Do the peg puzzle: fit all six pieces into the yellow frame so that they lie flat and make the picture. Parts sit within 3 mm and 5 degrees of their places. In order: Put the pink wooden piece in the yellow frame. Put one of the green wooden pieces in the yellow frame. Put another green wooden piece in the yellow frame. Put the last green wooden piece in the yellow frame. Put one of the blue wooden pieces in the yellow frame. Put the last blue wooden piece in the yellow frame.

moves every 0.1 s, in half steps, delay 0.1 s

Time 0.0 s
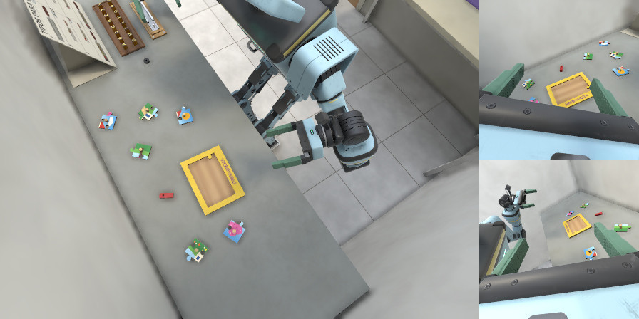C571 R445659424537517409408522467110e430711522 L527668314406529484496538592110e612722329

hold
R505496496499498502500
R511490493500496504500
R516486489500496504500
R516484489500496504500
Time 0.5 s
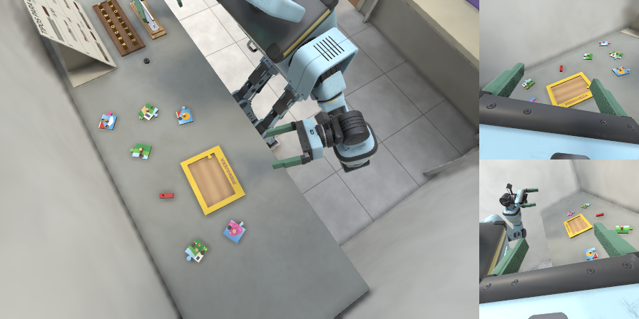C571 R447658423538518409408520466110e429710520 L527668314406530484496538592110e612722329

R512488491
hold
hold
hold
B500500504
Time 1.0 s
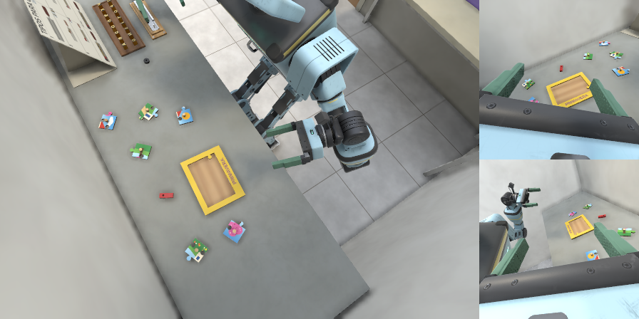C571 R449656421539518410408518464110e426708518 L527668315406530484496538592110e612722329

B500501513
B501501526
B502502539
R500500500 B502503550
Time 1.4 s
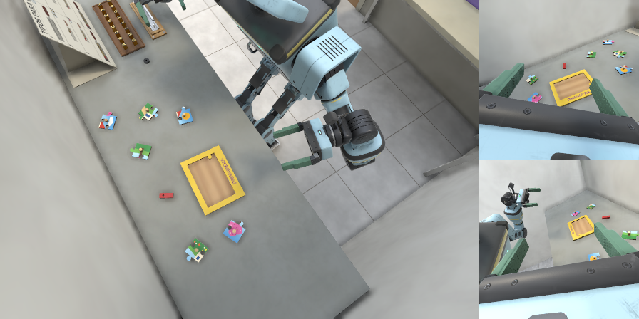C571 R451656415544518412411518459110e424708512 L535668313407529479491538592110e616722331

B502503559
B502503566
B502504570
B502504573
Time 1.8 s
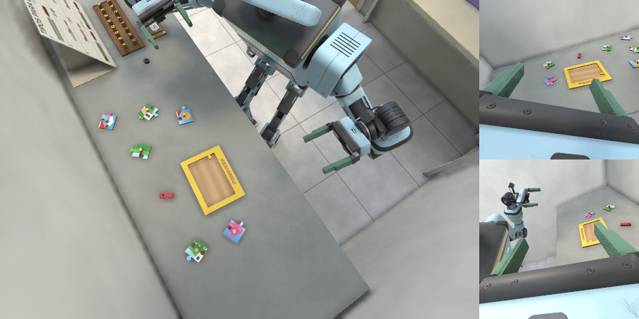C571 R459656395560518422420518443110e415708487 L561668311412529462474538589110e636722343

B502504574
B502504571
B502503566
B502503560
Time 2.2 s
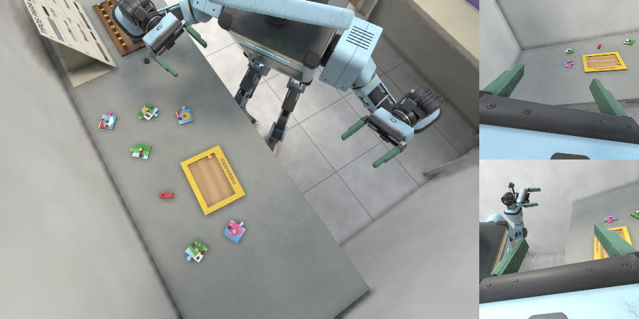C571 R474656374576518437434518427110e410708454 L592668314423529443455538581110e658722363

B501503551
B501502540
B501501528
B501501516
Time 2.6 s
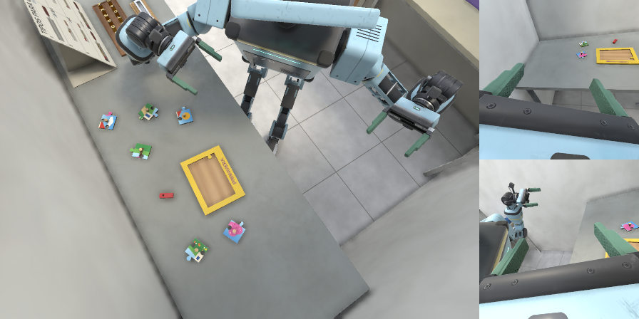C571 R486656363584518449446518418110e411708430 L611668321432529433444538573110e671722380

hold
hold
hold
hold
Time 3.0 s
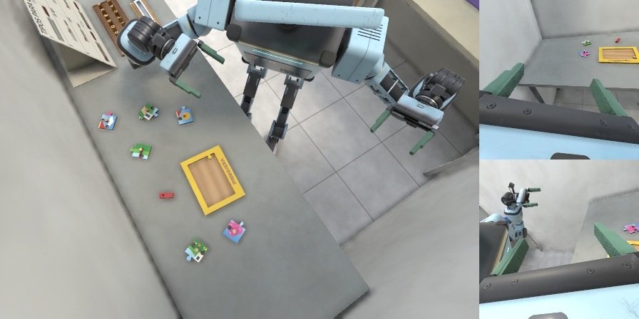C571 R487656361585518450447518417110e412708426 L613668321433529432442538572110e673722383

hold
hold
R500496500 L500496500
R501482503e494472510 L499482502e502484501
R501464503e490448520 L501464503e501466503
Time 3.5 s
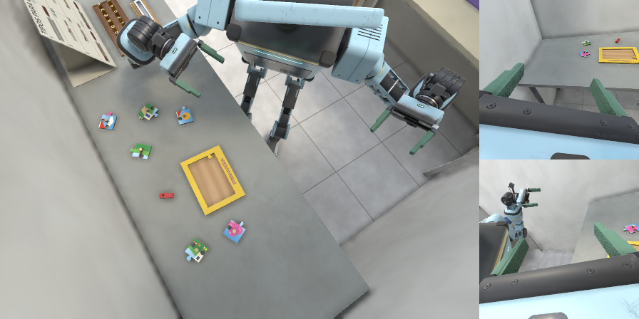C571 R487655362585518450447519417110e412708426 L613667321433530432442538572110e673721383

R501454503497500501500e493440519 L502454501e501456503
R500456500e495444516 L500456500500500500500e501456503
R499466497e496452514 L498466499e500464504
R498482496503500499500e497468512 L499482497e500480504
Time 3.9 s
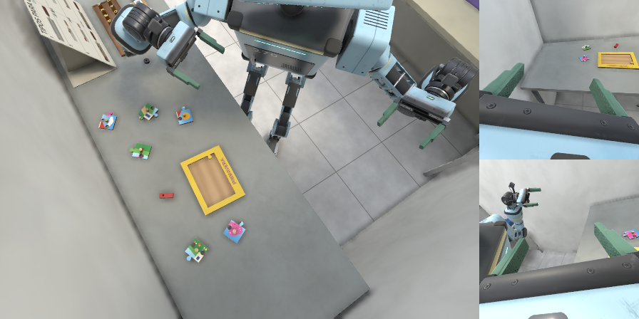C571 R487645362585518450447517417110e410695430 L613657322433529431442538572110e674712383

R499496497e498488508 L499496497
hold
R500500500
hold
hold
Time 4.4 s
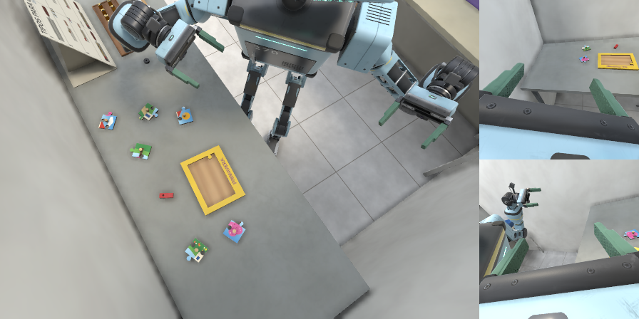C571 R487644361585518450447519417110e410692431 L613657321433529432442538572110e673710384

R492514463505508499460
R485532424510516499460
R486542410512518500460
R488544411513518501460
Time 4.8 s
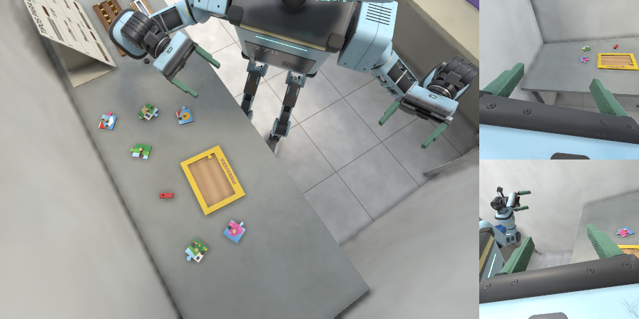C571 R485649351581521445441523422082e411692429 L613656321433529431442538572110e673710384

R490548415513518501461 L502500501
R494552417515518502500
R498558417516518505500
R502560419515518506500
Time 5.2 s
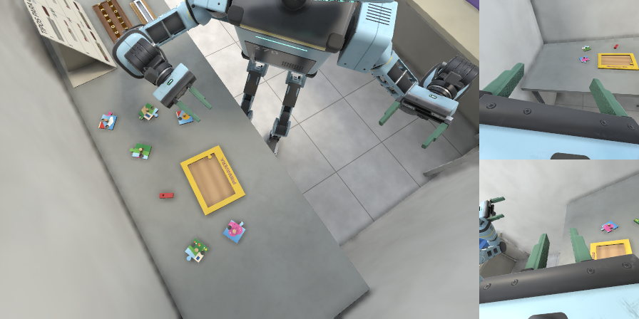C571 R484658334574527439433529432035e414693421 L613656321433529431442538572110e673710384

R504564423514518508500
R506566427513518510500
R510568429513516513500
R513572431513516513500
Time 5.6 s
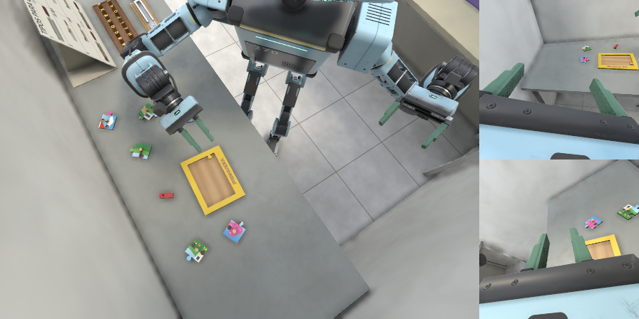C571 R485674315563539433422531446035e418694411 L613656321433529431442538572110e673710384

R516574435512518514500
R516574438513518517500
R518574439511518521500
R521576441510518522500
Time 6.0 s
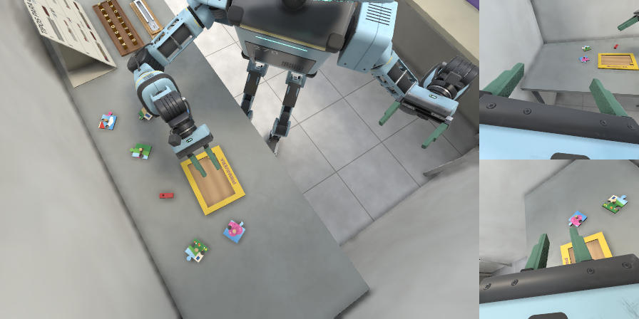C571 R487688303551551431414527457035e425696401 L613656321433529431442538572110e673710384

R522576443509518524500
R522572448507518527500
R522566452503516530500
R519556460501514529500
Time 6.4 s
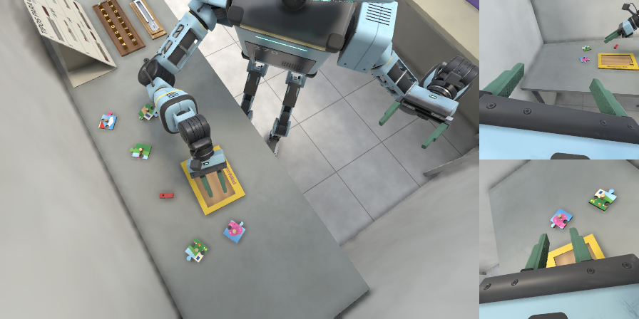C571 R492704290531563429405513470035e436697391 L613656321433529431442538572110e673710384

R512532477501510517500
hold
R500500500
hold
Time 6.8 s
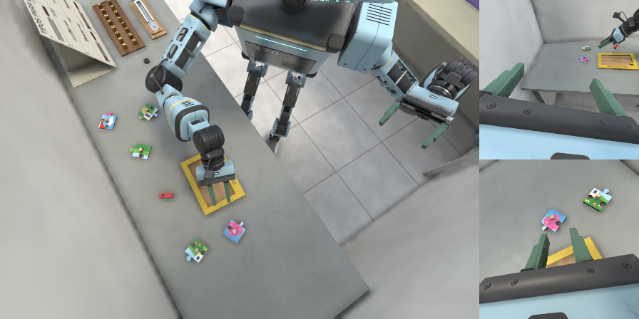C571 R494712284517567428403500477035e442697385 L613656321433529431442538572110e673710384

R502506497
R512526479
R524546463
R529556455
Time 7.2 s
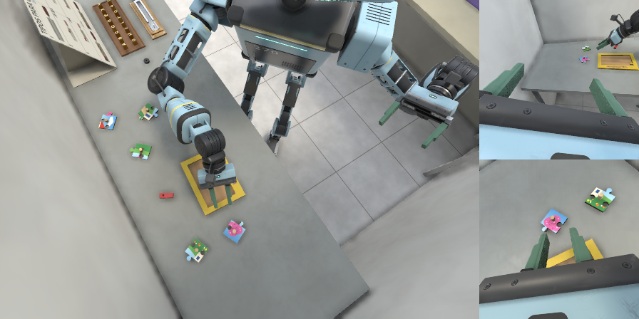C571 R496716281517567428403500477035e444698384 L613656321433529431442538572110e673710384

R530556453
R528552456
R523544465
R514524480
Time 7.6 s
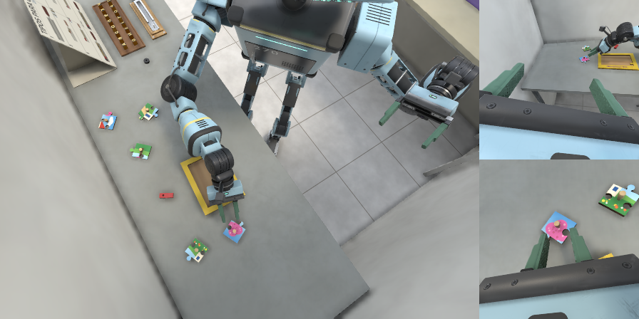C571 R502727271517567428403500477035e455700379 L613656321433529431442538572110e673710384

hold
R500500500
hold
R499504497
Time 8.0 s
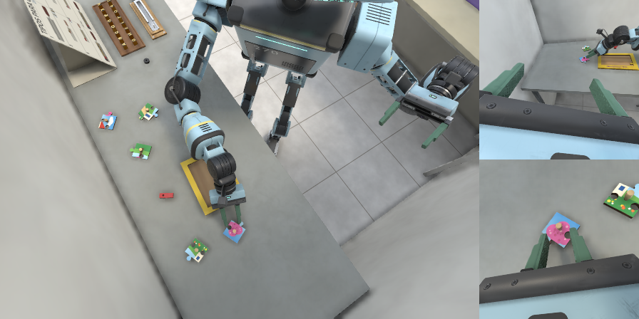C571 R503729270517567428403500477035e458700378 L613656321433529431442538572110e673710384

R505514480
R511526462
R511528462
R506524471
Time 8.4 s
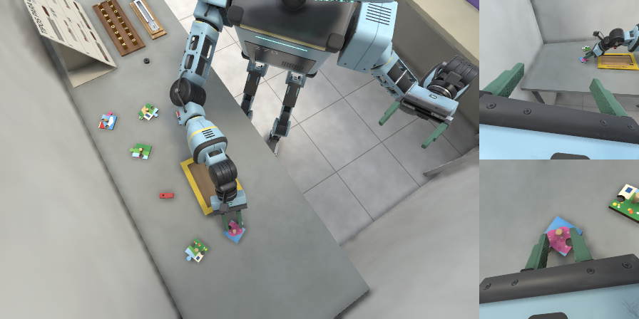C571 R505733264517567428403500477035e463700376 L613656321433529431442538572110e673710384

R502514485
hold
hold
R500502500500500500465
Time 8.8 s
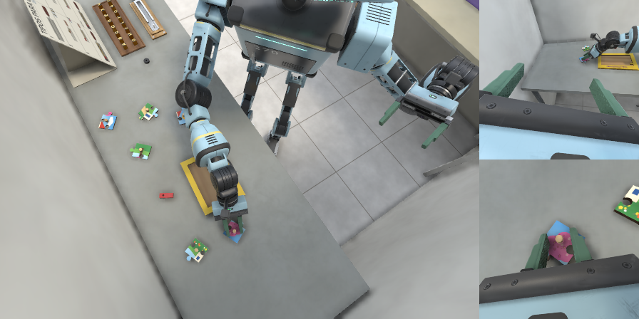C571 R505736261517567428403500477035e468699374 L613656321433529431442538572110e673710384

hold
hold
hold
R500498500
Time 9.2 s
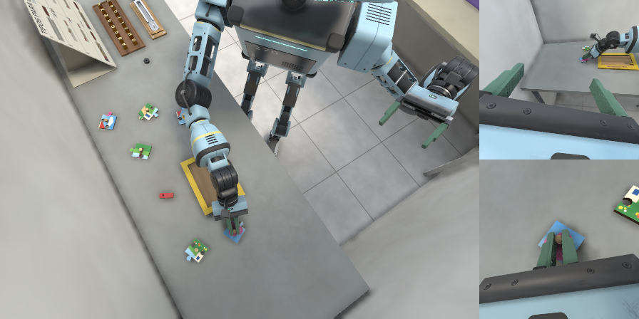C571 R505736261517567427403500477011e468699374 L613656321433529431442538572110e673710384

R500486500500506500500
R497468501500516500500
R495454504500526500500
R491452507500532500500
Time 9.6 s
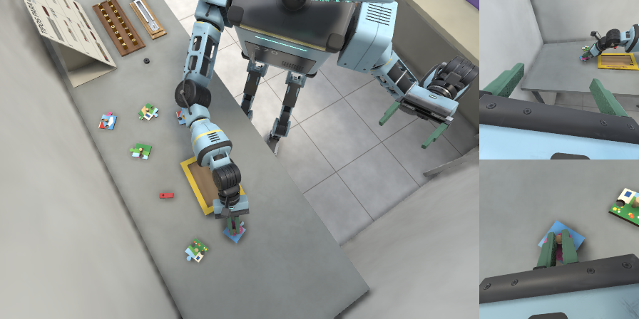C571 R505731262511567426401500485011e468698373 L613656321433529431442538572110e673710384

R494468506500522500500
R499488502
hold
hold
R480500525500508500500
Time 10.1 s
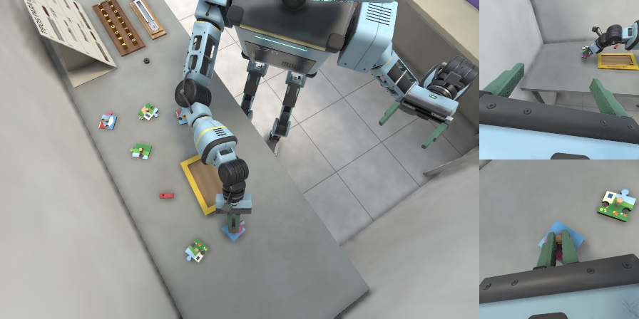C571 R504726263502567425400500498011e468696373 L613656321433529431442538572110e673710384

R458498554500516500500e438516526
R446498570502520501500e422510533
R445498577502522501500e430512535
R446500575502522501500 L500500500
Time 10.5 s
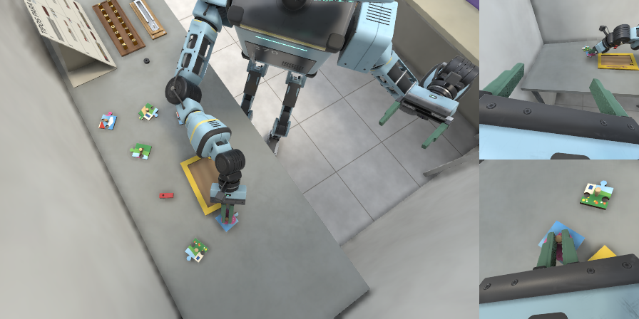C571 R497725273494567426400500508011e457699377 L613656321433529432442538572110e673710384

R450498568502522501500
R459504557502518501500e458504528
R466510545500516500500e462494521
R478522529500510500500e476498516
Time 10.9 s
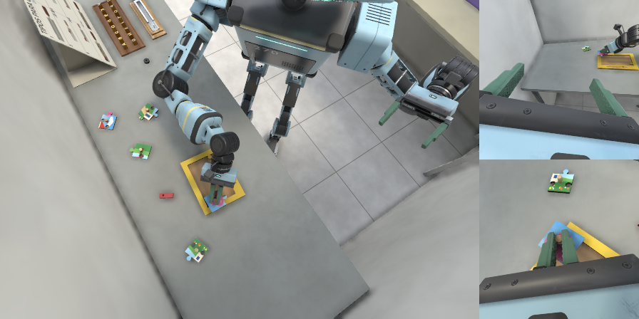C571 R486725288483567428403500523011e446701385 L613656321433529432442538572110e673710384

R490530513
R498522503502502501500
hold
R502500501500500500500
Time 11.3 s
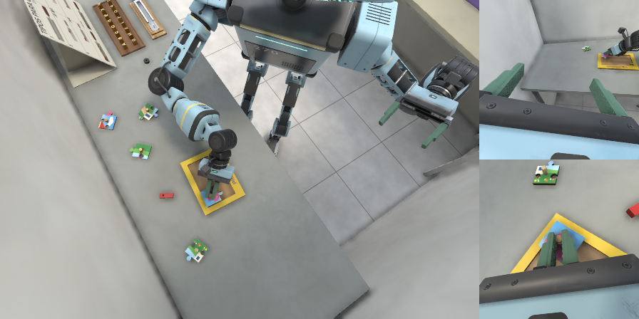C571 R483730292479567429404500527011e443702388 L613656321433529431442538572110e673710384

hold
hold
R499506502
R501510503499498502500
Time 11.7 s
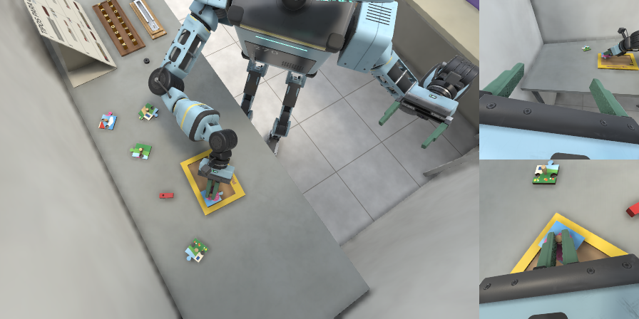C571 R483730292479567429404499528011e443702388 L613656321433529431442538572110e673710384

R501512503
R500510500
R500508500
R500508500
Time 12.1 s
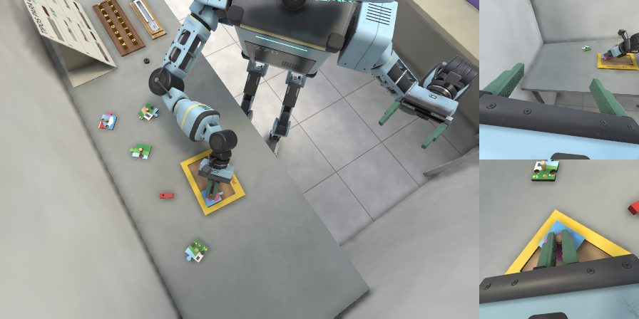C571 R483733292479567428404499527011e443703388 L613656321433529431442538572110e673710384

R500510500
R500512500
hold
hold
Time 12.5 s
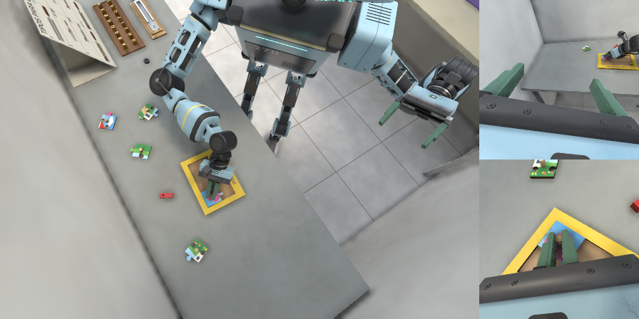C571 R483735292479567428404499527011e443704389 L613656321433529431442538572110e673710384

hold
R500500500500500500524
hold
hold
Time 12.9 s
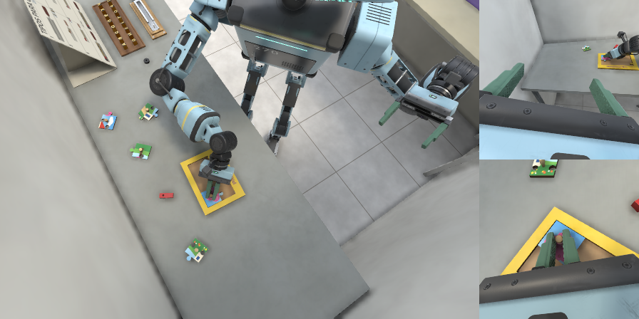C571 R483735292479566428404499527021e443704389 L613656321433529431442538572110e673710384

hold
R500486500498500499500
R500460500497500501500
R491442483497500501500
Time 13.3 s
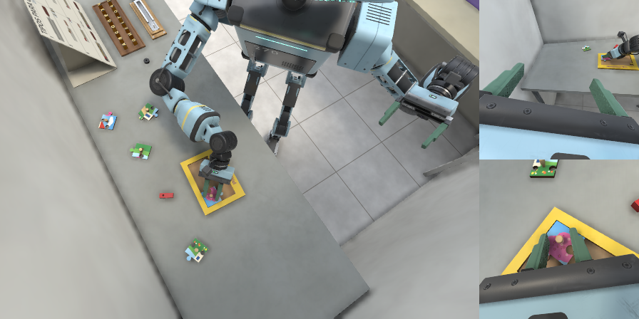C571 R484734292479566428404499527035e443704389 L613656321433529431442538572110e673710384

R478440454495500501500
R469446435493500500500
R465456426493500500500
R464464427495500501500
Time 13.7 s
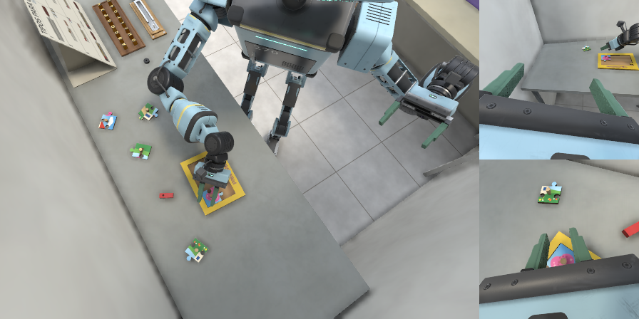C571 R479722284479563425404500527035e444698385 L613656321433529431442538572110e673710384

R471470436495498501500
R480478455
R491490480
hold
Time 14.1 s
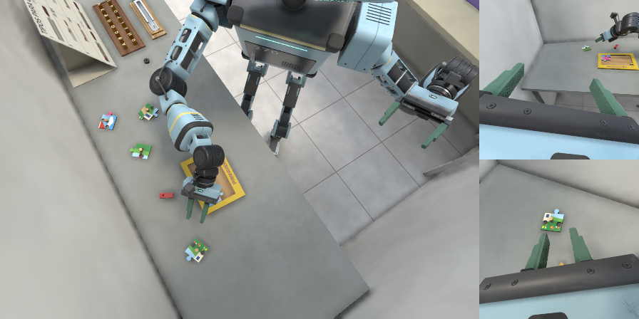C571 R473715270479561423404500526035e448692380 L613656321433529431442538572110e673710384

hold
hold
B502505500
B505512500
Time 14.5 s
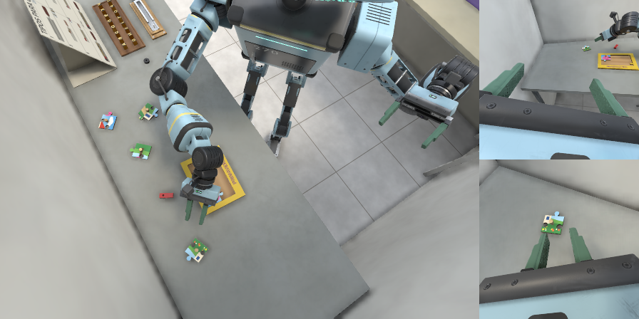C571 R473714270479560423404500526035e448692379 L613656321433529431442538572110e673710384

B508517500
B508517500
B504510500
hold
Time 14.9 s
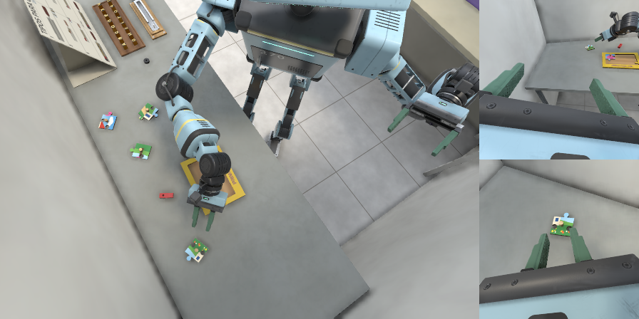C571 R478715265479560423404500526035e453692375 L619657316433529431442538572110e678710379

hold
hold
hold
hold
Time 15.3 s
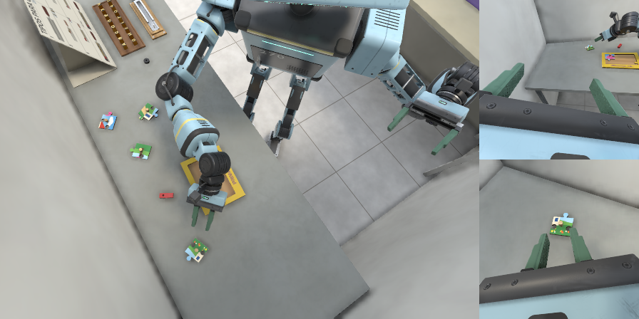C571 R478714265479560423404500526035e453692375 L618656317433529431442538572110e679710379

hold
hold
hold
hold
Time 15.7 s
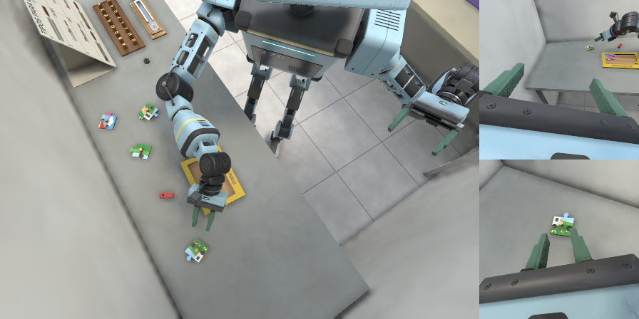C571 R478714265479560423404500526035e453692375 L619656317433529431442538572110e679710379

R494520487500494500500
R488538474500488500500
R486548468500486500500
R488546469498484499500
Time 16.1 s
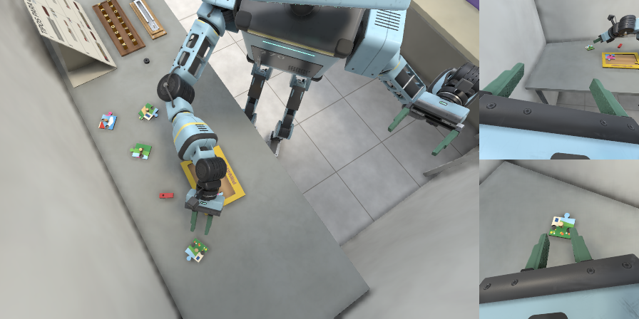C571 R477719262482560422402500522035e454693374 L619656317433529431442538572110e679710379

R489542472498484499500
R488534477500486500500
R494520487
hold
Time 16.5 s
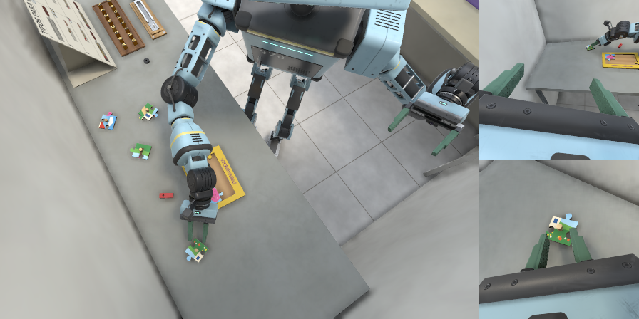C571 R474728255491560421401500511035e457694373 L619656316433529431442538572110e679710379

hold
hold
R497516477
R495532457
R500532458500498500500
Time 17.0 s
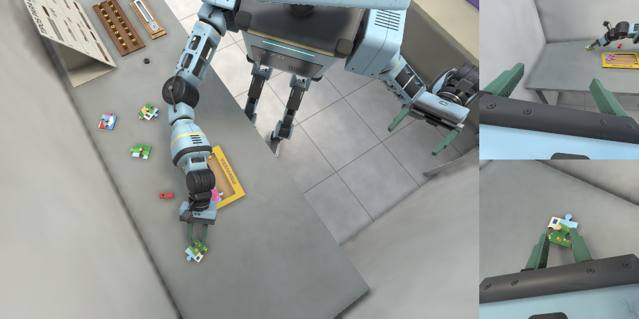C571 R473730253492560421401500510035e460694372 L619656317433529431442538572110e679710379

R500526469
R499514486
hold
R498502499
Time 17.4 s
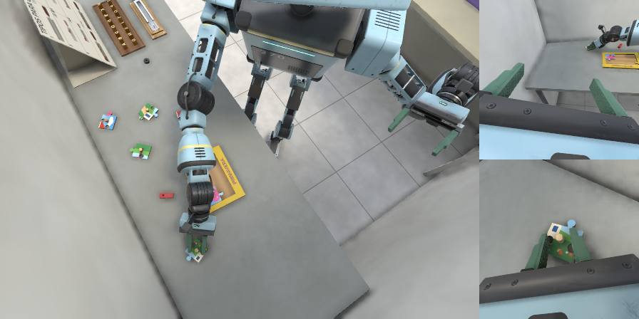C571 R473735246492560420400500509035e472691366 L619656316433529431442538572110e679710379

R498502499500502500465
hold
hold
hold
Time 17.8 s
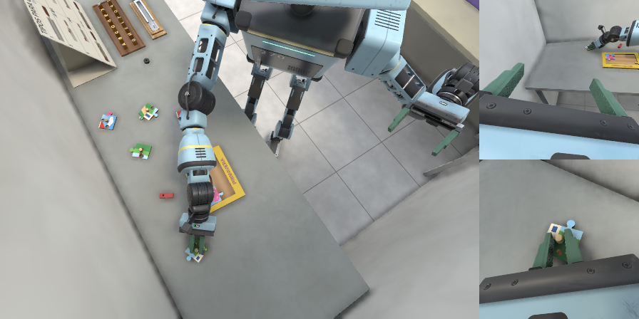C571 R473735246492560420401500510019e472691366 L619656316433529431442538572110e679710379

R500498500
R500484500500506500500
R499468502500514500500
R499456506500526500500
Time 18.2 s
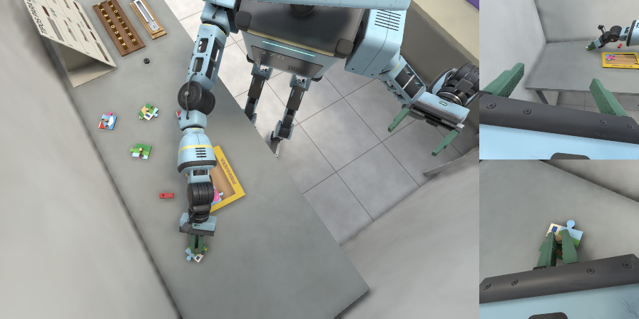C571 R473734246490560421401500512011e472691366 L619656316433529431442538572110e679710379

R499452509500532500500e497472493
R500466507500522500500e498476492
R499488502
hold
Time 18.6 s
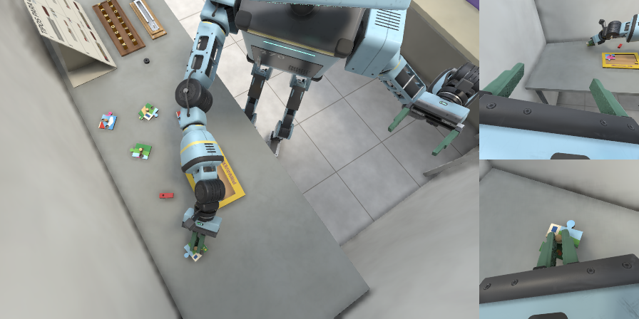C571 R473725248476560423405500530011e471686365 L619656317433529431442538572110e679710379

hold
R502498527500502500500e457500514
R507498555500504500500e425506528
R504498575502506501500
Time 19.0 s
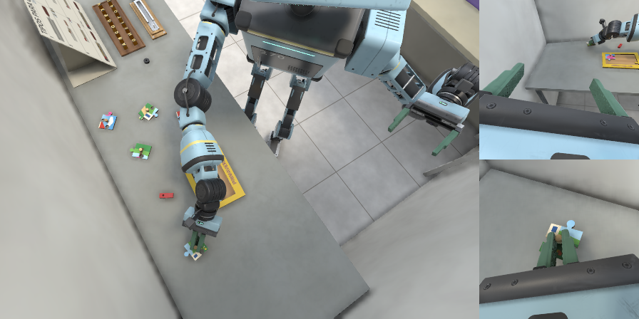C571 R473725250475560424405500531011e467686366 L619657316433529431442538572110e679710379

R507498586502508501500
R509500594500508500500
R509498601500510500500
R507498605503510499500
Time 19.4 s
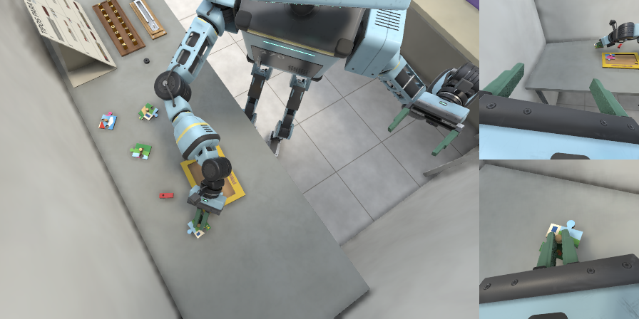C571 R475725268471560425407500536011e451690375 L619656316433529432442538572110e679710379

R509498606503510499500e453510540
R509498606500510500500e460508536
R511500607500510500500e467512536
R510500604502510501500e473506530
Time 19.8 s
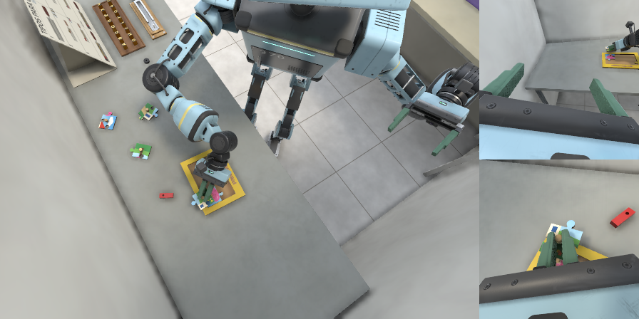C571 R477724289467560427409500542011e440693385 L619657316433529432442538572110e679710379

R510498599502510501500e473482519
R510498592502510501500e474462508
R507498581502508501500e480456502
R506502569502506501500e487462499
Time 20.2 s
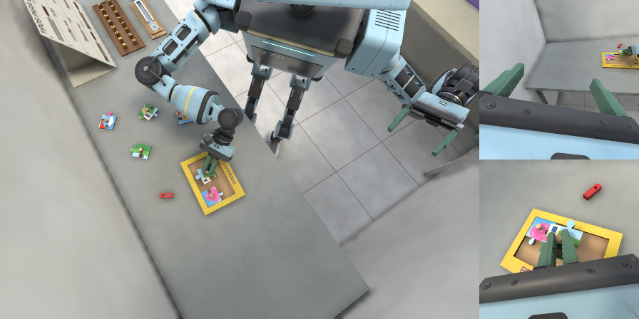C571 R480724314461560430413500549011e434690390 L619656316433529432442538572110e679710379

R505510550e493470496
R503512530501504498500e499480495
Re500490496
R501502503500500500500
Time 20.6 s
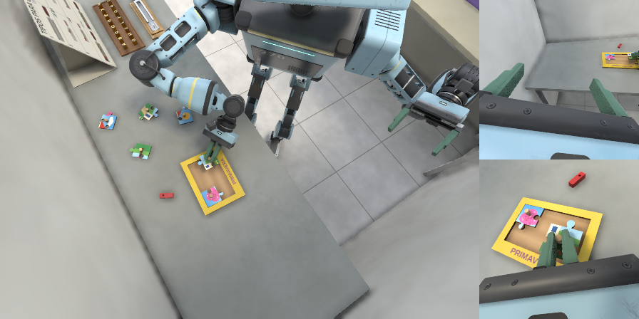C571 R481726325459560432415500552011e432683389 L619656317433529431442538572110e679710379

hold
hold
R502514501e503492495
R503526499e506488490
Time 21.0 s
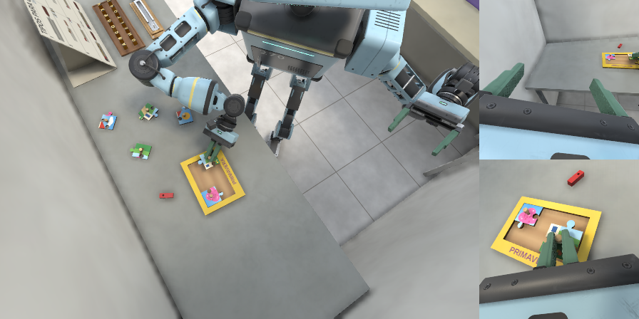C571 R481726325459560432415500552011e432683389 L619656316433529431442538572110e679710379

R503526499e506490490
R502522501e507494492
hold
hold
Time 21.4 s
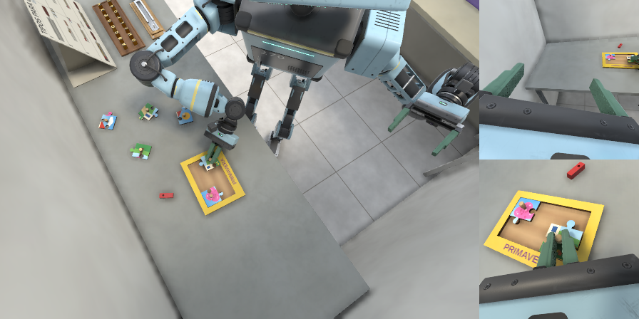C571 R481731325459560432415500552011e433681387 L619656316433529431442538572110e679710379

hold
R500504500e505496496
R500508500501502503500e505492491
R500508500e506490490
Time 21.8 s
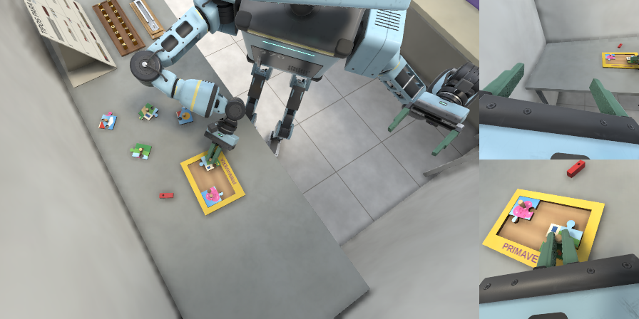C571 R481732325459560432415500552011e433681387 L619656316433529431442538572110e679710379

R500508500499500502500e504490493
R500508500e502494497
R500508500
R500510500
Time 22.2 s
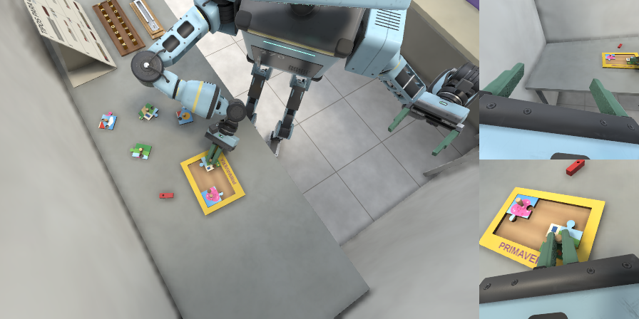C571 R481734325457560432415499553011e434679385 L619656316433529431442538572110e679710379

R500512500
hold
hold
R500504500501500498524
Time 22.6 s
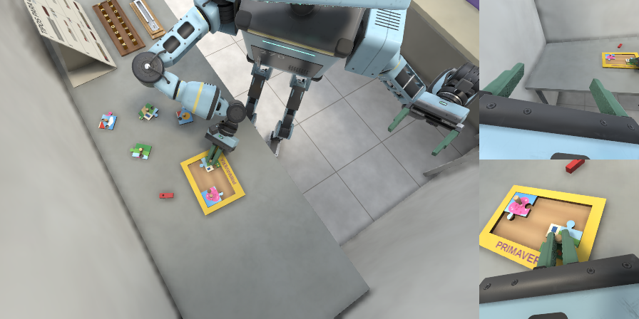C571 R481735325457559432415499553011e435680385 L619656317433529431442538572110e679710379

hold
hold
R500502500502500501500
R500498500
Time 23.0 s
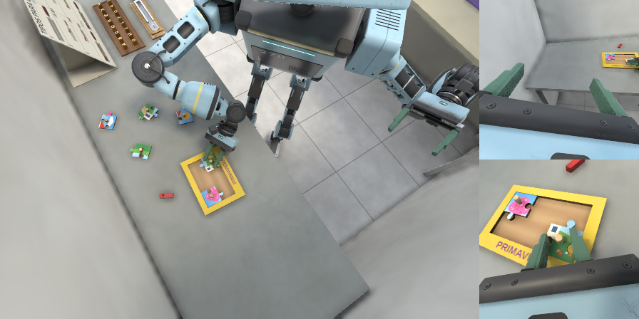C571 R481736325458560432415500553035e434680385 L619656317433529431442538572110e679710379

R500476500500494500500
R495452501500488500500
R467452508501484498500
R437464516501480498500e431456580
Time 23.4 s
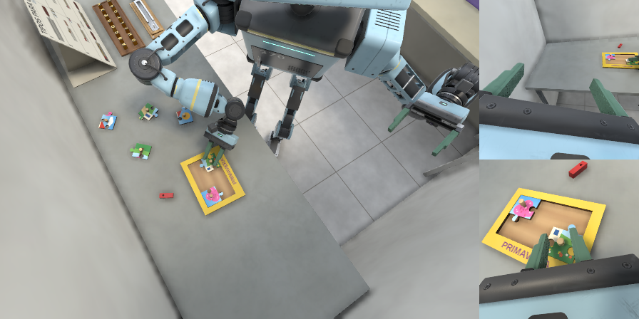C571 R481730325460560430413499549035e432677387 L619656316433529431442538572110e679710379

R417480522501478498500e424460608
R406492525503478499500e429472627
R403498526503478499500e442482636
R403500526501476498500e456484639
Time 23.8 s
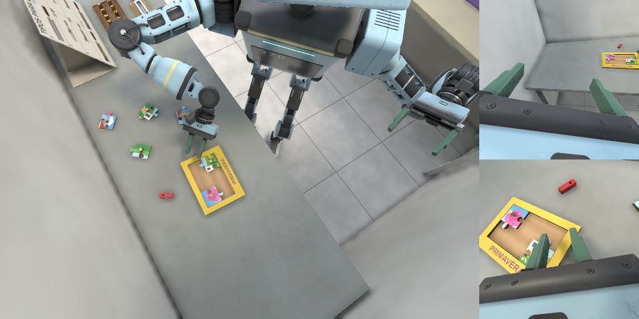C571 R464725330472561426406499534035e417669409 L619656316433529431442538572110e679710379

R402500528500476500500e470484636
R402500528503476499500
R403500526503476499500
R406502525503478499500
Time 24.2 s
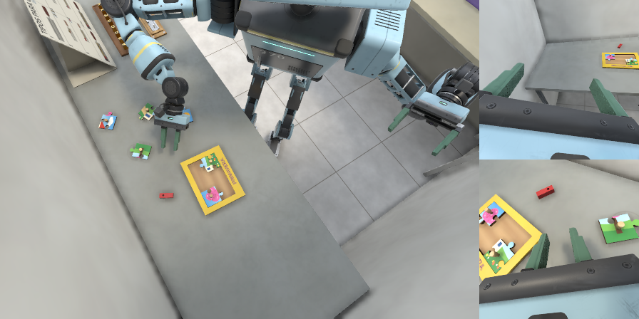C571 R445726336485562423402499519035e410666439 L619656317433529432442538572110e679710379

R417504522503480499500
R428504520502480501500
R438512519502482501500
R443520517501484498500
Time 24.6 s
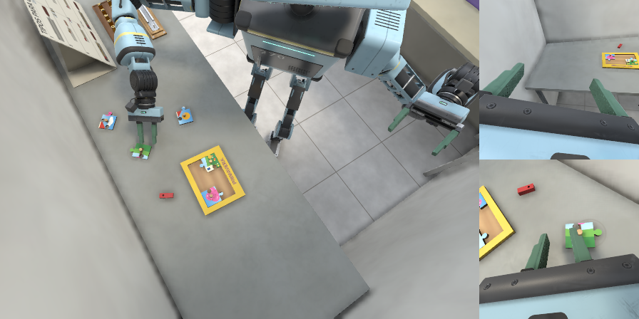C571 R423726341499564423400500501035e411666455 L619656317433529432442538572110e679710379

R461518511500488500500
R484508504
hold
hold
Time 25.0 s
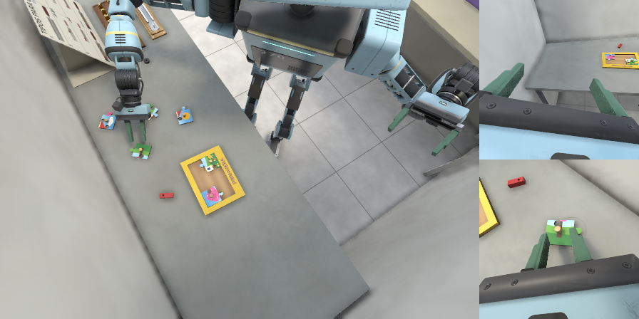C571 R415729344505564423400500493035e411667458 L619656317433529431442538572110e679710379

R501504498
R504518481
R507532465
R508534463
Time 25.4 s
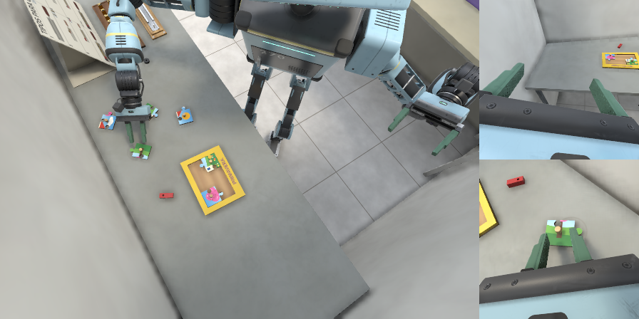C571 R415730343505564423400500494035e411667456 L619656317433529431442538572110e679710379

R503528472
R500514484
hold
hold
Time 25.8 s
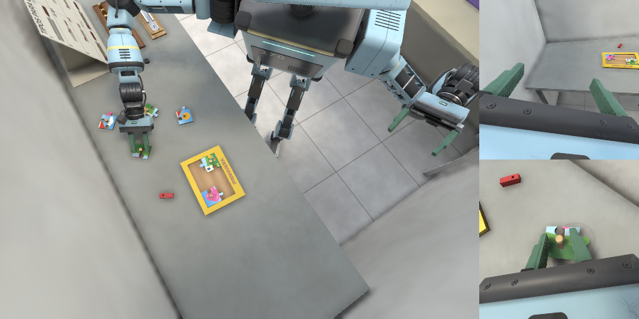C571 R416737336505564423400500493035e410667447 L619656316433529431442538572110e679710379

R501500503501500498465
hold
hold
hold
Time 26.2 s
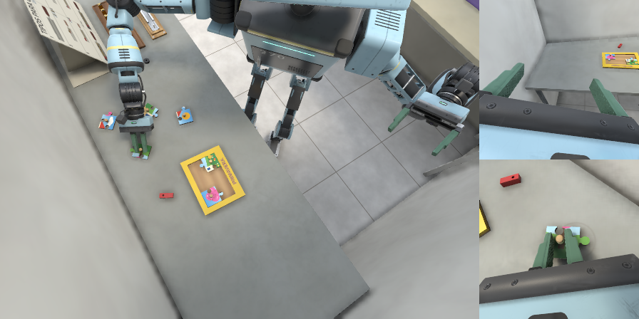C571 R416736336505564424400500493012e410667447 L619656316433529431442538572110e679710379

R498498499500502500500
R498484499500508500500
R500470500500514500500
R504458498502526501500
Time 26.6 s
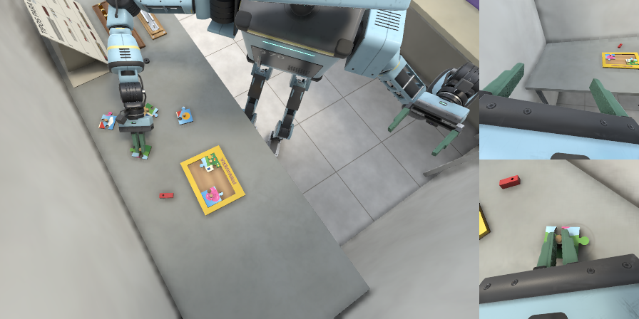C571 R416735336504564423400501496011e410667448 L619656316433529431442538572110e679710379

R508452495499532502500
R505466496499522502500
hold
hold
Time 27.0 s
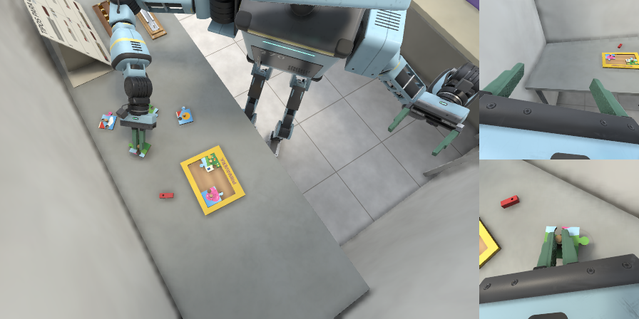C571 R417727336489564424401500514010e410667449 L619656316433529431442538572110e679710379

hold
R533500485498508499500
R568498468498516499500
R587498459500520500500
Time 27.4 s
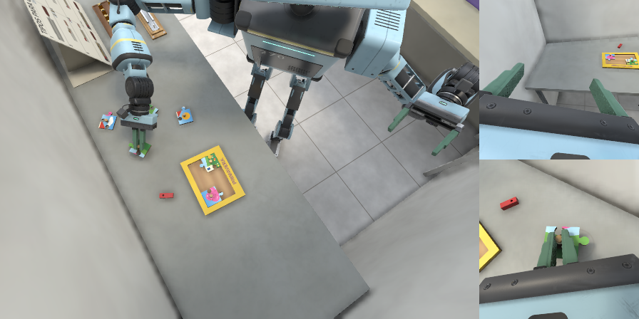C571 R417727335488564424401500515010e410667447 L619656317433529431442538572110e679710379

R593500458500522500500e509502396
R596500457500524500500e518506385
R594496456500524500500e528510379
R596500457500524500500e539510376
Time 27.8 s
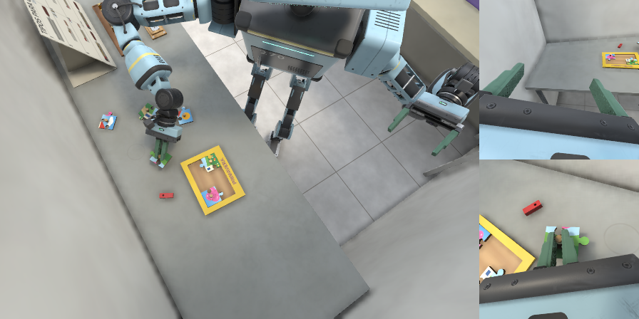C571 R439726325475564427405500533010e412668426 L619656316433529431442538572110e679710379

R596500457500524500500
R596500457500522500500
R596500457502522501500e579516384
R596500457502524501500e589512390
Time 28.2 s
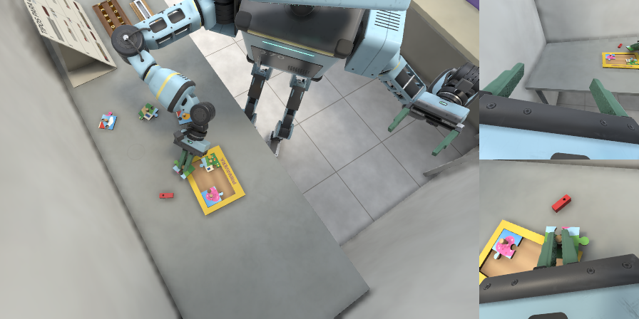C571 R460726315463564433413500549010e423672398 L619656316433529431442538572110e679710379

R596500457500524500500e595514403
R592500459500522500500e596516417
R587500463501520498500e596502429
R574506470501516498500e590490442
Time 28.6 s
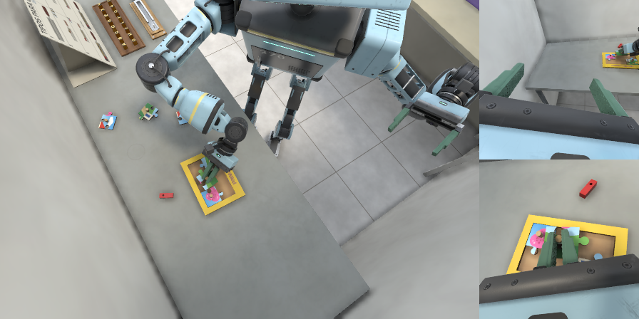C571 R481726305451564441423500564010e443675376 L619657316433529431442538572110e679710379

R560510473500514500500e579486457
R537526485500510500500e560494470
R517534494e532504486
R504524498500500500500
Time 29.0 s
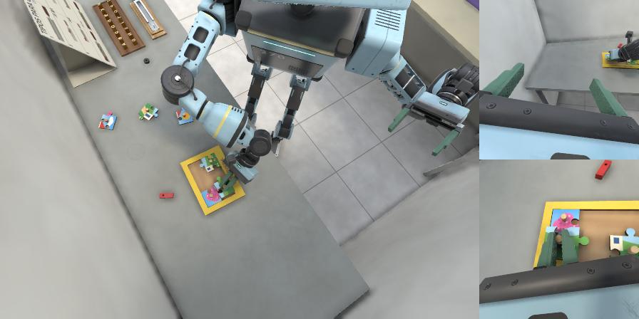C571 R494729299445564447431500572010e461673366 L619657316433529431442538572110e679710379

R500508500500500500500
hold
hold
R498502499499500502500
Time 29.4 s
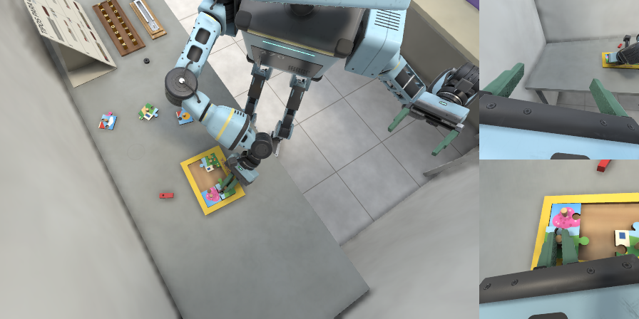C571 R495732299444564447431500572010e462674366 L619656316433529431442538572110e679710379

R497504498499502502500
R498506499499502502500
R500506500
R500506500
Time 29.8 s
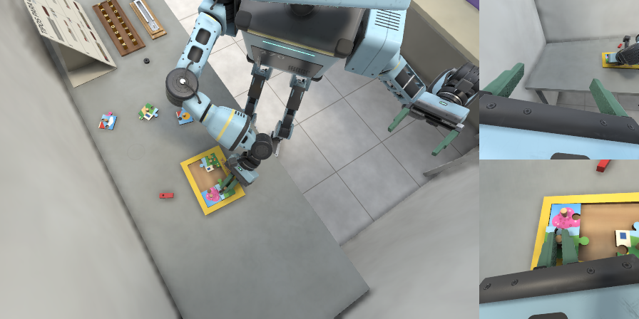C571 R494733299443563447432500573010e463675366 L619656316433529431442538572110e679710379

R500508500
R500510500
R500512500
hold
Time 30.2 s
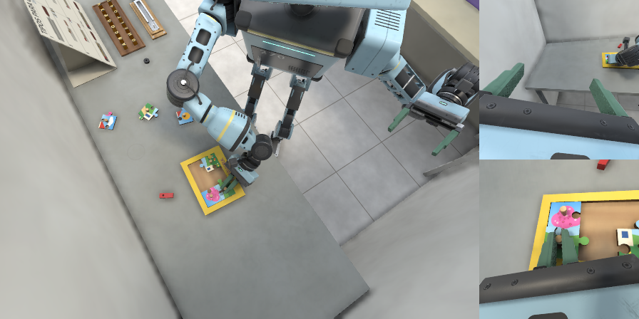C571 R494734299443563447432500573010e463676366 L619656316433529431442538572110e679710379

hold
R500502500500500500525
hold
hold
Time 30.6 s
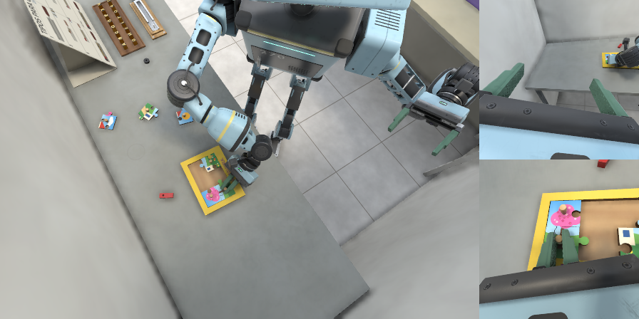C571 R494735299443563447432500573012e463676366 L619656317433529431442538572110e679710379

hold
R500496500
R498474499501494498500
R493452503502488497500
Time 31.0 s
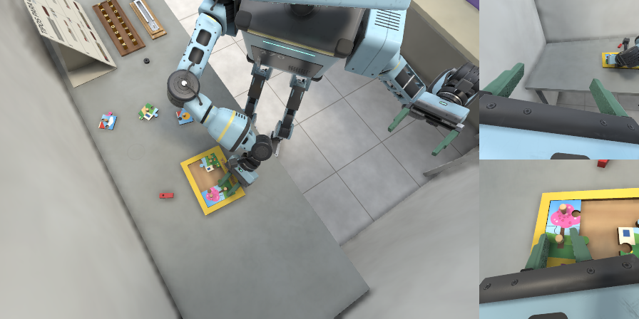C571 R494735299443563447432500573035e463676366 L619656316433529431442538572110e679710379

R477452523505482496500
R453464547505476496500
R437480563505474496500
R430494570505474496500e397476576
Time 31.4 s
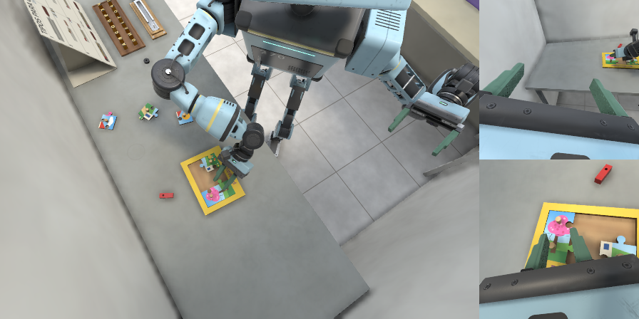C571 R489726304452566442422500563035e450669371 L619656316433529432442538572110e679710379

R429498572507474497500e398476588
R430500575508472495500e403478603
R430502575508472495500
R428500574508474498500
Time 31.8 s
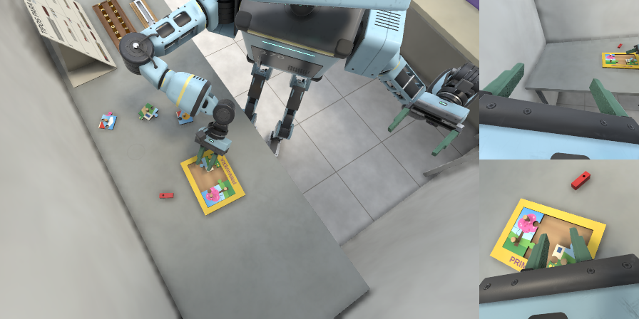C571 R474725321467570437411500546035e427664391 L619656316433529432442538572110e679710379

R427502575508474498500
R428500574508474498500e447494643
R429502576508474498500e461494651
R429500576508472498500e477500656
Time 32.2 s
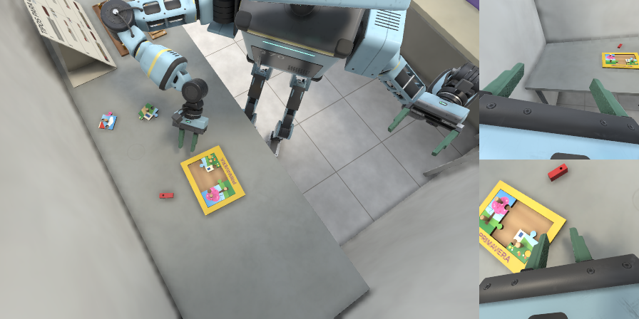C571 R460725335480574436404500529035e412663421 L619656316433529432442538572110e679710379

R429500576507472500500
R429502576507472500500
R429502576510474499500
R430500575509474501500
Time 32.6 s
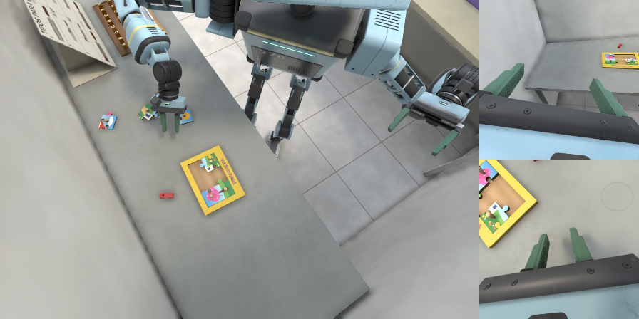C571 R443725355497578438400500506035e411665456 L619656317433529432442538572110e679710379

R432500576509472501500
R431502577509470501500
R433504574508472502500
R438506568508474502500
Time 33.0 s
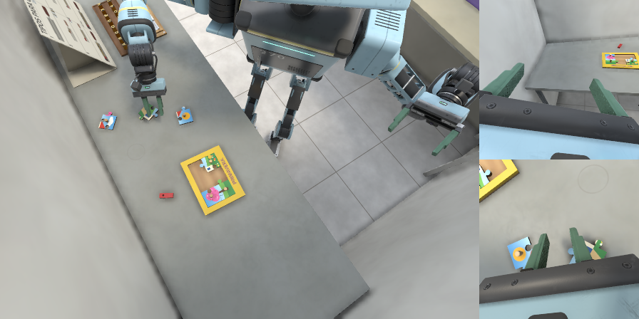C571 R428725371509582443401500485035e418670479 L619656317433529432442538572110e679710379

R449518558508476502500
R459528545506480501500
R477522526
R492508509502496501500
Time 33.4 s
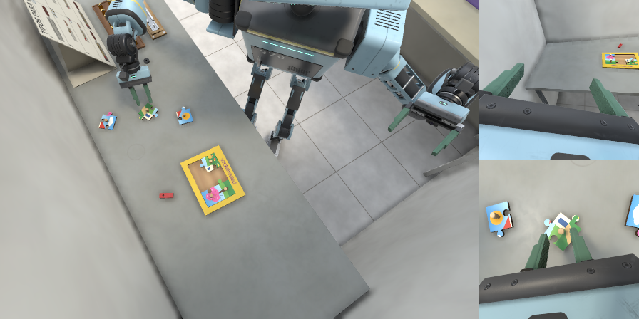C571 R416729384517585449405500469035e423671487 L619656317433529431442538572110e679710379

hold
hold
R510516480
R517530464
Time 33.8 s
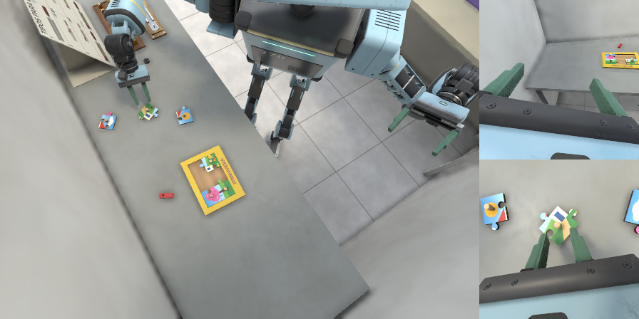C571 R415730386517585450406500467035e423671487 L619656316433529431442538572110e679710379

R513534466
R509530477
R505518491
R501504498
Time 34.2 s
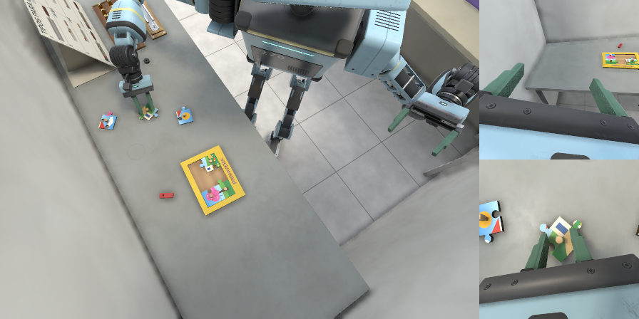C571 R418737379517585451406500467035e419670480 L619656316433529431442538572110e679710379

hold
R500500500500500500465
hold
hold
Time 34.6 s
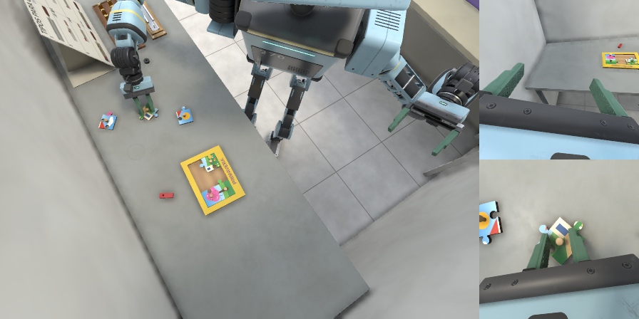C571 R418737379517585450406500467024e418670480 L619656316433529431442538572110e679710379

hold
hold
hold
R500496500500502500500
R498484499500508500500
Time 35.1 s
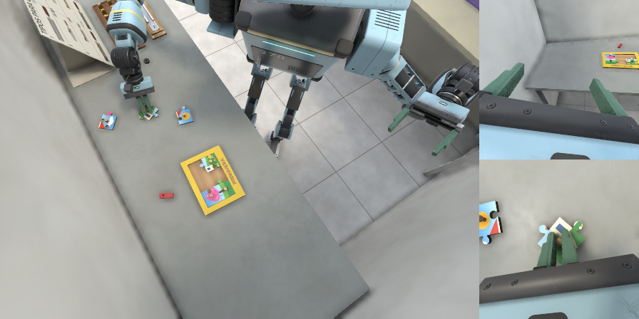C571 R418737379517585450406500467011e418670480 L619656316433529431442538572110e679710379

R498470499500514500500
R502456497500524500500e509504517
R507452492500532500500e508508514
R504470493499522502500
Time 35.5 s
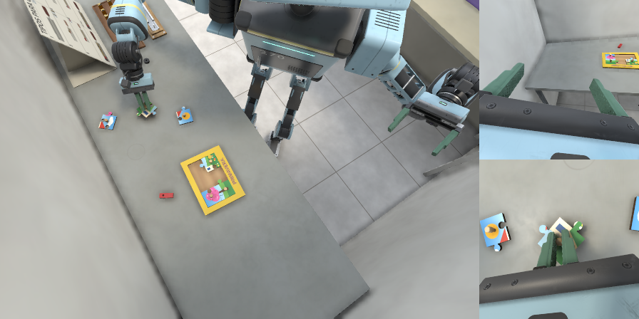C571 R418730378510585448402500481011e420670482 L619656316433529431442538572110e679710379

hold
R500500500
hold
R504500498500502500500
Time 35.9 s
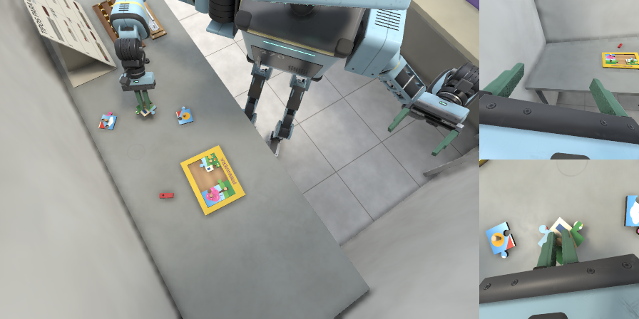C571 R419727377506585447401500487011e420671483 L619656316433529432442538572110e679710379

R520500479500516500500
R537500462500530500500
R546498455500536500500
R547498453500536500500
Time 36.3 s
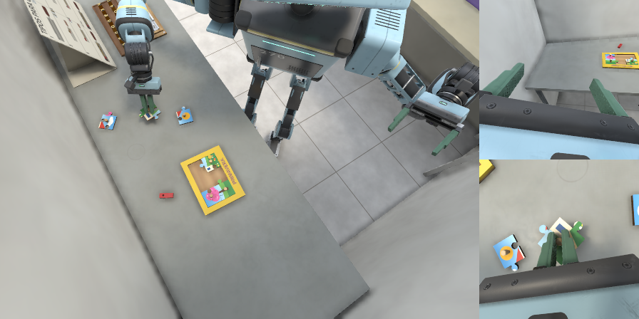C571 R423727373500585447400500499011e418669478 L619656317433529431442538572110e679710379

R546500455500538500500
R546500455500538500500
R547498453498538499500
R548498454498538499500
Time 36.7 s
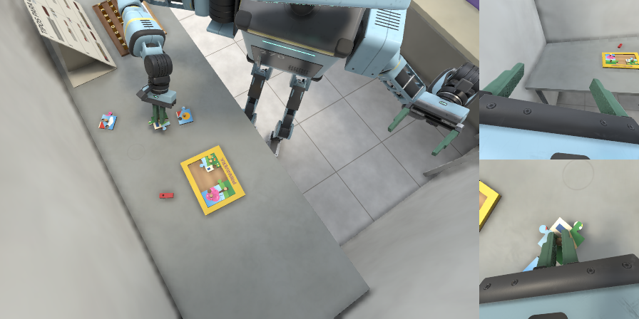C571 R433727363486585449404500527011e412666461 L619656317433529431442538572110e679710379

R547498456500536500500
R547498456500536500500e505484375
R547498456500538500500e515484374
R547498456500538500500e524488377
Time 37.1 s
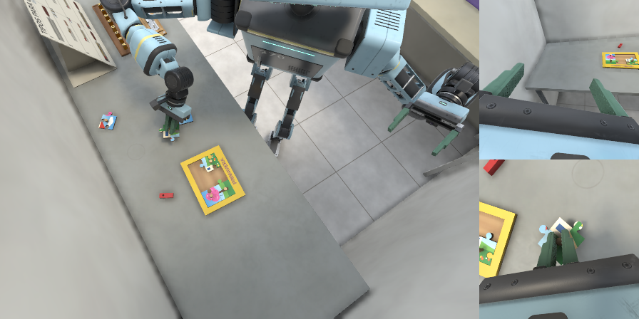C571 R444727352470585456417500555011e410663435 L619656316433529431442538572110e679710379

R547500456501536498500e531490386
R547500456501536498500e539498393
R547498456500538500500e544498398
R547500456500536500500e553500404
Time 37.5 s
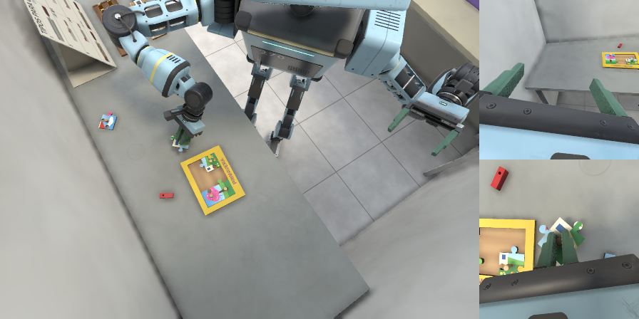C571 R455726342460585466436500577011e417661409 L619656316433529431442538572110e679710379

R548500459500536500500e557504413
R548498459500536500500e559506421
R548500459500536500500e563508426
R549500457500536500500
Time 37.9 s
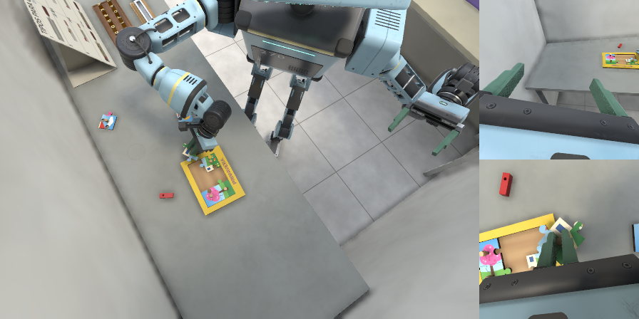C571 R465726332452585479460500592011e429662389 L619656316433529431442538572110e679710379

R549498457500536500500
R549498457500536500500
R548500459500536500500e577492446
R548500459500536500500e578488451
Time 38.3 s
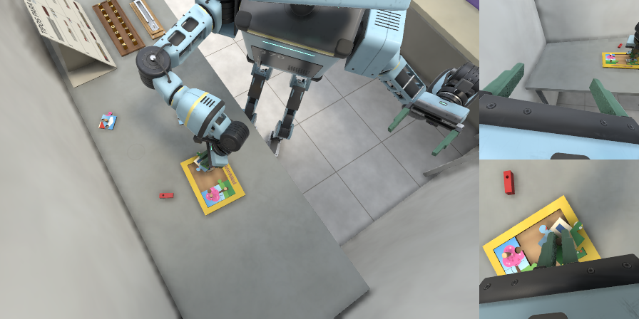C571 R476726323448585494487499599011e444664375 L619656316433529431442538572110e679710379

R547504460500534500500e576500459
R544516466500532500500e573500467
R528526477498522499500e554506476
R512532488498512499500e528516489
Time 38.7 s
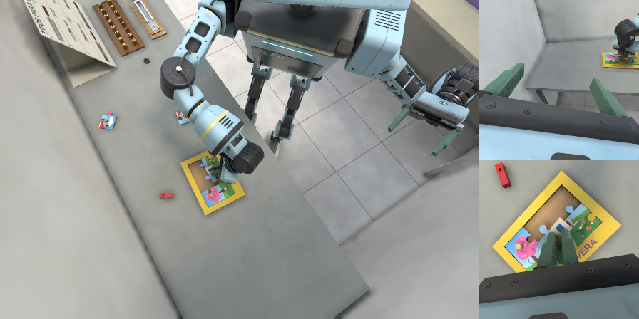C571 R485728314447585507513500599011e461663365 L619656316433529431442538572110e679710379

R502524497
hold
R500500500500500500500
hold
R500500500
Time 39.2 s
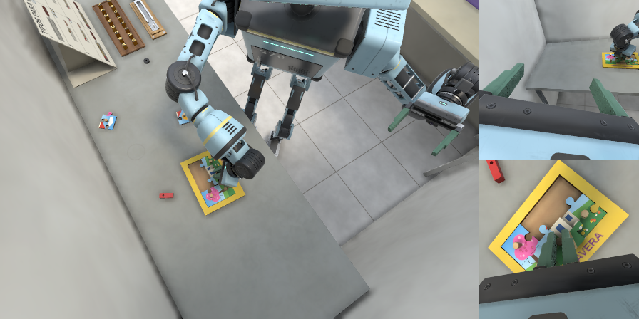C571 R486732313448585509516500599011e465665364 L619656316433529431442538572110e679710379

R500504500499500502500
R502508501
R501508503499498502500
R499508502
R498508499
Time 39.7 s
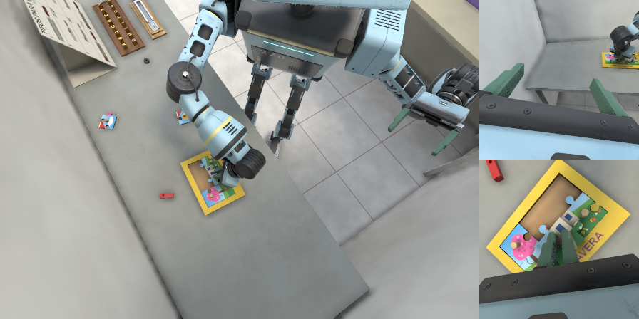C571 R486733314447585508516501599011e465666364 L619656316433529431442538572110e679710379

R500508500
R500510500
R500510500
R500508500
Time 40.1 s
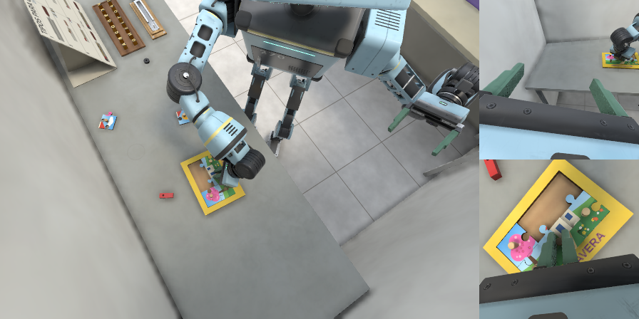C571 R486735314447584507516501599011e465667364 L619656316433529431442538572110e679710379

hold
hold
R500502500500500500525
hold
hold
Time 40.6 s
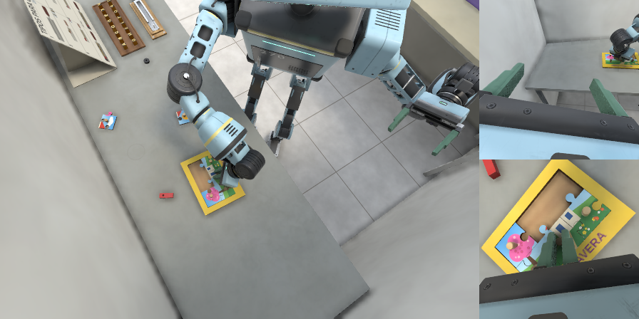C571 R486736314447585507515501599016e465668364 L619656317433529431442538572110e679710379

hold
R500486500502502501500
R500460500501504503500
R480446509501504503500
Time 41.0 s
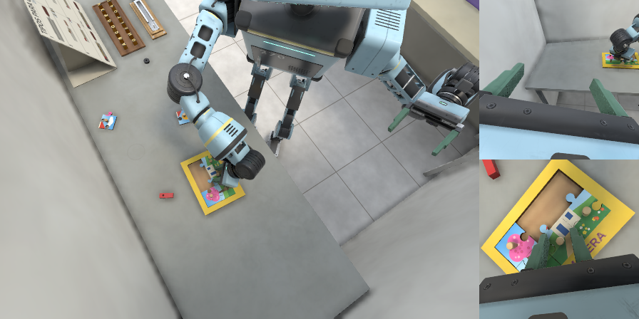C571 R486736314447584508516501599036e466667364 L619656316433529431442538572110e679710379

R447456527501506503500e455454517
R418474540501508505500e440454527
R405488546503508507500e429472537
R401498548503508507500e425488544
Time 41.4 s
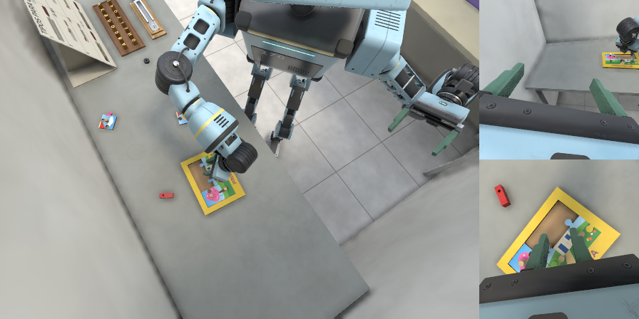C571 R478726318445583510520501598036e457658368 L619657316433529432442538572110e679710379

R401500548501508505500e427490547
R401500548501508505500e434488549
R401500548503508507500
R401498548503508507500
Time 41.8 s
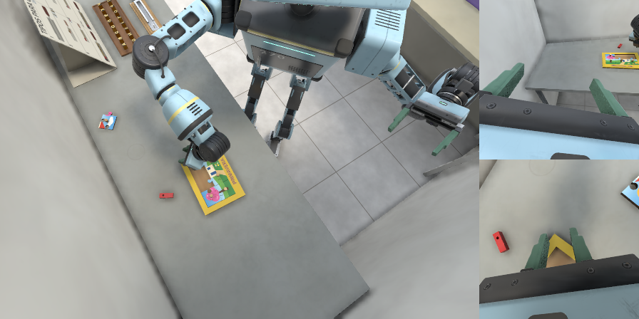C571 R454725330442580515526501596036e441655378 L619657316433529432442538572110e679710379

R400498547500508507500
R400500550503508507500
R401500548503508507500
R401498548501508505500
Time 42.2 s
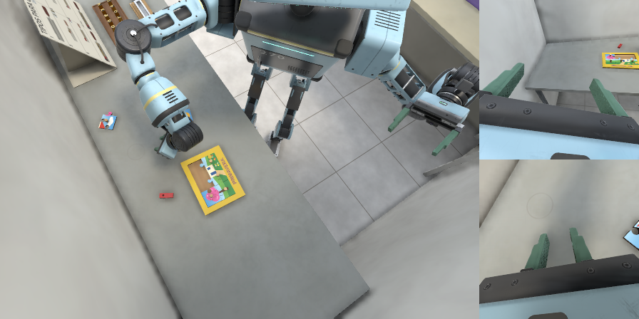C571 R432725341440577520532500595036e428655391 L619656316433529431442538572110e679710379

R401500548503508507500
R401500548503508507500
R401500548503508507500
R404500548503508507500
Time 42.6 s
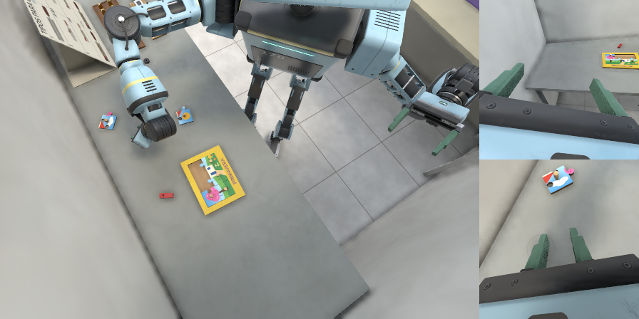C571 R410725352438574526538500593036e419656405 L619656316433529432442538572110e679710379

R408502545501508505500e481502544
R421512539501508505500
R437524532502506504500
R459526522502504504500
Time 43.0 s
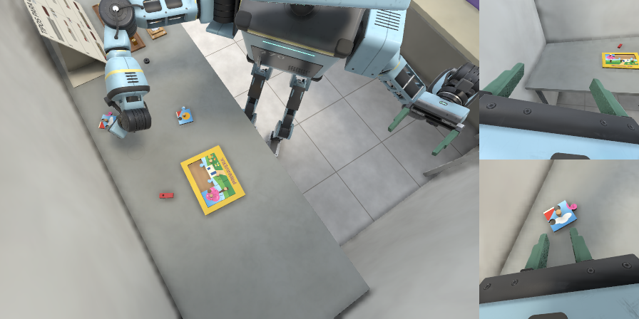C571 R390726362437571531544500590036e415657415 L619656317433529431442538572110e679710379

R481512508
R497502501
hold
hold
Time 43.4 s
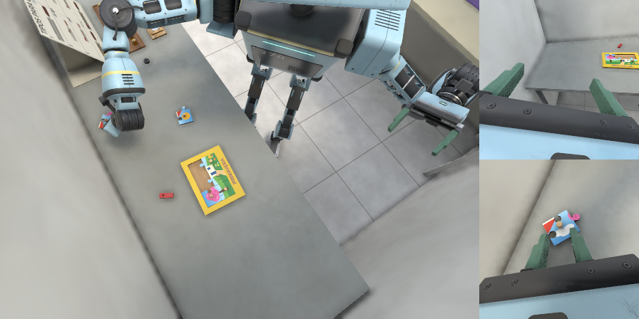C571 R384730365436570533545500589036e414659416 L619656316433529431442538572110e679710379

R481514512
R462528521e492522521
R461532523e492524525
R472526516
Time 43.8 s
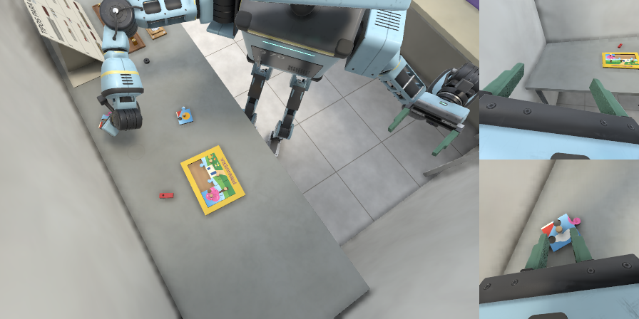C571 R380733367436570533545500589036e413661418 L619657316433529432442538572110e679710379

R486514508
hold
R500500500
R500500500500500500465
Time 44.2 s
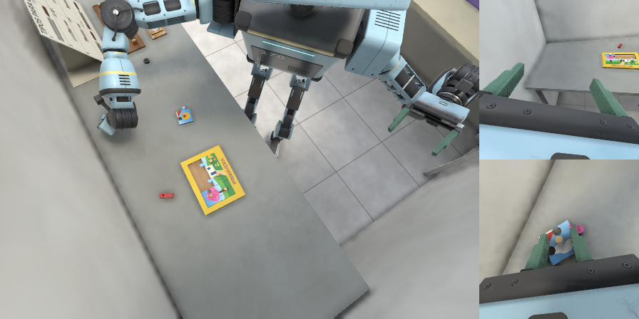C571 R377736369436570533545500589036e413663420 L619656316433529431442538572110e679710379

hold
hold
hold
R500498500500498500500
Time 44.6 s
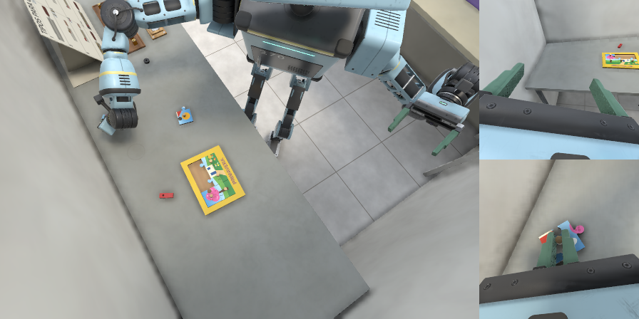C571 R377736369436570533545500589011e413663420 L619656316433529431442538572110e679710379

R500484500500492500500
R499468497500486500500
R503456495498476499500
R507454492500468500500
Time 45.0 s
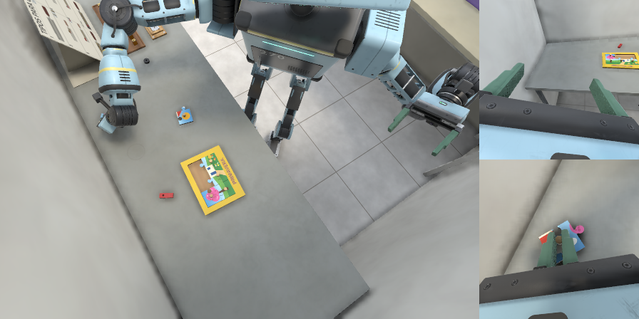C571 R377733369434570529540500592010e412662423 L619656316433529431442538572110e679710379

R507470497500478500500
R503490499
hold
hold
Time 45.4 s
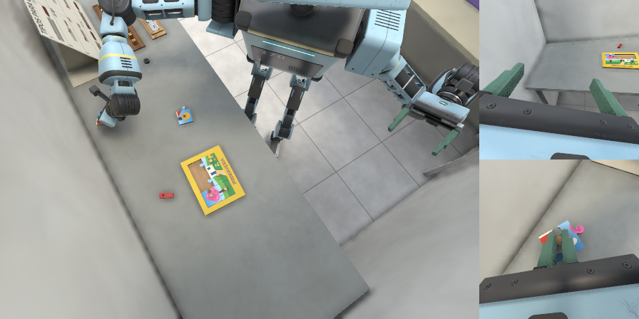C571 R378726368431570518525500597010e411660430 L619656317433529431442538572110e679710379

R513500489500484500500
R529500478500468500500
R536498475498462499500
R536498475498462499500
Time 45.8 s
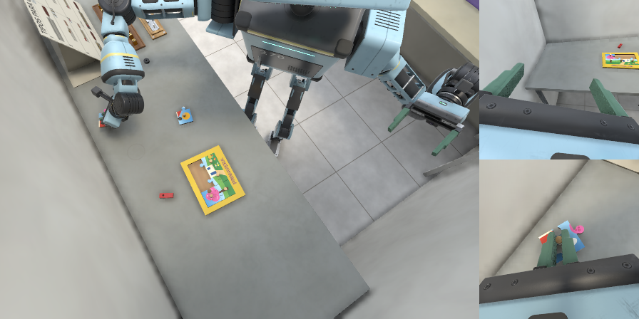C571 R381726366429570510514500599010e411660431 L619656316433529431442538572110e679710379

R533500476498462499500
R534500474498462499500
R536498475498462499500
R536498475498462499500
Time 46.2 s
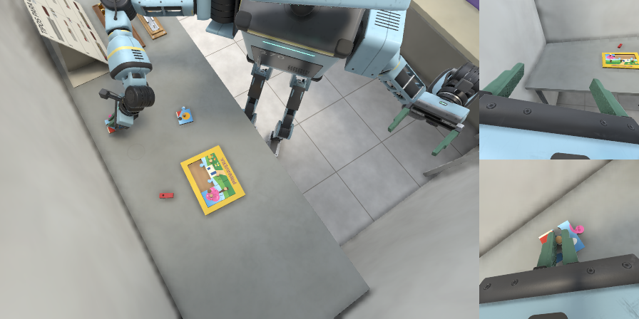C571 R389726360430570488484501599010e410661437 L619656316433529431442538572110e679710379

R536500475498464499500
R538500476498462499500
R538500476498462499500
R536500475498462499500
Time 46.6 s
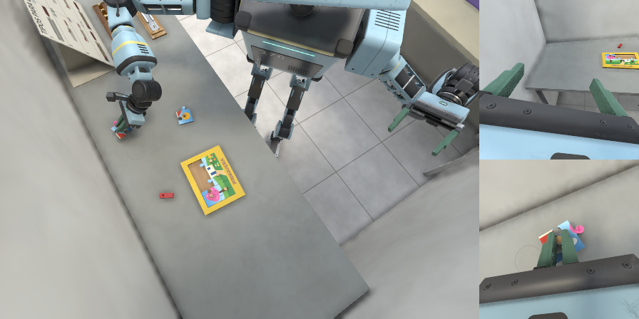C571 R396726355435571471460502592010e410662441 L619656316433529431442538572110e679710379

R536500475500462500500
R538500476501462498500
R538500476499462497500
R538500476499462497500
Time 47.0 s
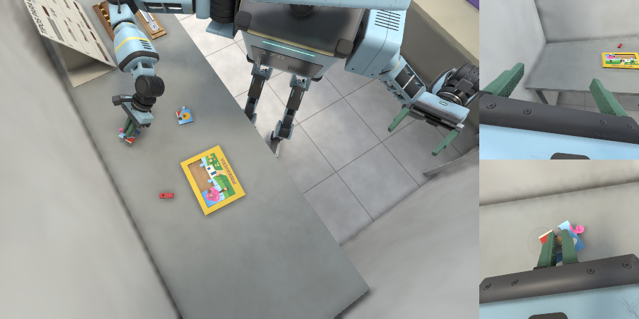C571 R405726350447571453435502576010e410663445 L619656316433529431442538572110e679710379

R538500476500462500500
R538500476498464499500
R538500476499464497500
R538500476501462498500
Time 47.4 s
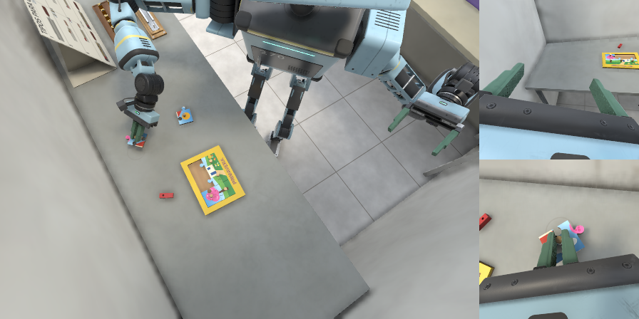C571 R414726344465571439414503552010e410664447 L619656316433529431442538572110e679710379

R538498476501462498500
R538498476499462497500
R538500476498462499500
R539500477500462500500
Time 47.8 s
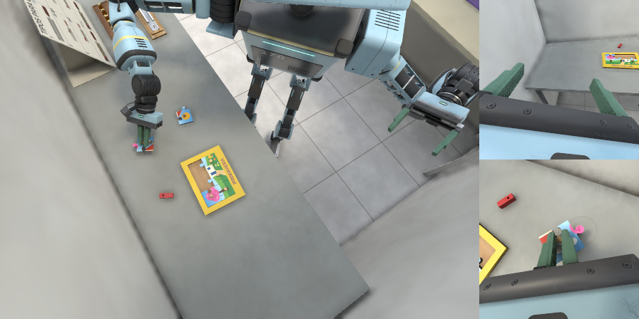C571 R422726338485571432403504525010e410663446 L619656316433529431442538572110e679710379

R539500477501462498500
R538500479501462498500
R538500479501462498500
R539500477501462498500
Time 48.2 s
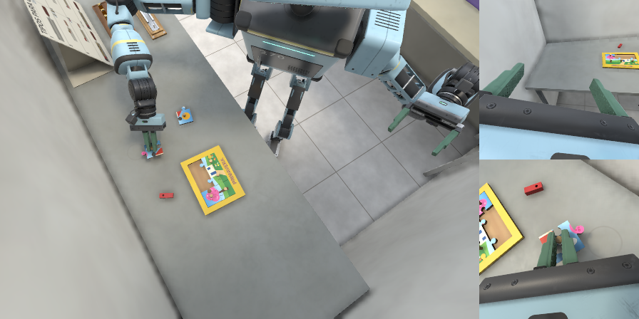C571 R431726333506572430400504496010e410662442 L619656316433529431442538572110e679710379

R541500478501460498500
R541500478501460498500
R538500479500462500500
R538500479500462500500
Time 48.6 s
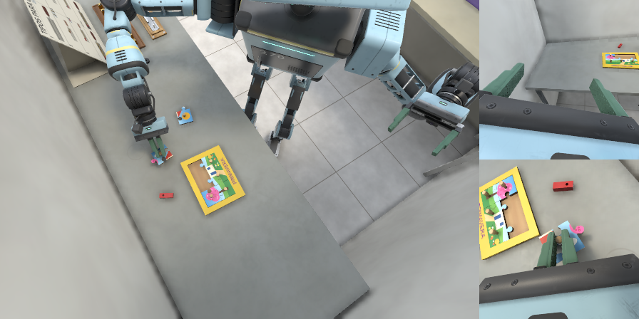C571 R439726328526572436406505468010e410661434 L619656316433529431442538572110e679710379

R540498480499462497500
R540498480499462497500
R540498480500462500500
R540500480500462500500
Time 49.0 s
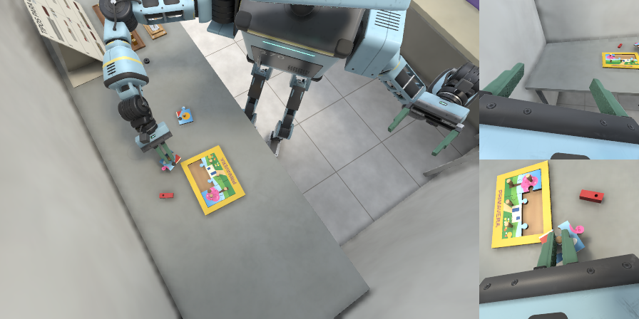C571 R447726324542572444417506445010e411663425 L619656316433529431442538572110e679710379

R538500479501462498500
R538500479501462498500
R538498479500462500500
R537500480500462500500
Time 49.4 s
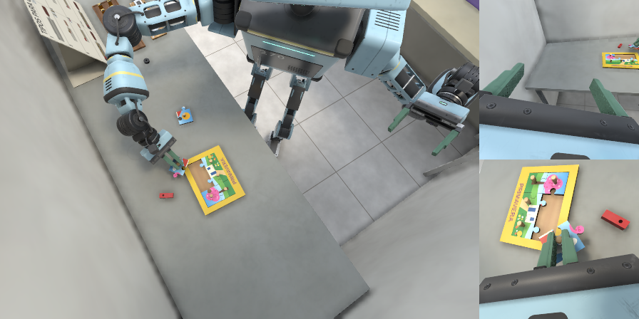C571 R456725318558572462439507421010e415667413 L619656316433529431442538572110e679710379

R537500480500462500500
R535500481500466500500
R521500489500480500500
R507500497
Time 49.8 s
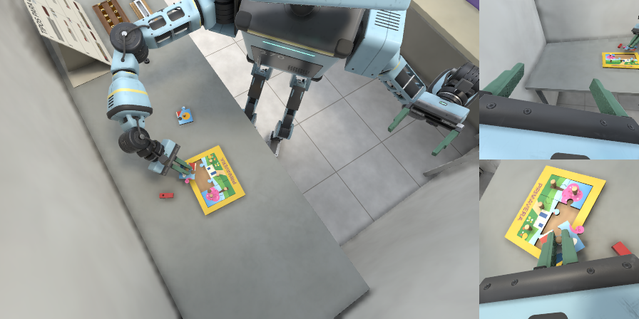C571 R465725314566572480464507407010e421670400 L619656316433529431442538572110e679710379

hold
R500500500500500500500
hold
R504500498500496500500
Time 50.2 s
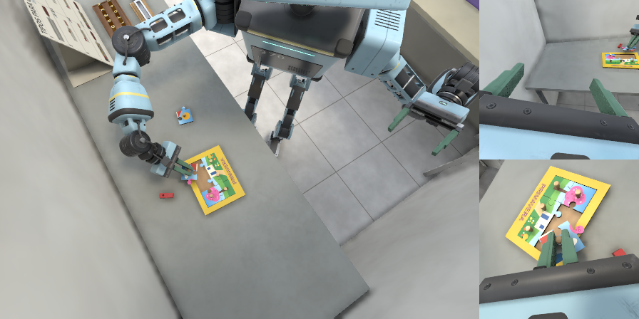C571 R465725313567572481466507406010e422670399 L619656317433529431442538572110e679710379

R515500490500484500500
R529500482502470501500
R537502480502464501500
R539502481500462500500
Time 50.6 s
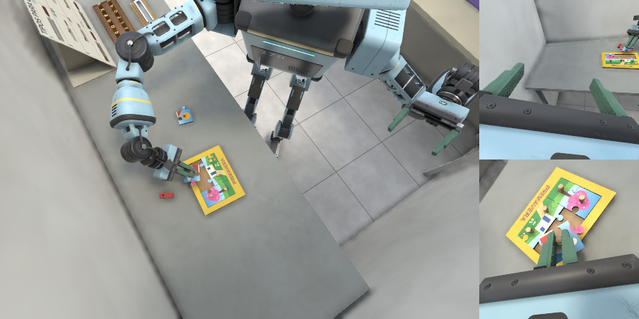C571 R468725312568572487475507404010e427671392 L619656317433529431442538572110e679710379

R536506482500462500500
R531514483502464501500
R523526488502474501500
R513532494500484500500
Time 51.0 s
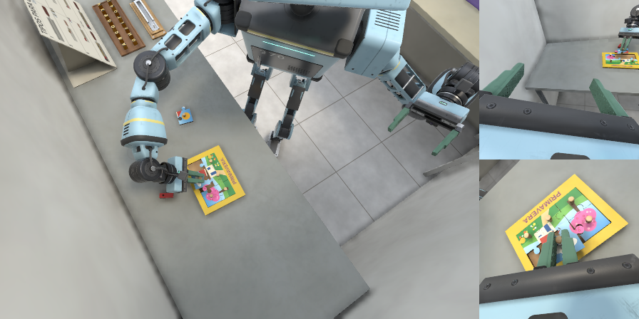C571 R476727307568573511507508401010e442674377 L619656317433529431442538572110e679710379

R503522499500492500500
R500508500
hold
hold
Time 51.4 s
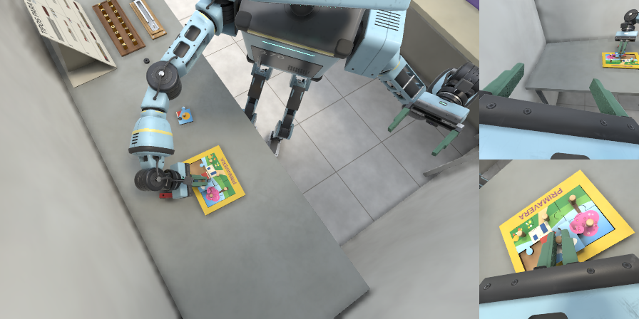C571 R478731306567573516514509401010e449677373 L619656316433529431442538572110e679710379

R501504503
R502506504
R501506503
R499506502
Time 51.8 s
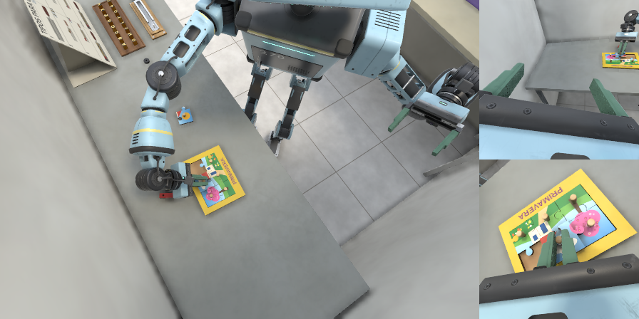C571 R478732307567573516514509401010e448677373 L619656316433529431442538572110e679710379

R500508500
R500508500
R500504500498500499500
R501502498
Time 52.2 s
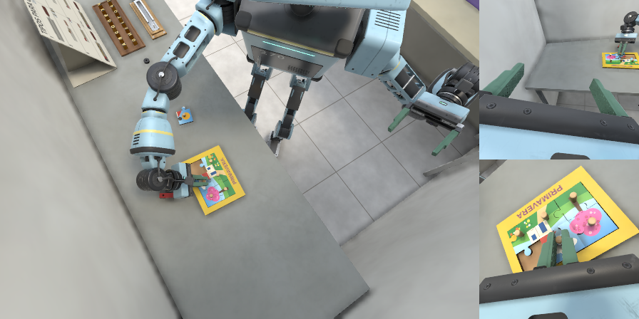C571 R478733307567573516514509401010e448678373 L619656316433529431442538572110e679710379

R500504500
R500506500
R500506500497500498500
R500506500491500495500
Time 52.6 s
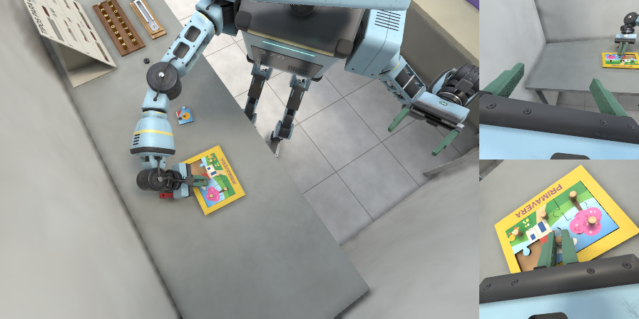C571 R478734307567572515514508401010e448679374 L619656317433529431442538572110e679710379

R499506502490500494500
R499506502490502497500
R499504502494502499500
R497502501498500499500
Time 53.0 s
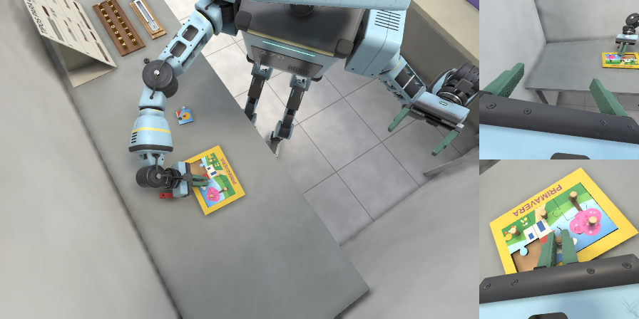C571 R478735307570571511515501401010e444680377 L619656316433529431442538572110e679710379

hold
R500502500
R500502500502500501525
hold
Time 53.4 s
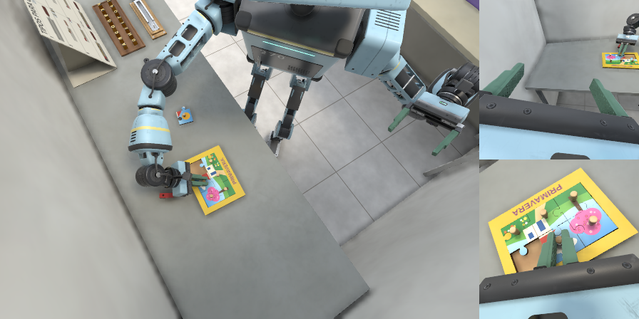C571 R478735307570570509514499401010e443680377 L619656317433529431442538572110e679710379

R501500498500500500500
hold
R500496500e498490499
R500476500500504500500
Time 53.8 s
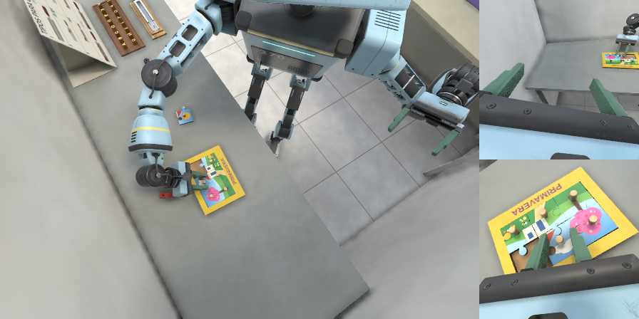C571 R478736307570571509514499401035e444680377 L619656316433529431442538572110e679710379

R498454503501510503500
R487454525500514504500
R476464551500518504500
R468480574500520504500
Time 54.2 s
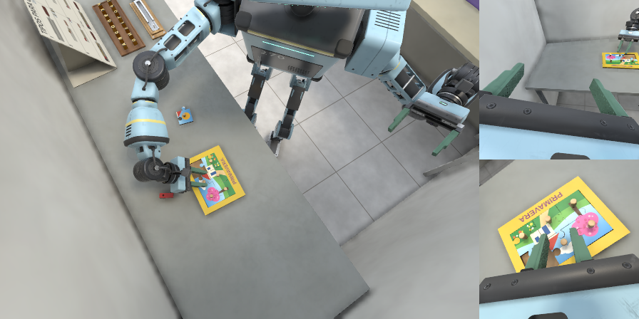C571 R477728309569572505508499400035e436674382 L619656316433529431442538572110e679710379

R465490586500520504500
R463498590501522505500
R461500589501522505500e444478609
R462500591501522505500
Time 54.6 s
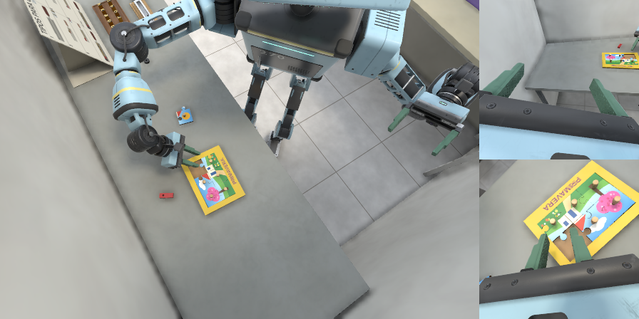C571 R471726325567574495494499400035e419669405 L619656316433529432442538572110e679710379

R462500591502522504500
R462500591502522504500
R461500589501522505500
R461500589503520507500
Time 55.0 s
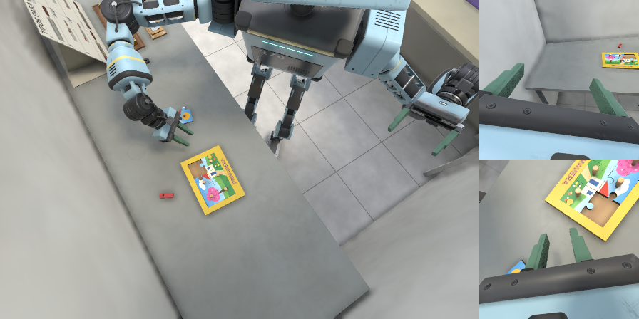C571 R462726348562577483474499404035e411666430 L619656316433529432442538572110e679710379

R463500590504520505500
R465504586504520505500
R467508578504518505500
R471516564502516504500
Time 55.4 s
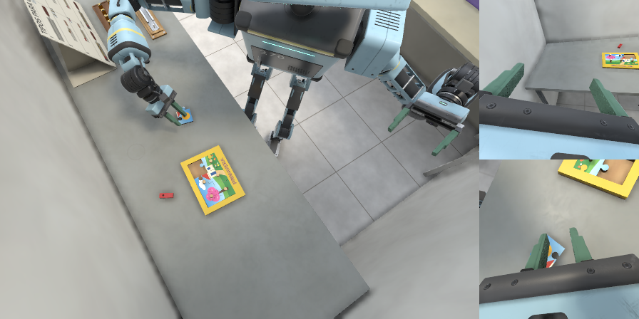C571 R454726367555579474458500409035e411666456 L619656316433529432442538572110e679710379

R476524551503514502500
R487520530502508501500
R497508510
hold
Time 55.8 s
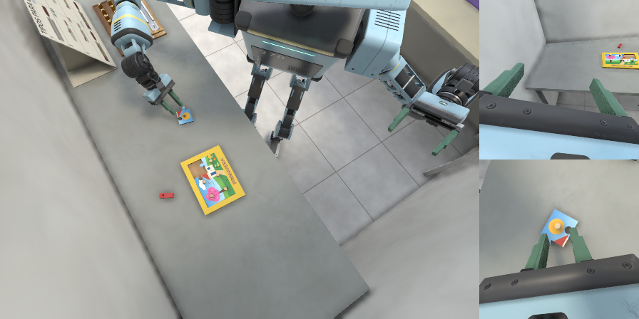C571 R449730378551581470449500414035e414667469 L619656317433529431442538572110e679710379

hold
R518514490
R533530480
R533534480
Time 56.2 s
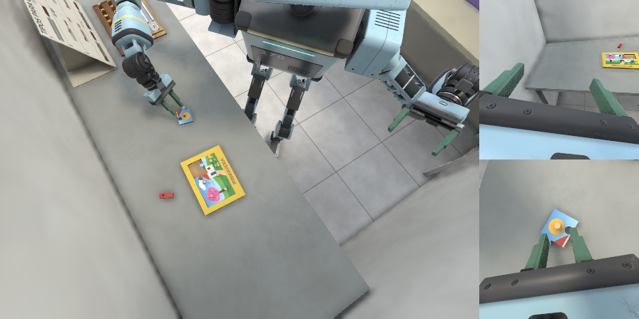C571 R450731378551581470449500414035e414667468 L619656317433529431442538572110e679710379

R524528487
R513516494
hold
hold
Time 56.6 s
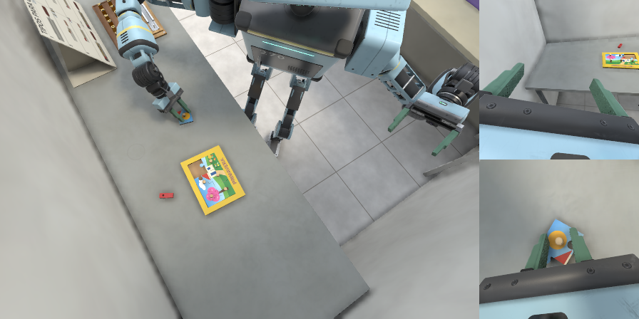C571 R456737375551581470450500414035e412668462 L619656316433529431442538572110e679710379

R499500502500500500465
hold
R500500500
hold
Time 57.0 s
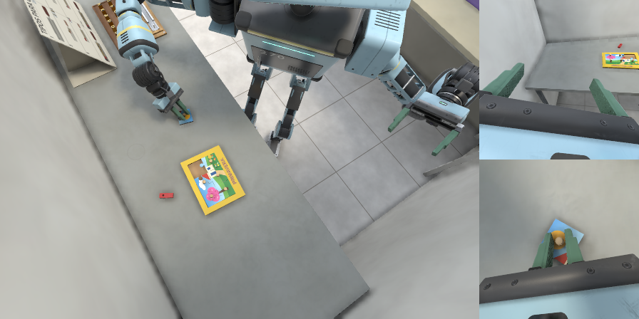C571 R456737375551581470450500414013e412668462 L619656316433529431442538572110e679710379

R500498500500502500500
R498484499500508500500
R499468497500514500500
R500458493500526500500
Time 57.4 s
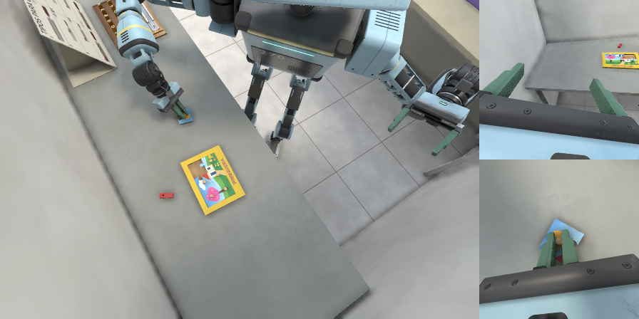C571 R456736375550581469447500415011e412667463 L619656316433529431442538572110e679710379

R502454489500532500500
R501470491500520500500
R500490496500506500500
hold
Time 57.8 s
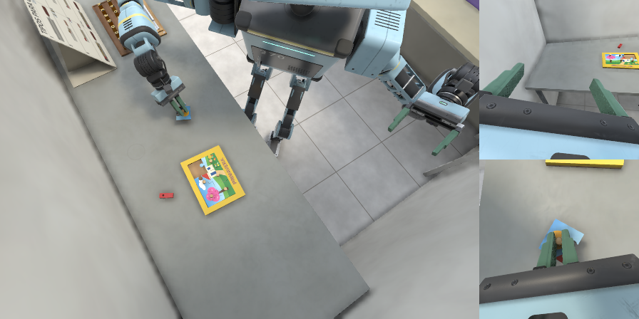C571 R456728373544581461433500425011e413666468 L619656317433529431442538572110e679710379

hold
R502500489500516500500
R504500477500532500500
R507498472500538500500
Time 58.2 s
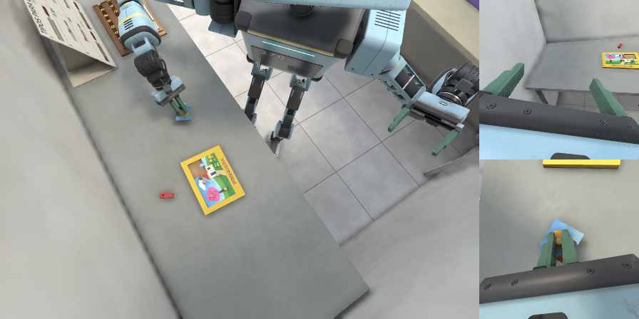C571 R456727372542581458429500430011e413666467 L619656316433529431442538572110e679710379

R506498471499538502500
R505500473499538502500
R504500474500538500500
R505500473500538500500
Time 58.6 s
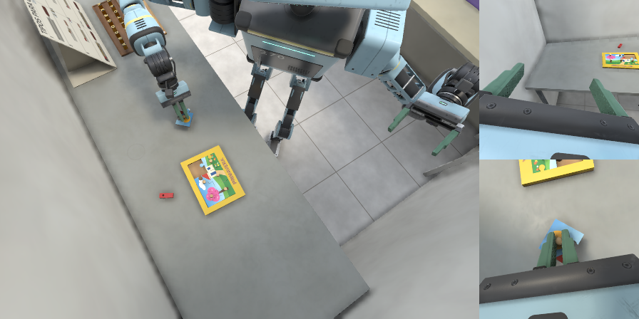C571 R457727366528581448412500452011e412667464 L619656316433529431442538572110e679710379

R505498473500538500500
R505498473500538500500e491498453
R504500474500538500500e492496447
R504500474500538500500e493494442
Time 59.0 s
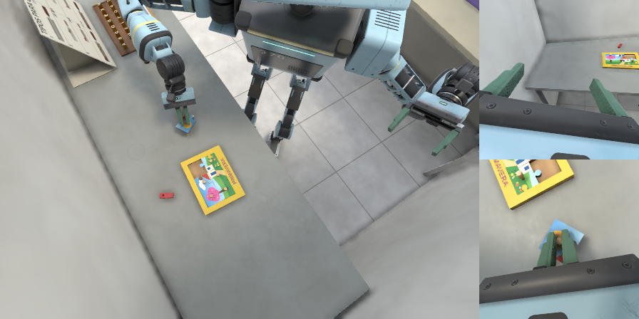C571 R458727360512581443402500479011e411667455 L619656316433529431442538572110e679710379

R504498474500538500500e497502438
R504498474500538500500e502504431
R505502475500538500500e501500428
R504500474500538500500e507504425
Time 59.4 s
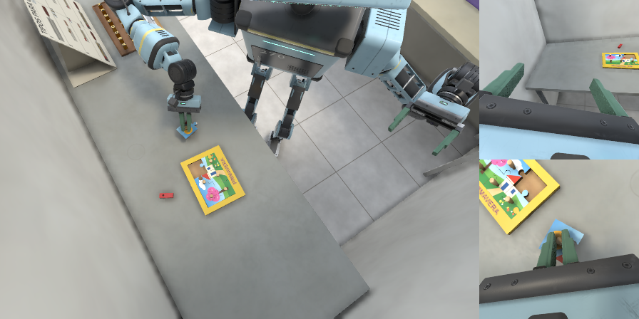C571 R459726355498581441400500504011e410667441 L619656317433529431442538572110e679710379

R505498475500538500500e509504426
R505500475500536500500
R505500475500536500500
R505498475500538500500
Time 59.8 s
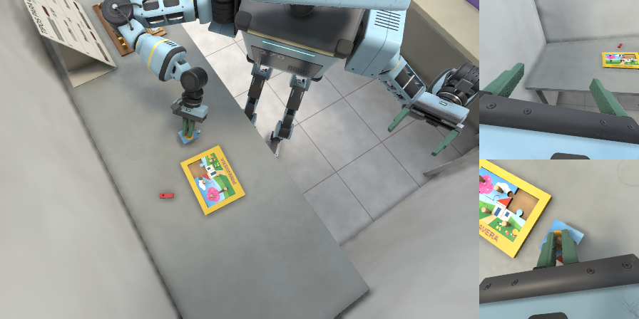C571 R460727348479581445406500535011e412668425 L619657316433529431442538572110e679710379

R507500476500538500500
R507500476500536500500
R506500478500536500500e528500438
R504500477502538501500
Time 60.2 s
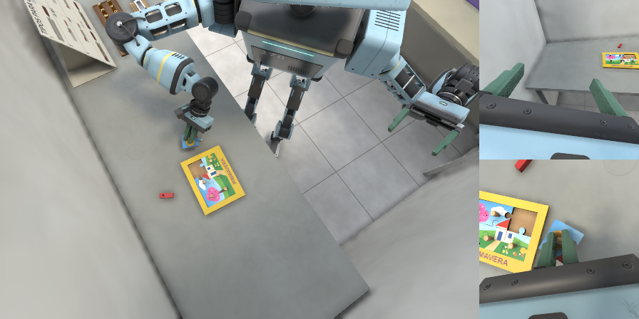C571 R461727343465581453420500560011e417669410 L619656316433529431442538572110e679710379

R505500475502538501500
R507500476500536500500
R507498476500536500500
R506500478500536500500
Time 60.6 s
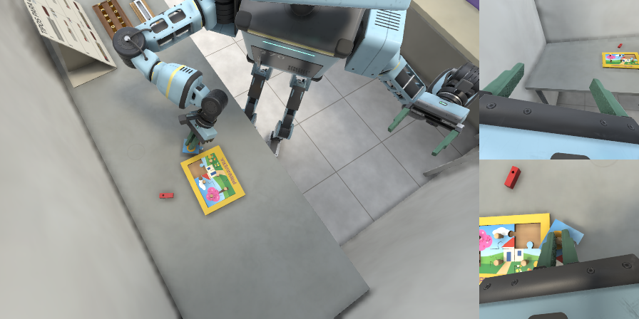C571 R462726337453581465441500581011e424670397 L619657316433529431442538572110e679710379

R506500478500536500500e537492454
R506500478500536500500e537472454
R509498477500536500500e542466453
R509500477502536501500e542464457
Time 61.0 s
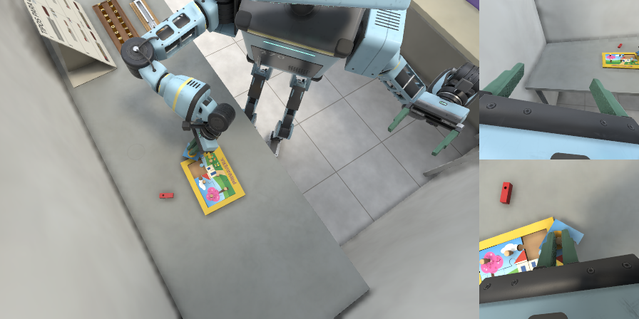C571 R464726332445581480466500594011e431669387 L619656316433529431442538572110e679710379

R507500476502536501500e546462458
R507500476500538500500e542472465
R509498477500538500500e542480469
R509500477500536500500e544484470
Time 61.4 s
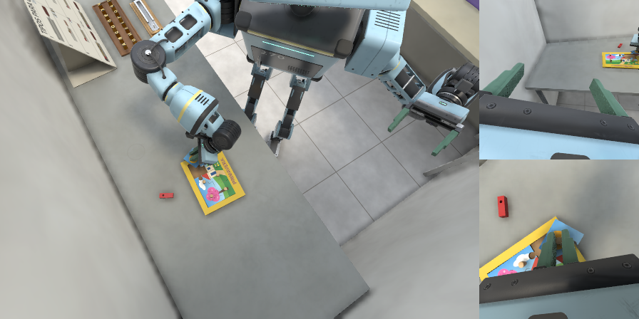C571 R465726327441581497494500600011e441662377 L619657316433529431442538572110e679710379

R508504479500536500500e539498474
R507510481500536500500e540498475
R506516485500534500500e539500477
R504524489500524500500
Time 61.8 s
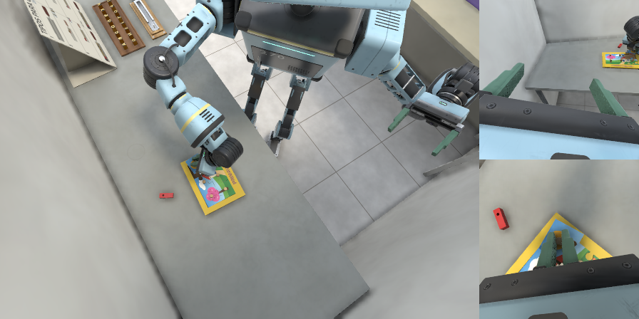C571 R466727323442581512519500598011e451660371 L619657316433529431442538572110e679710379

R503530495500514500500
R501520498498508499500
hold
R500500500500500500500
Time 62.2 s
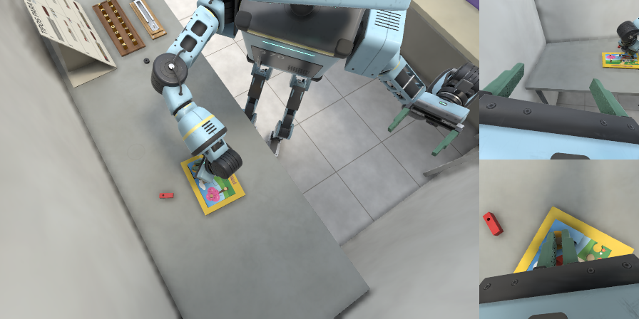C571 R467732321445581521536500593011e455663368 L619656316433529431442538572110e679710379

hold
hold
R497502501
R497504501502498501500
R497508501
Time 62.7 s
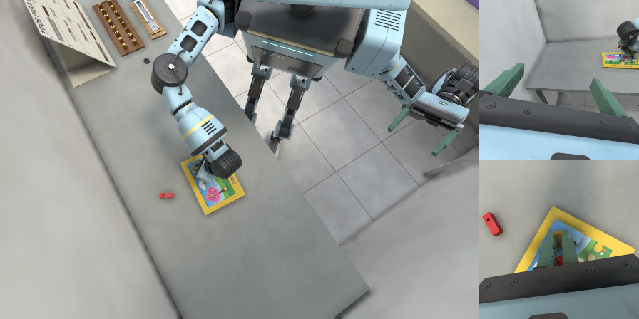C571 R467732321445581521536500593011e455663368 L619656316433529431442538572110e679710379

R500508500
R500508500
R500508500
R500510500
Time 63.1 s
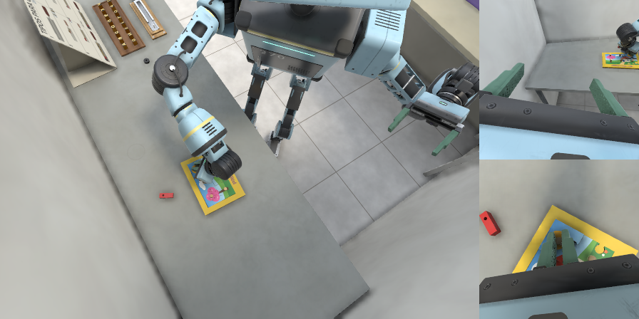C571 R467734321445580521535499594011e455664368 L619656316433529431442538572110e679710379

R500510500
hold
hold
R500504500500500500524
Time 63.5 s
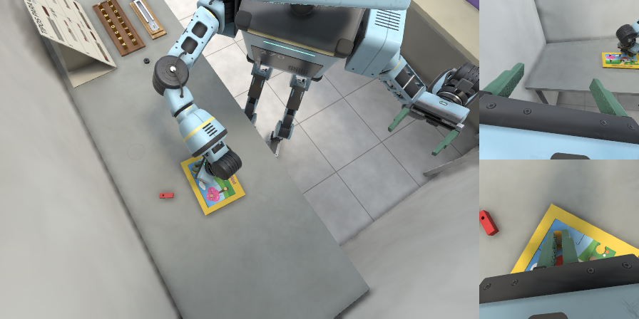C571 R467735321444580521535500594011e456665368 L619656317433529431442538572110e679710379

hold
hold
R498502499
hold
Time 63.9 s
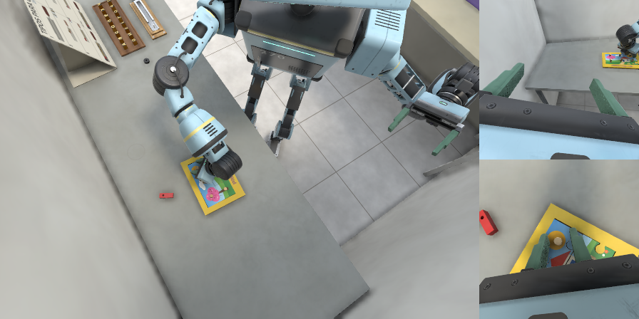C571 R467736321444580521535500594035e456665368 L619656317433529431442538572110e679710379

hold
R498484499
R500454500
R512432507e498448503
R530424516e514424499
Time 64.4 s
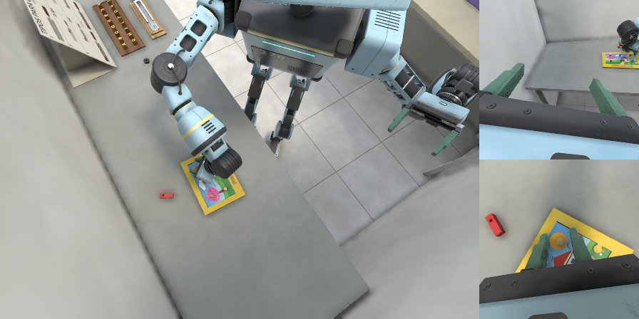C571 R467729321445580521535500594035e455662369 L619656316433529432442538572110e679710379

R542426523500500500540e518422501
R546436525500500500540e524430503
R541446525503500499540e526438504
R537450520503500499540e528444503
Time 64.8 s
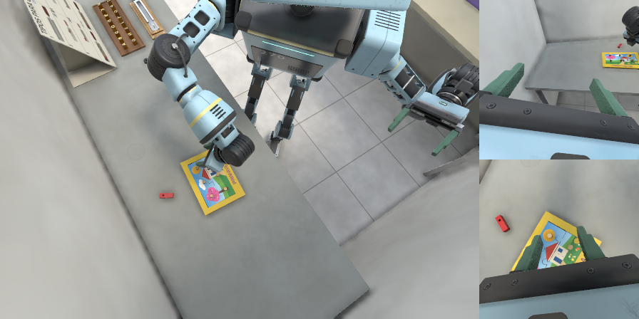C571 R475716326444580521535500594058e458646369 L619657316433529432442538572110e679710379

R526468515500502500538e521460503
R512486507500502500500e511482502
Re503498499
hold
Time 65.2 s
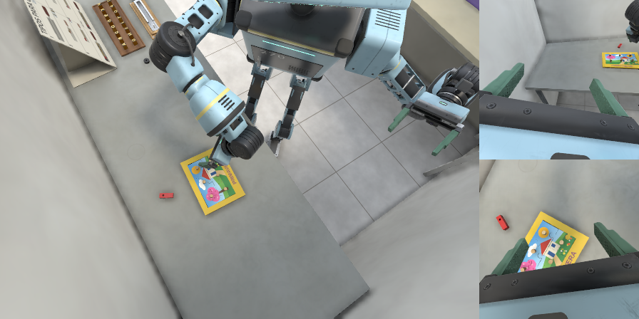C571 R481708329445580522536500593110e462638370 L619657317433529432442538572110e679710379

hold
hold
hold
hold
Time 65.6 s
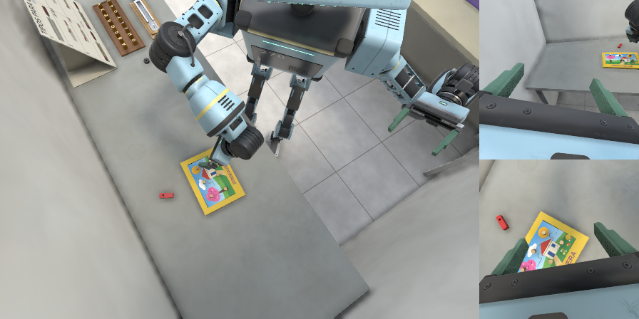C571 R481708329445580522536500593110e462638370 L619656316433529431442538572110e679710379

hold
hold
hold
hold
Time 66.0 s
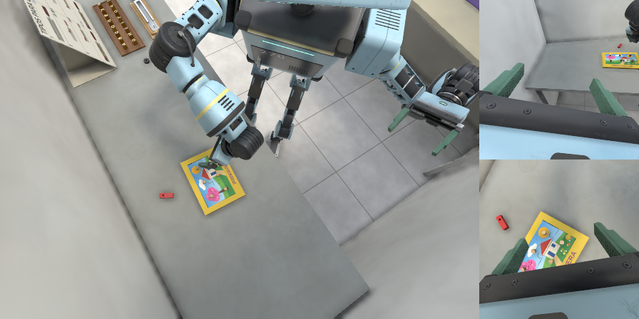C571 R481708329445580522536499593110e462638370 L619656316433529431442538572110e679710379

done
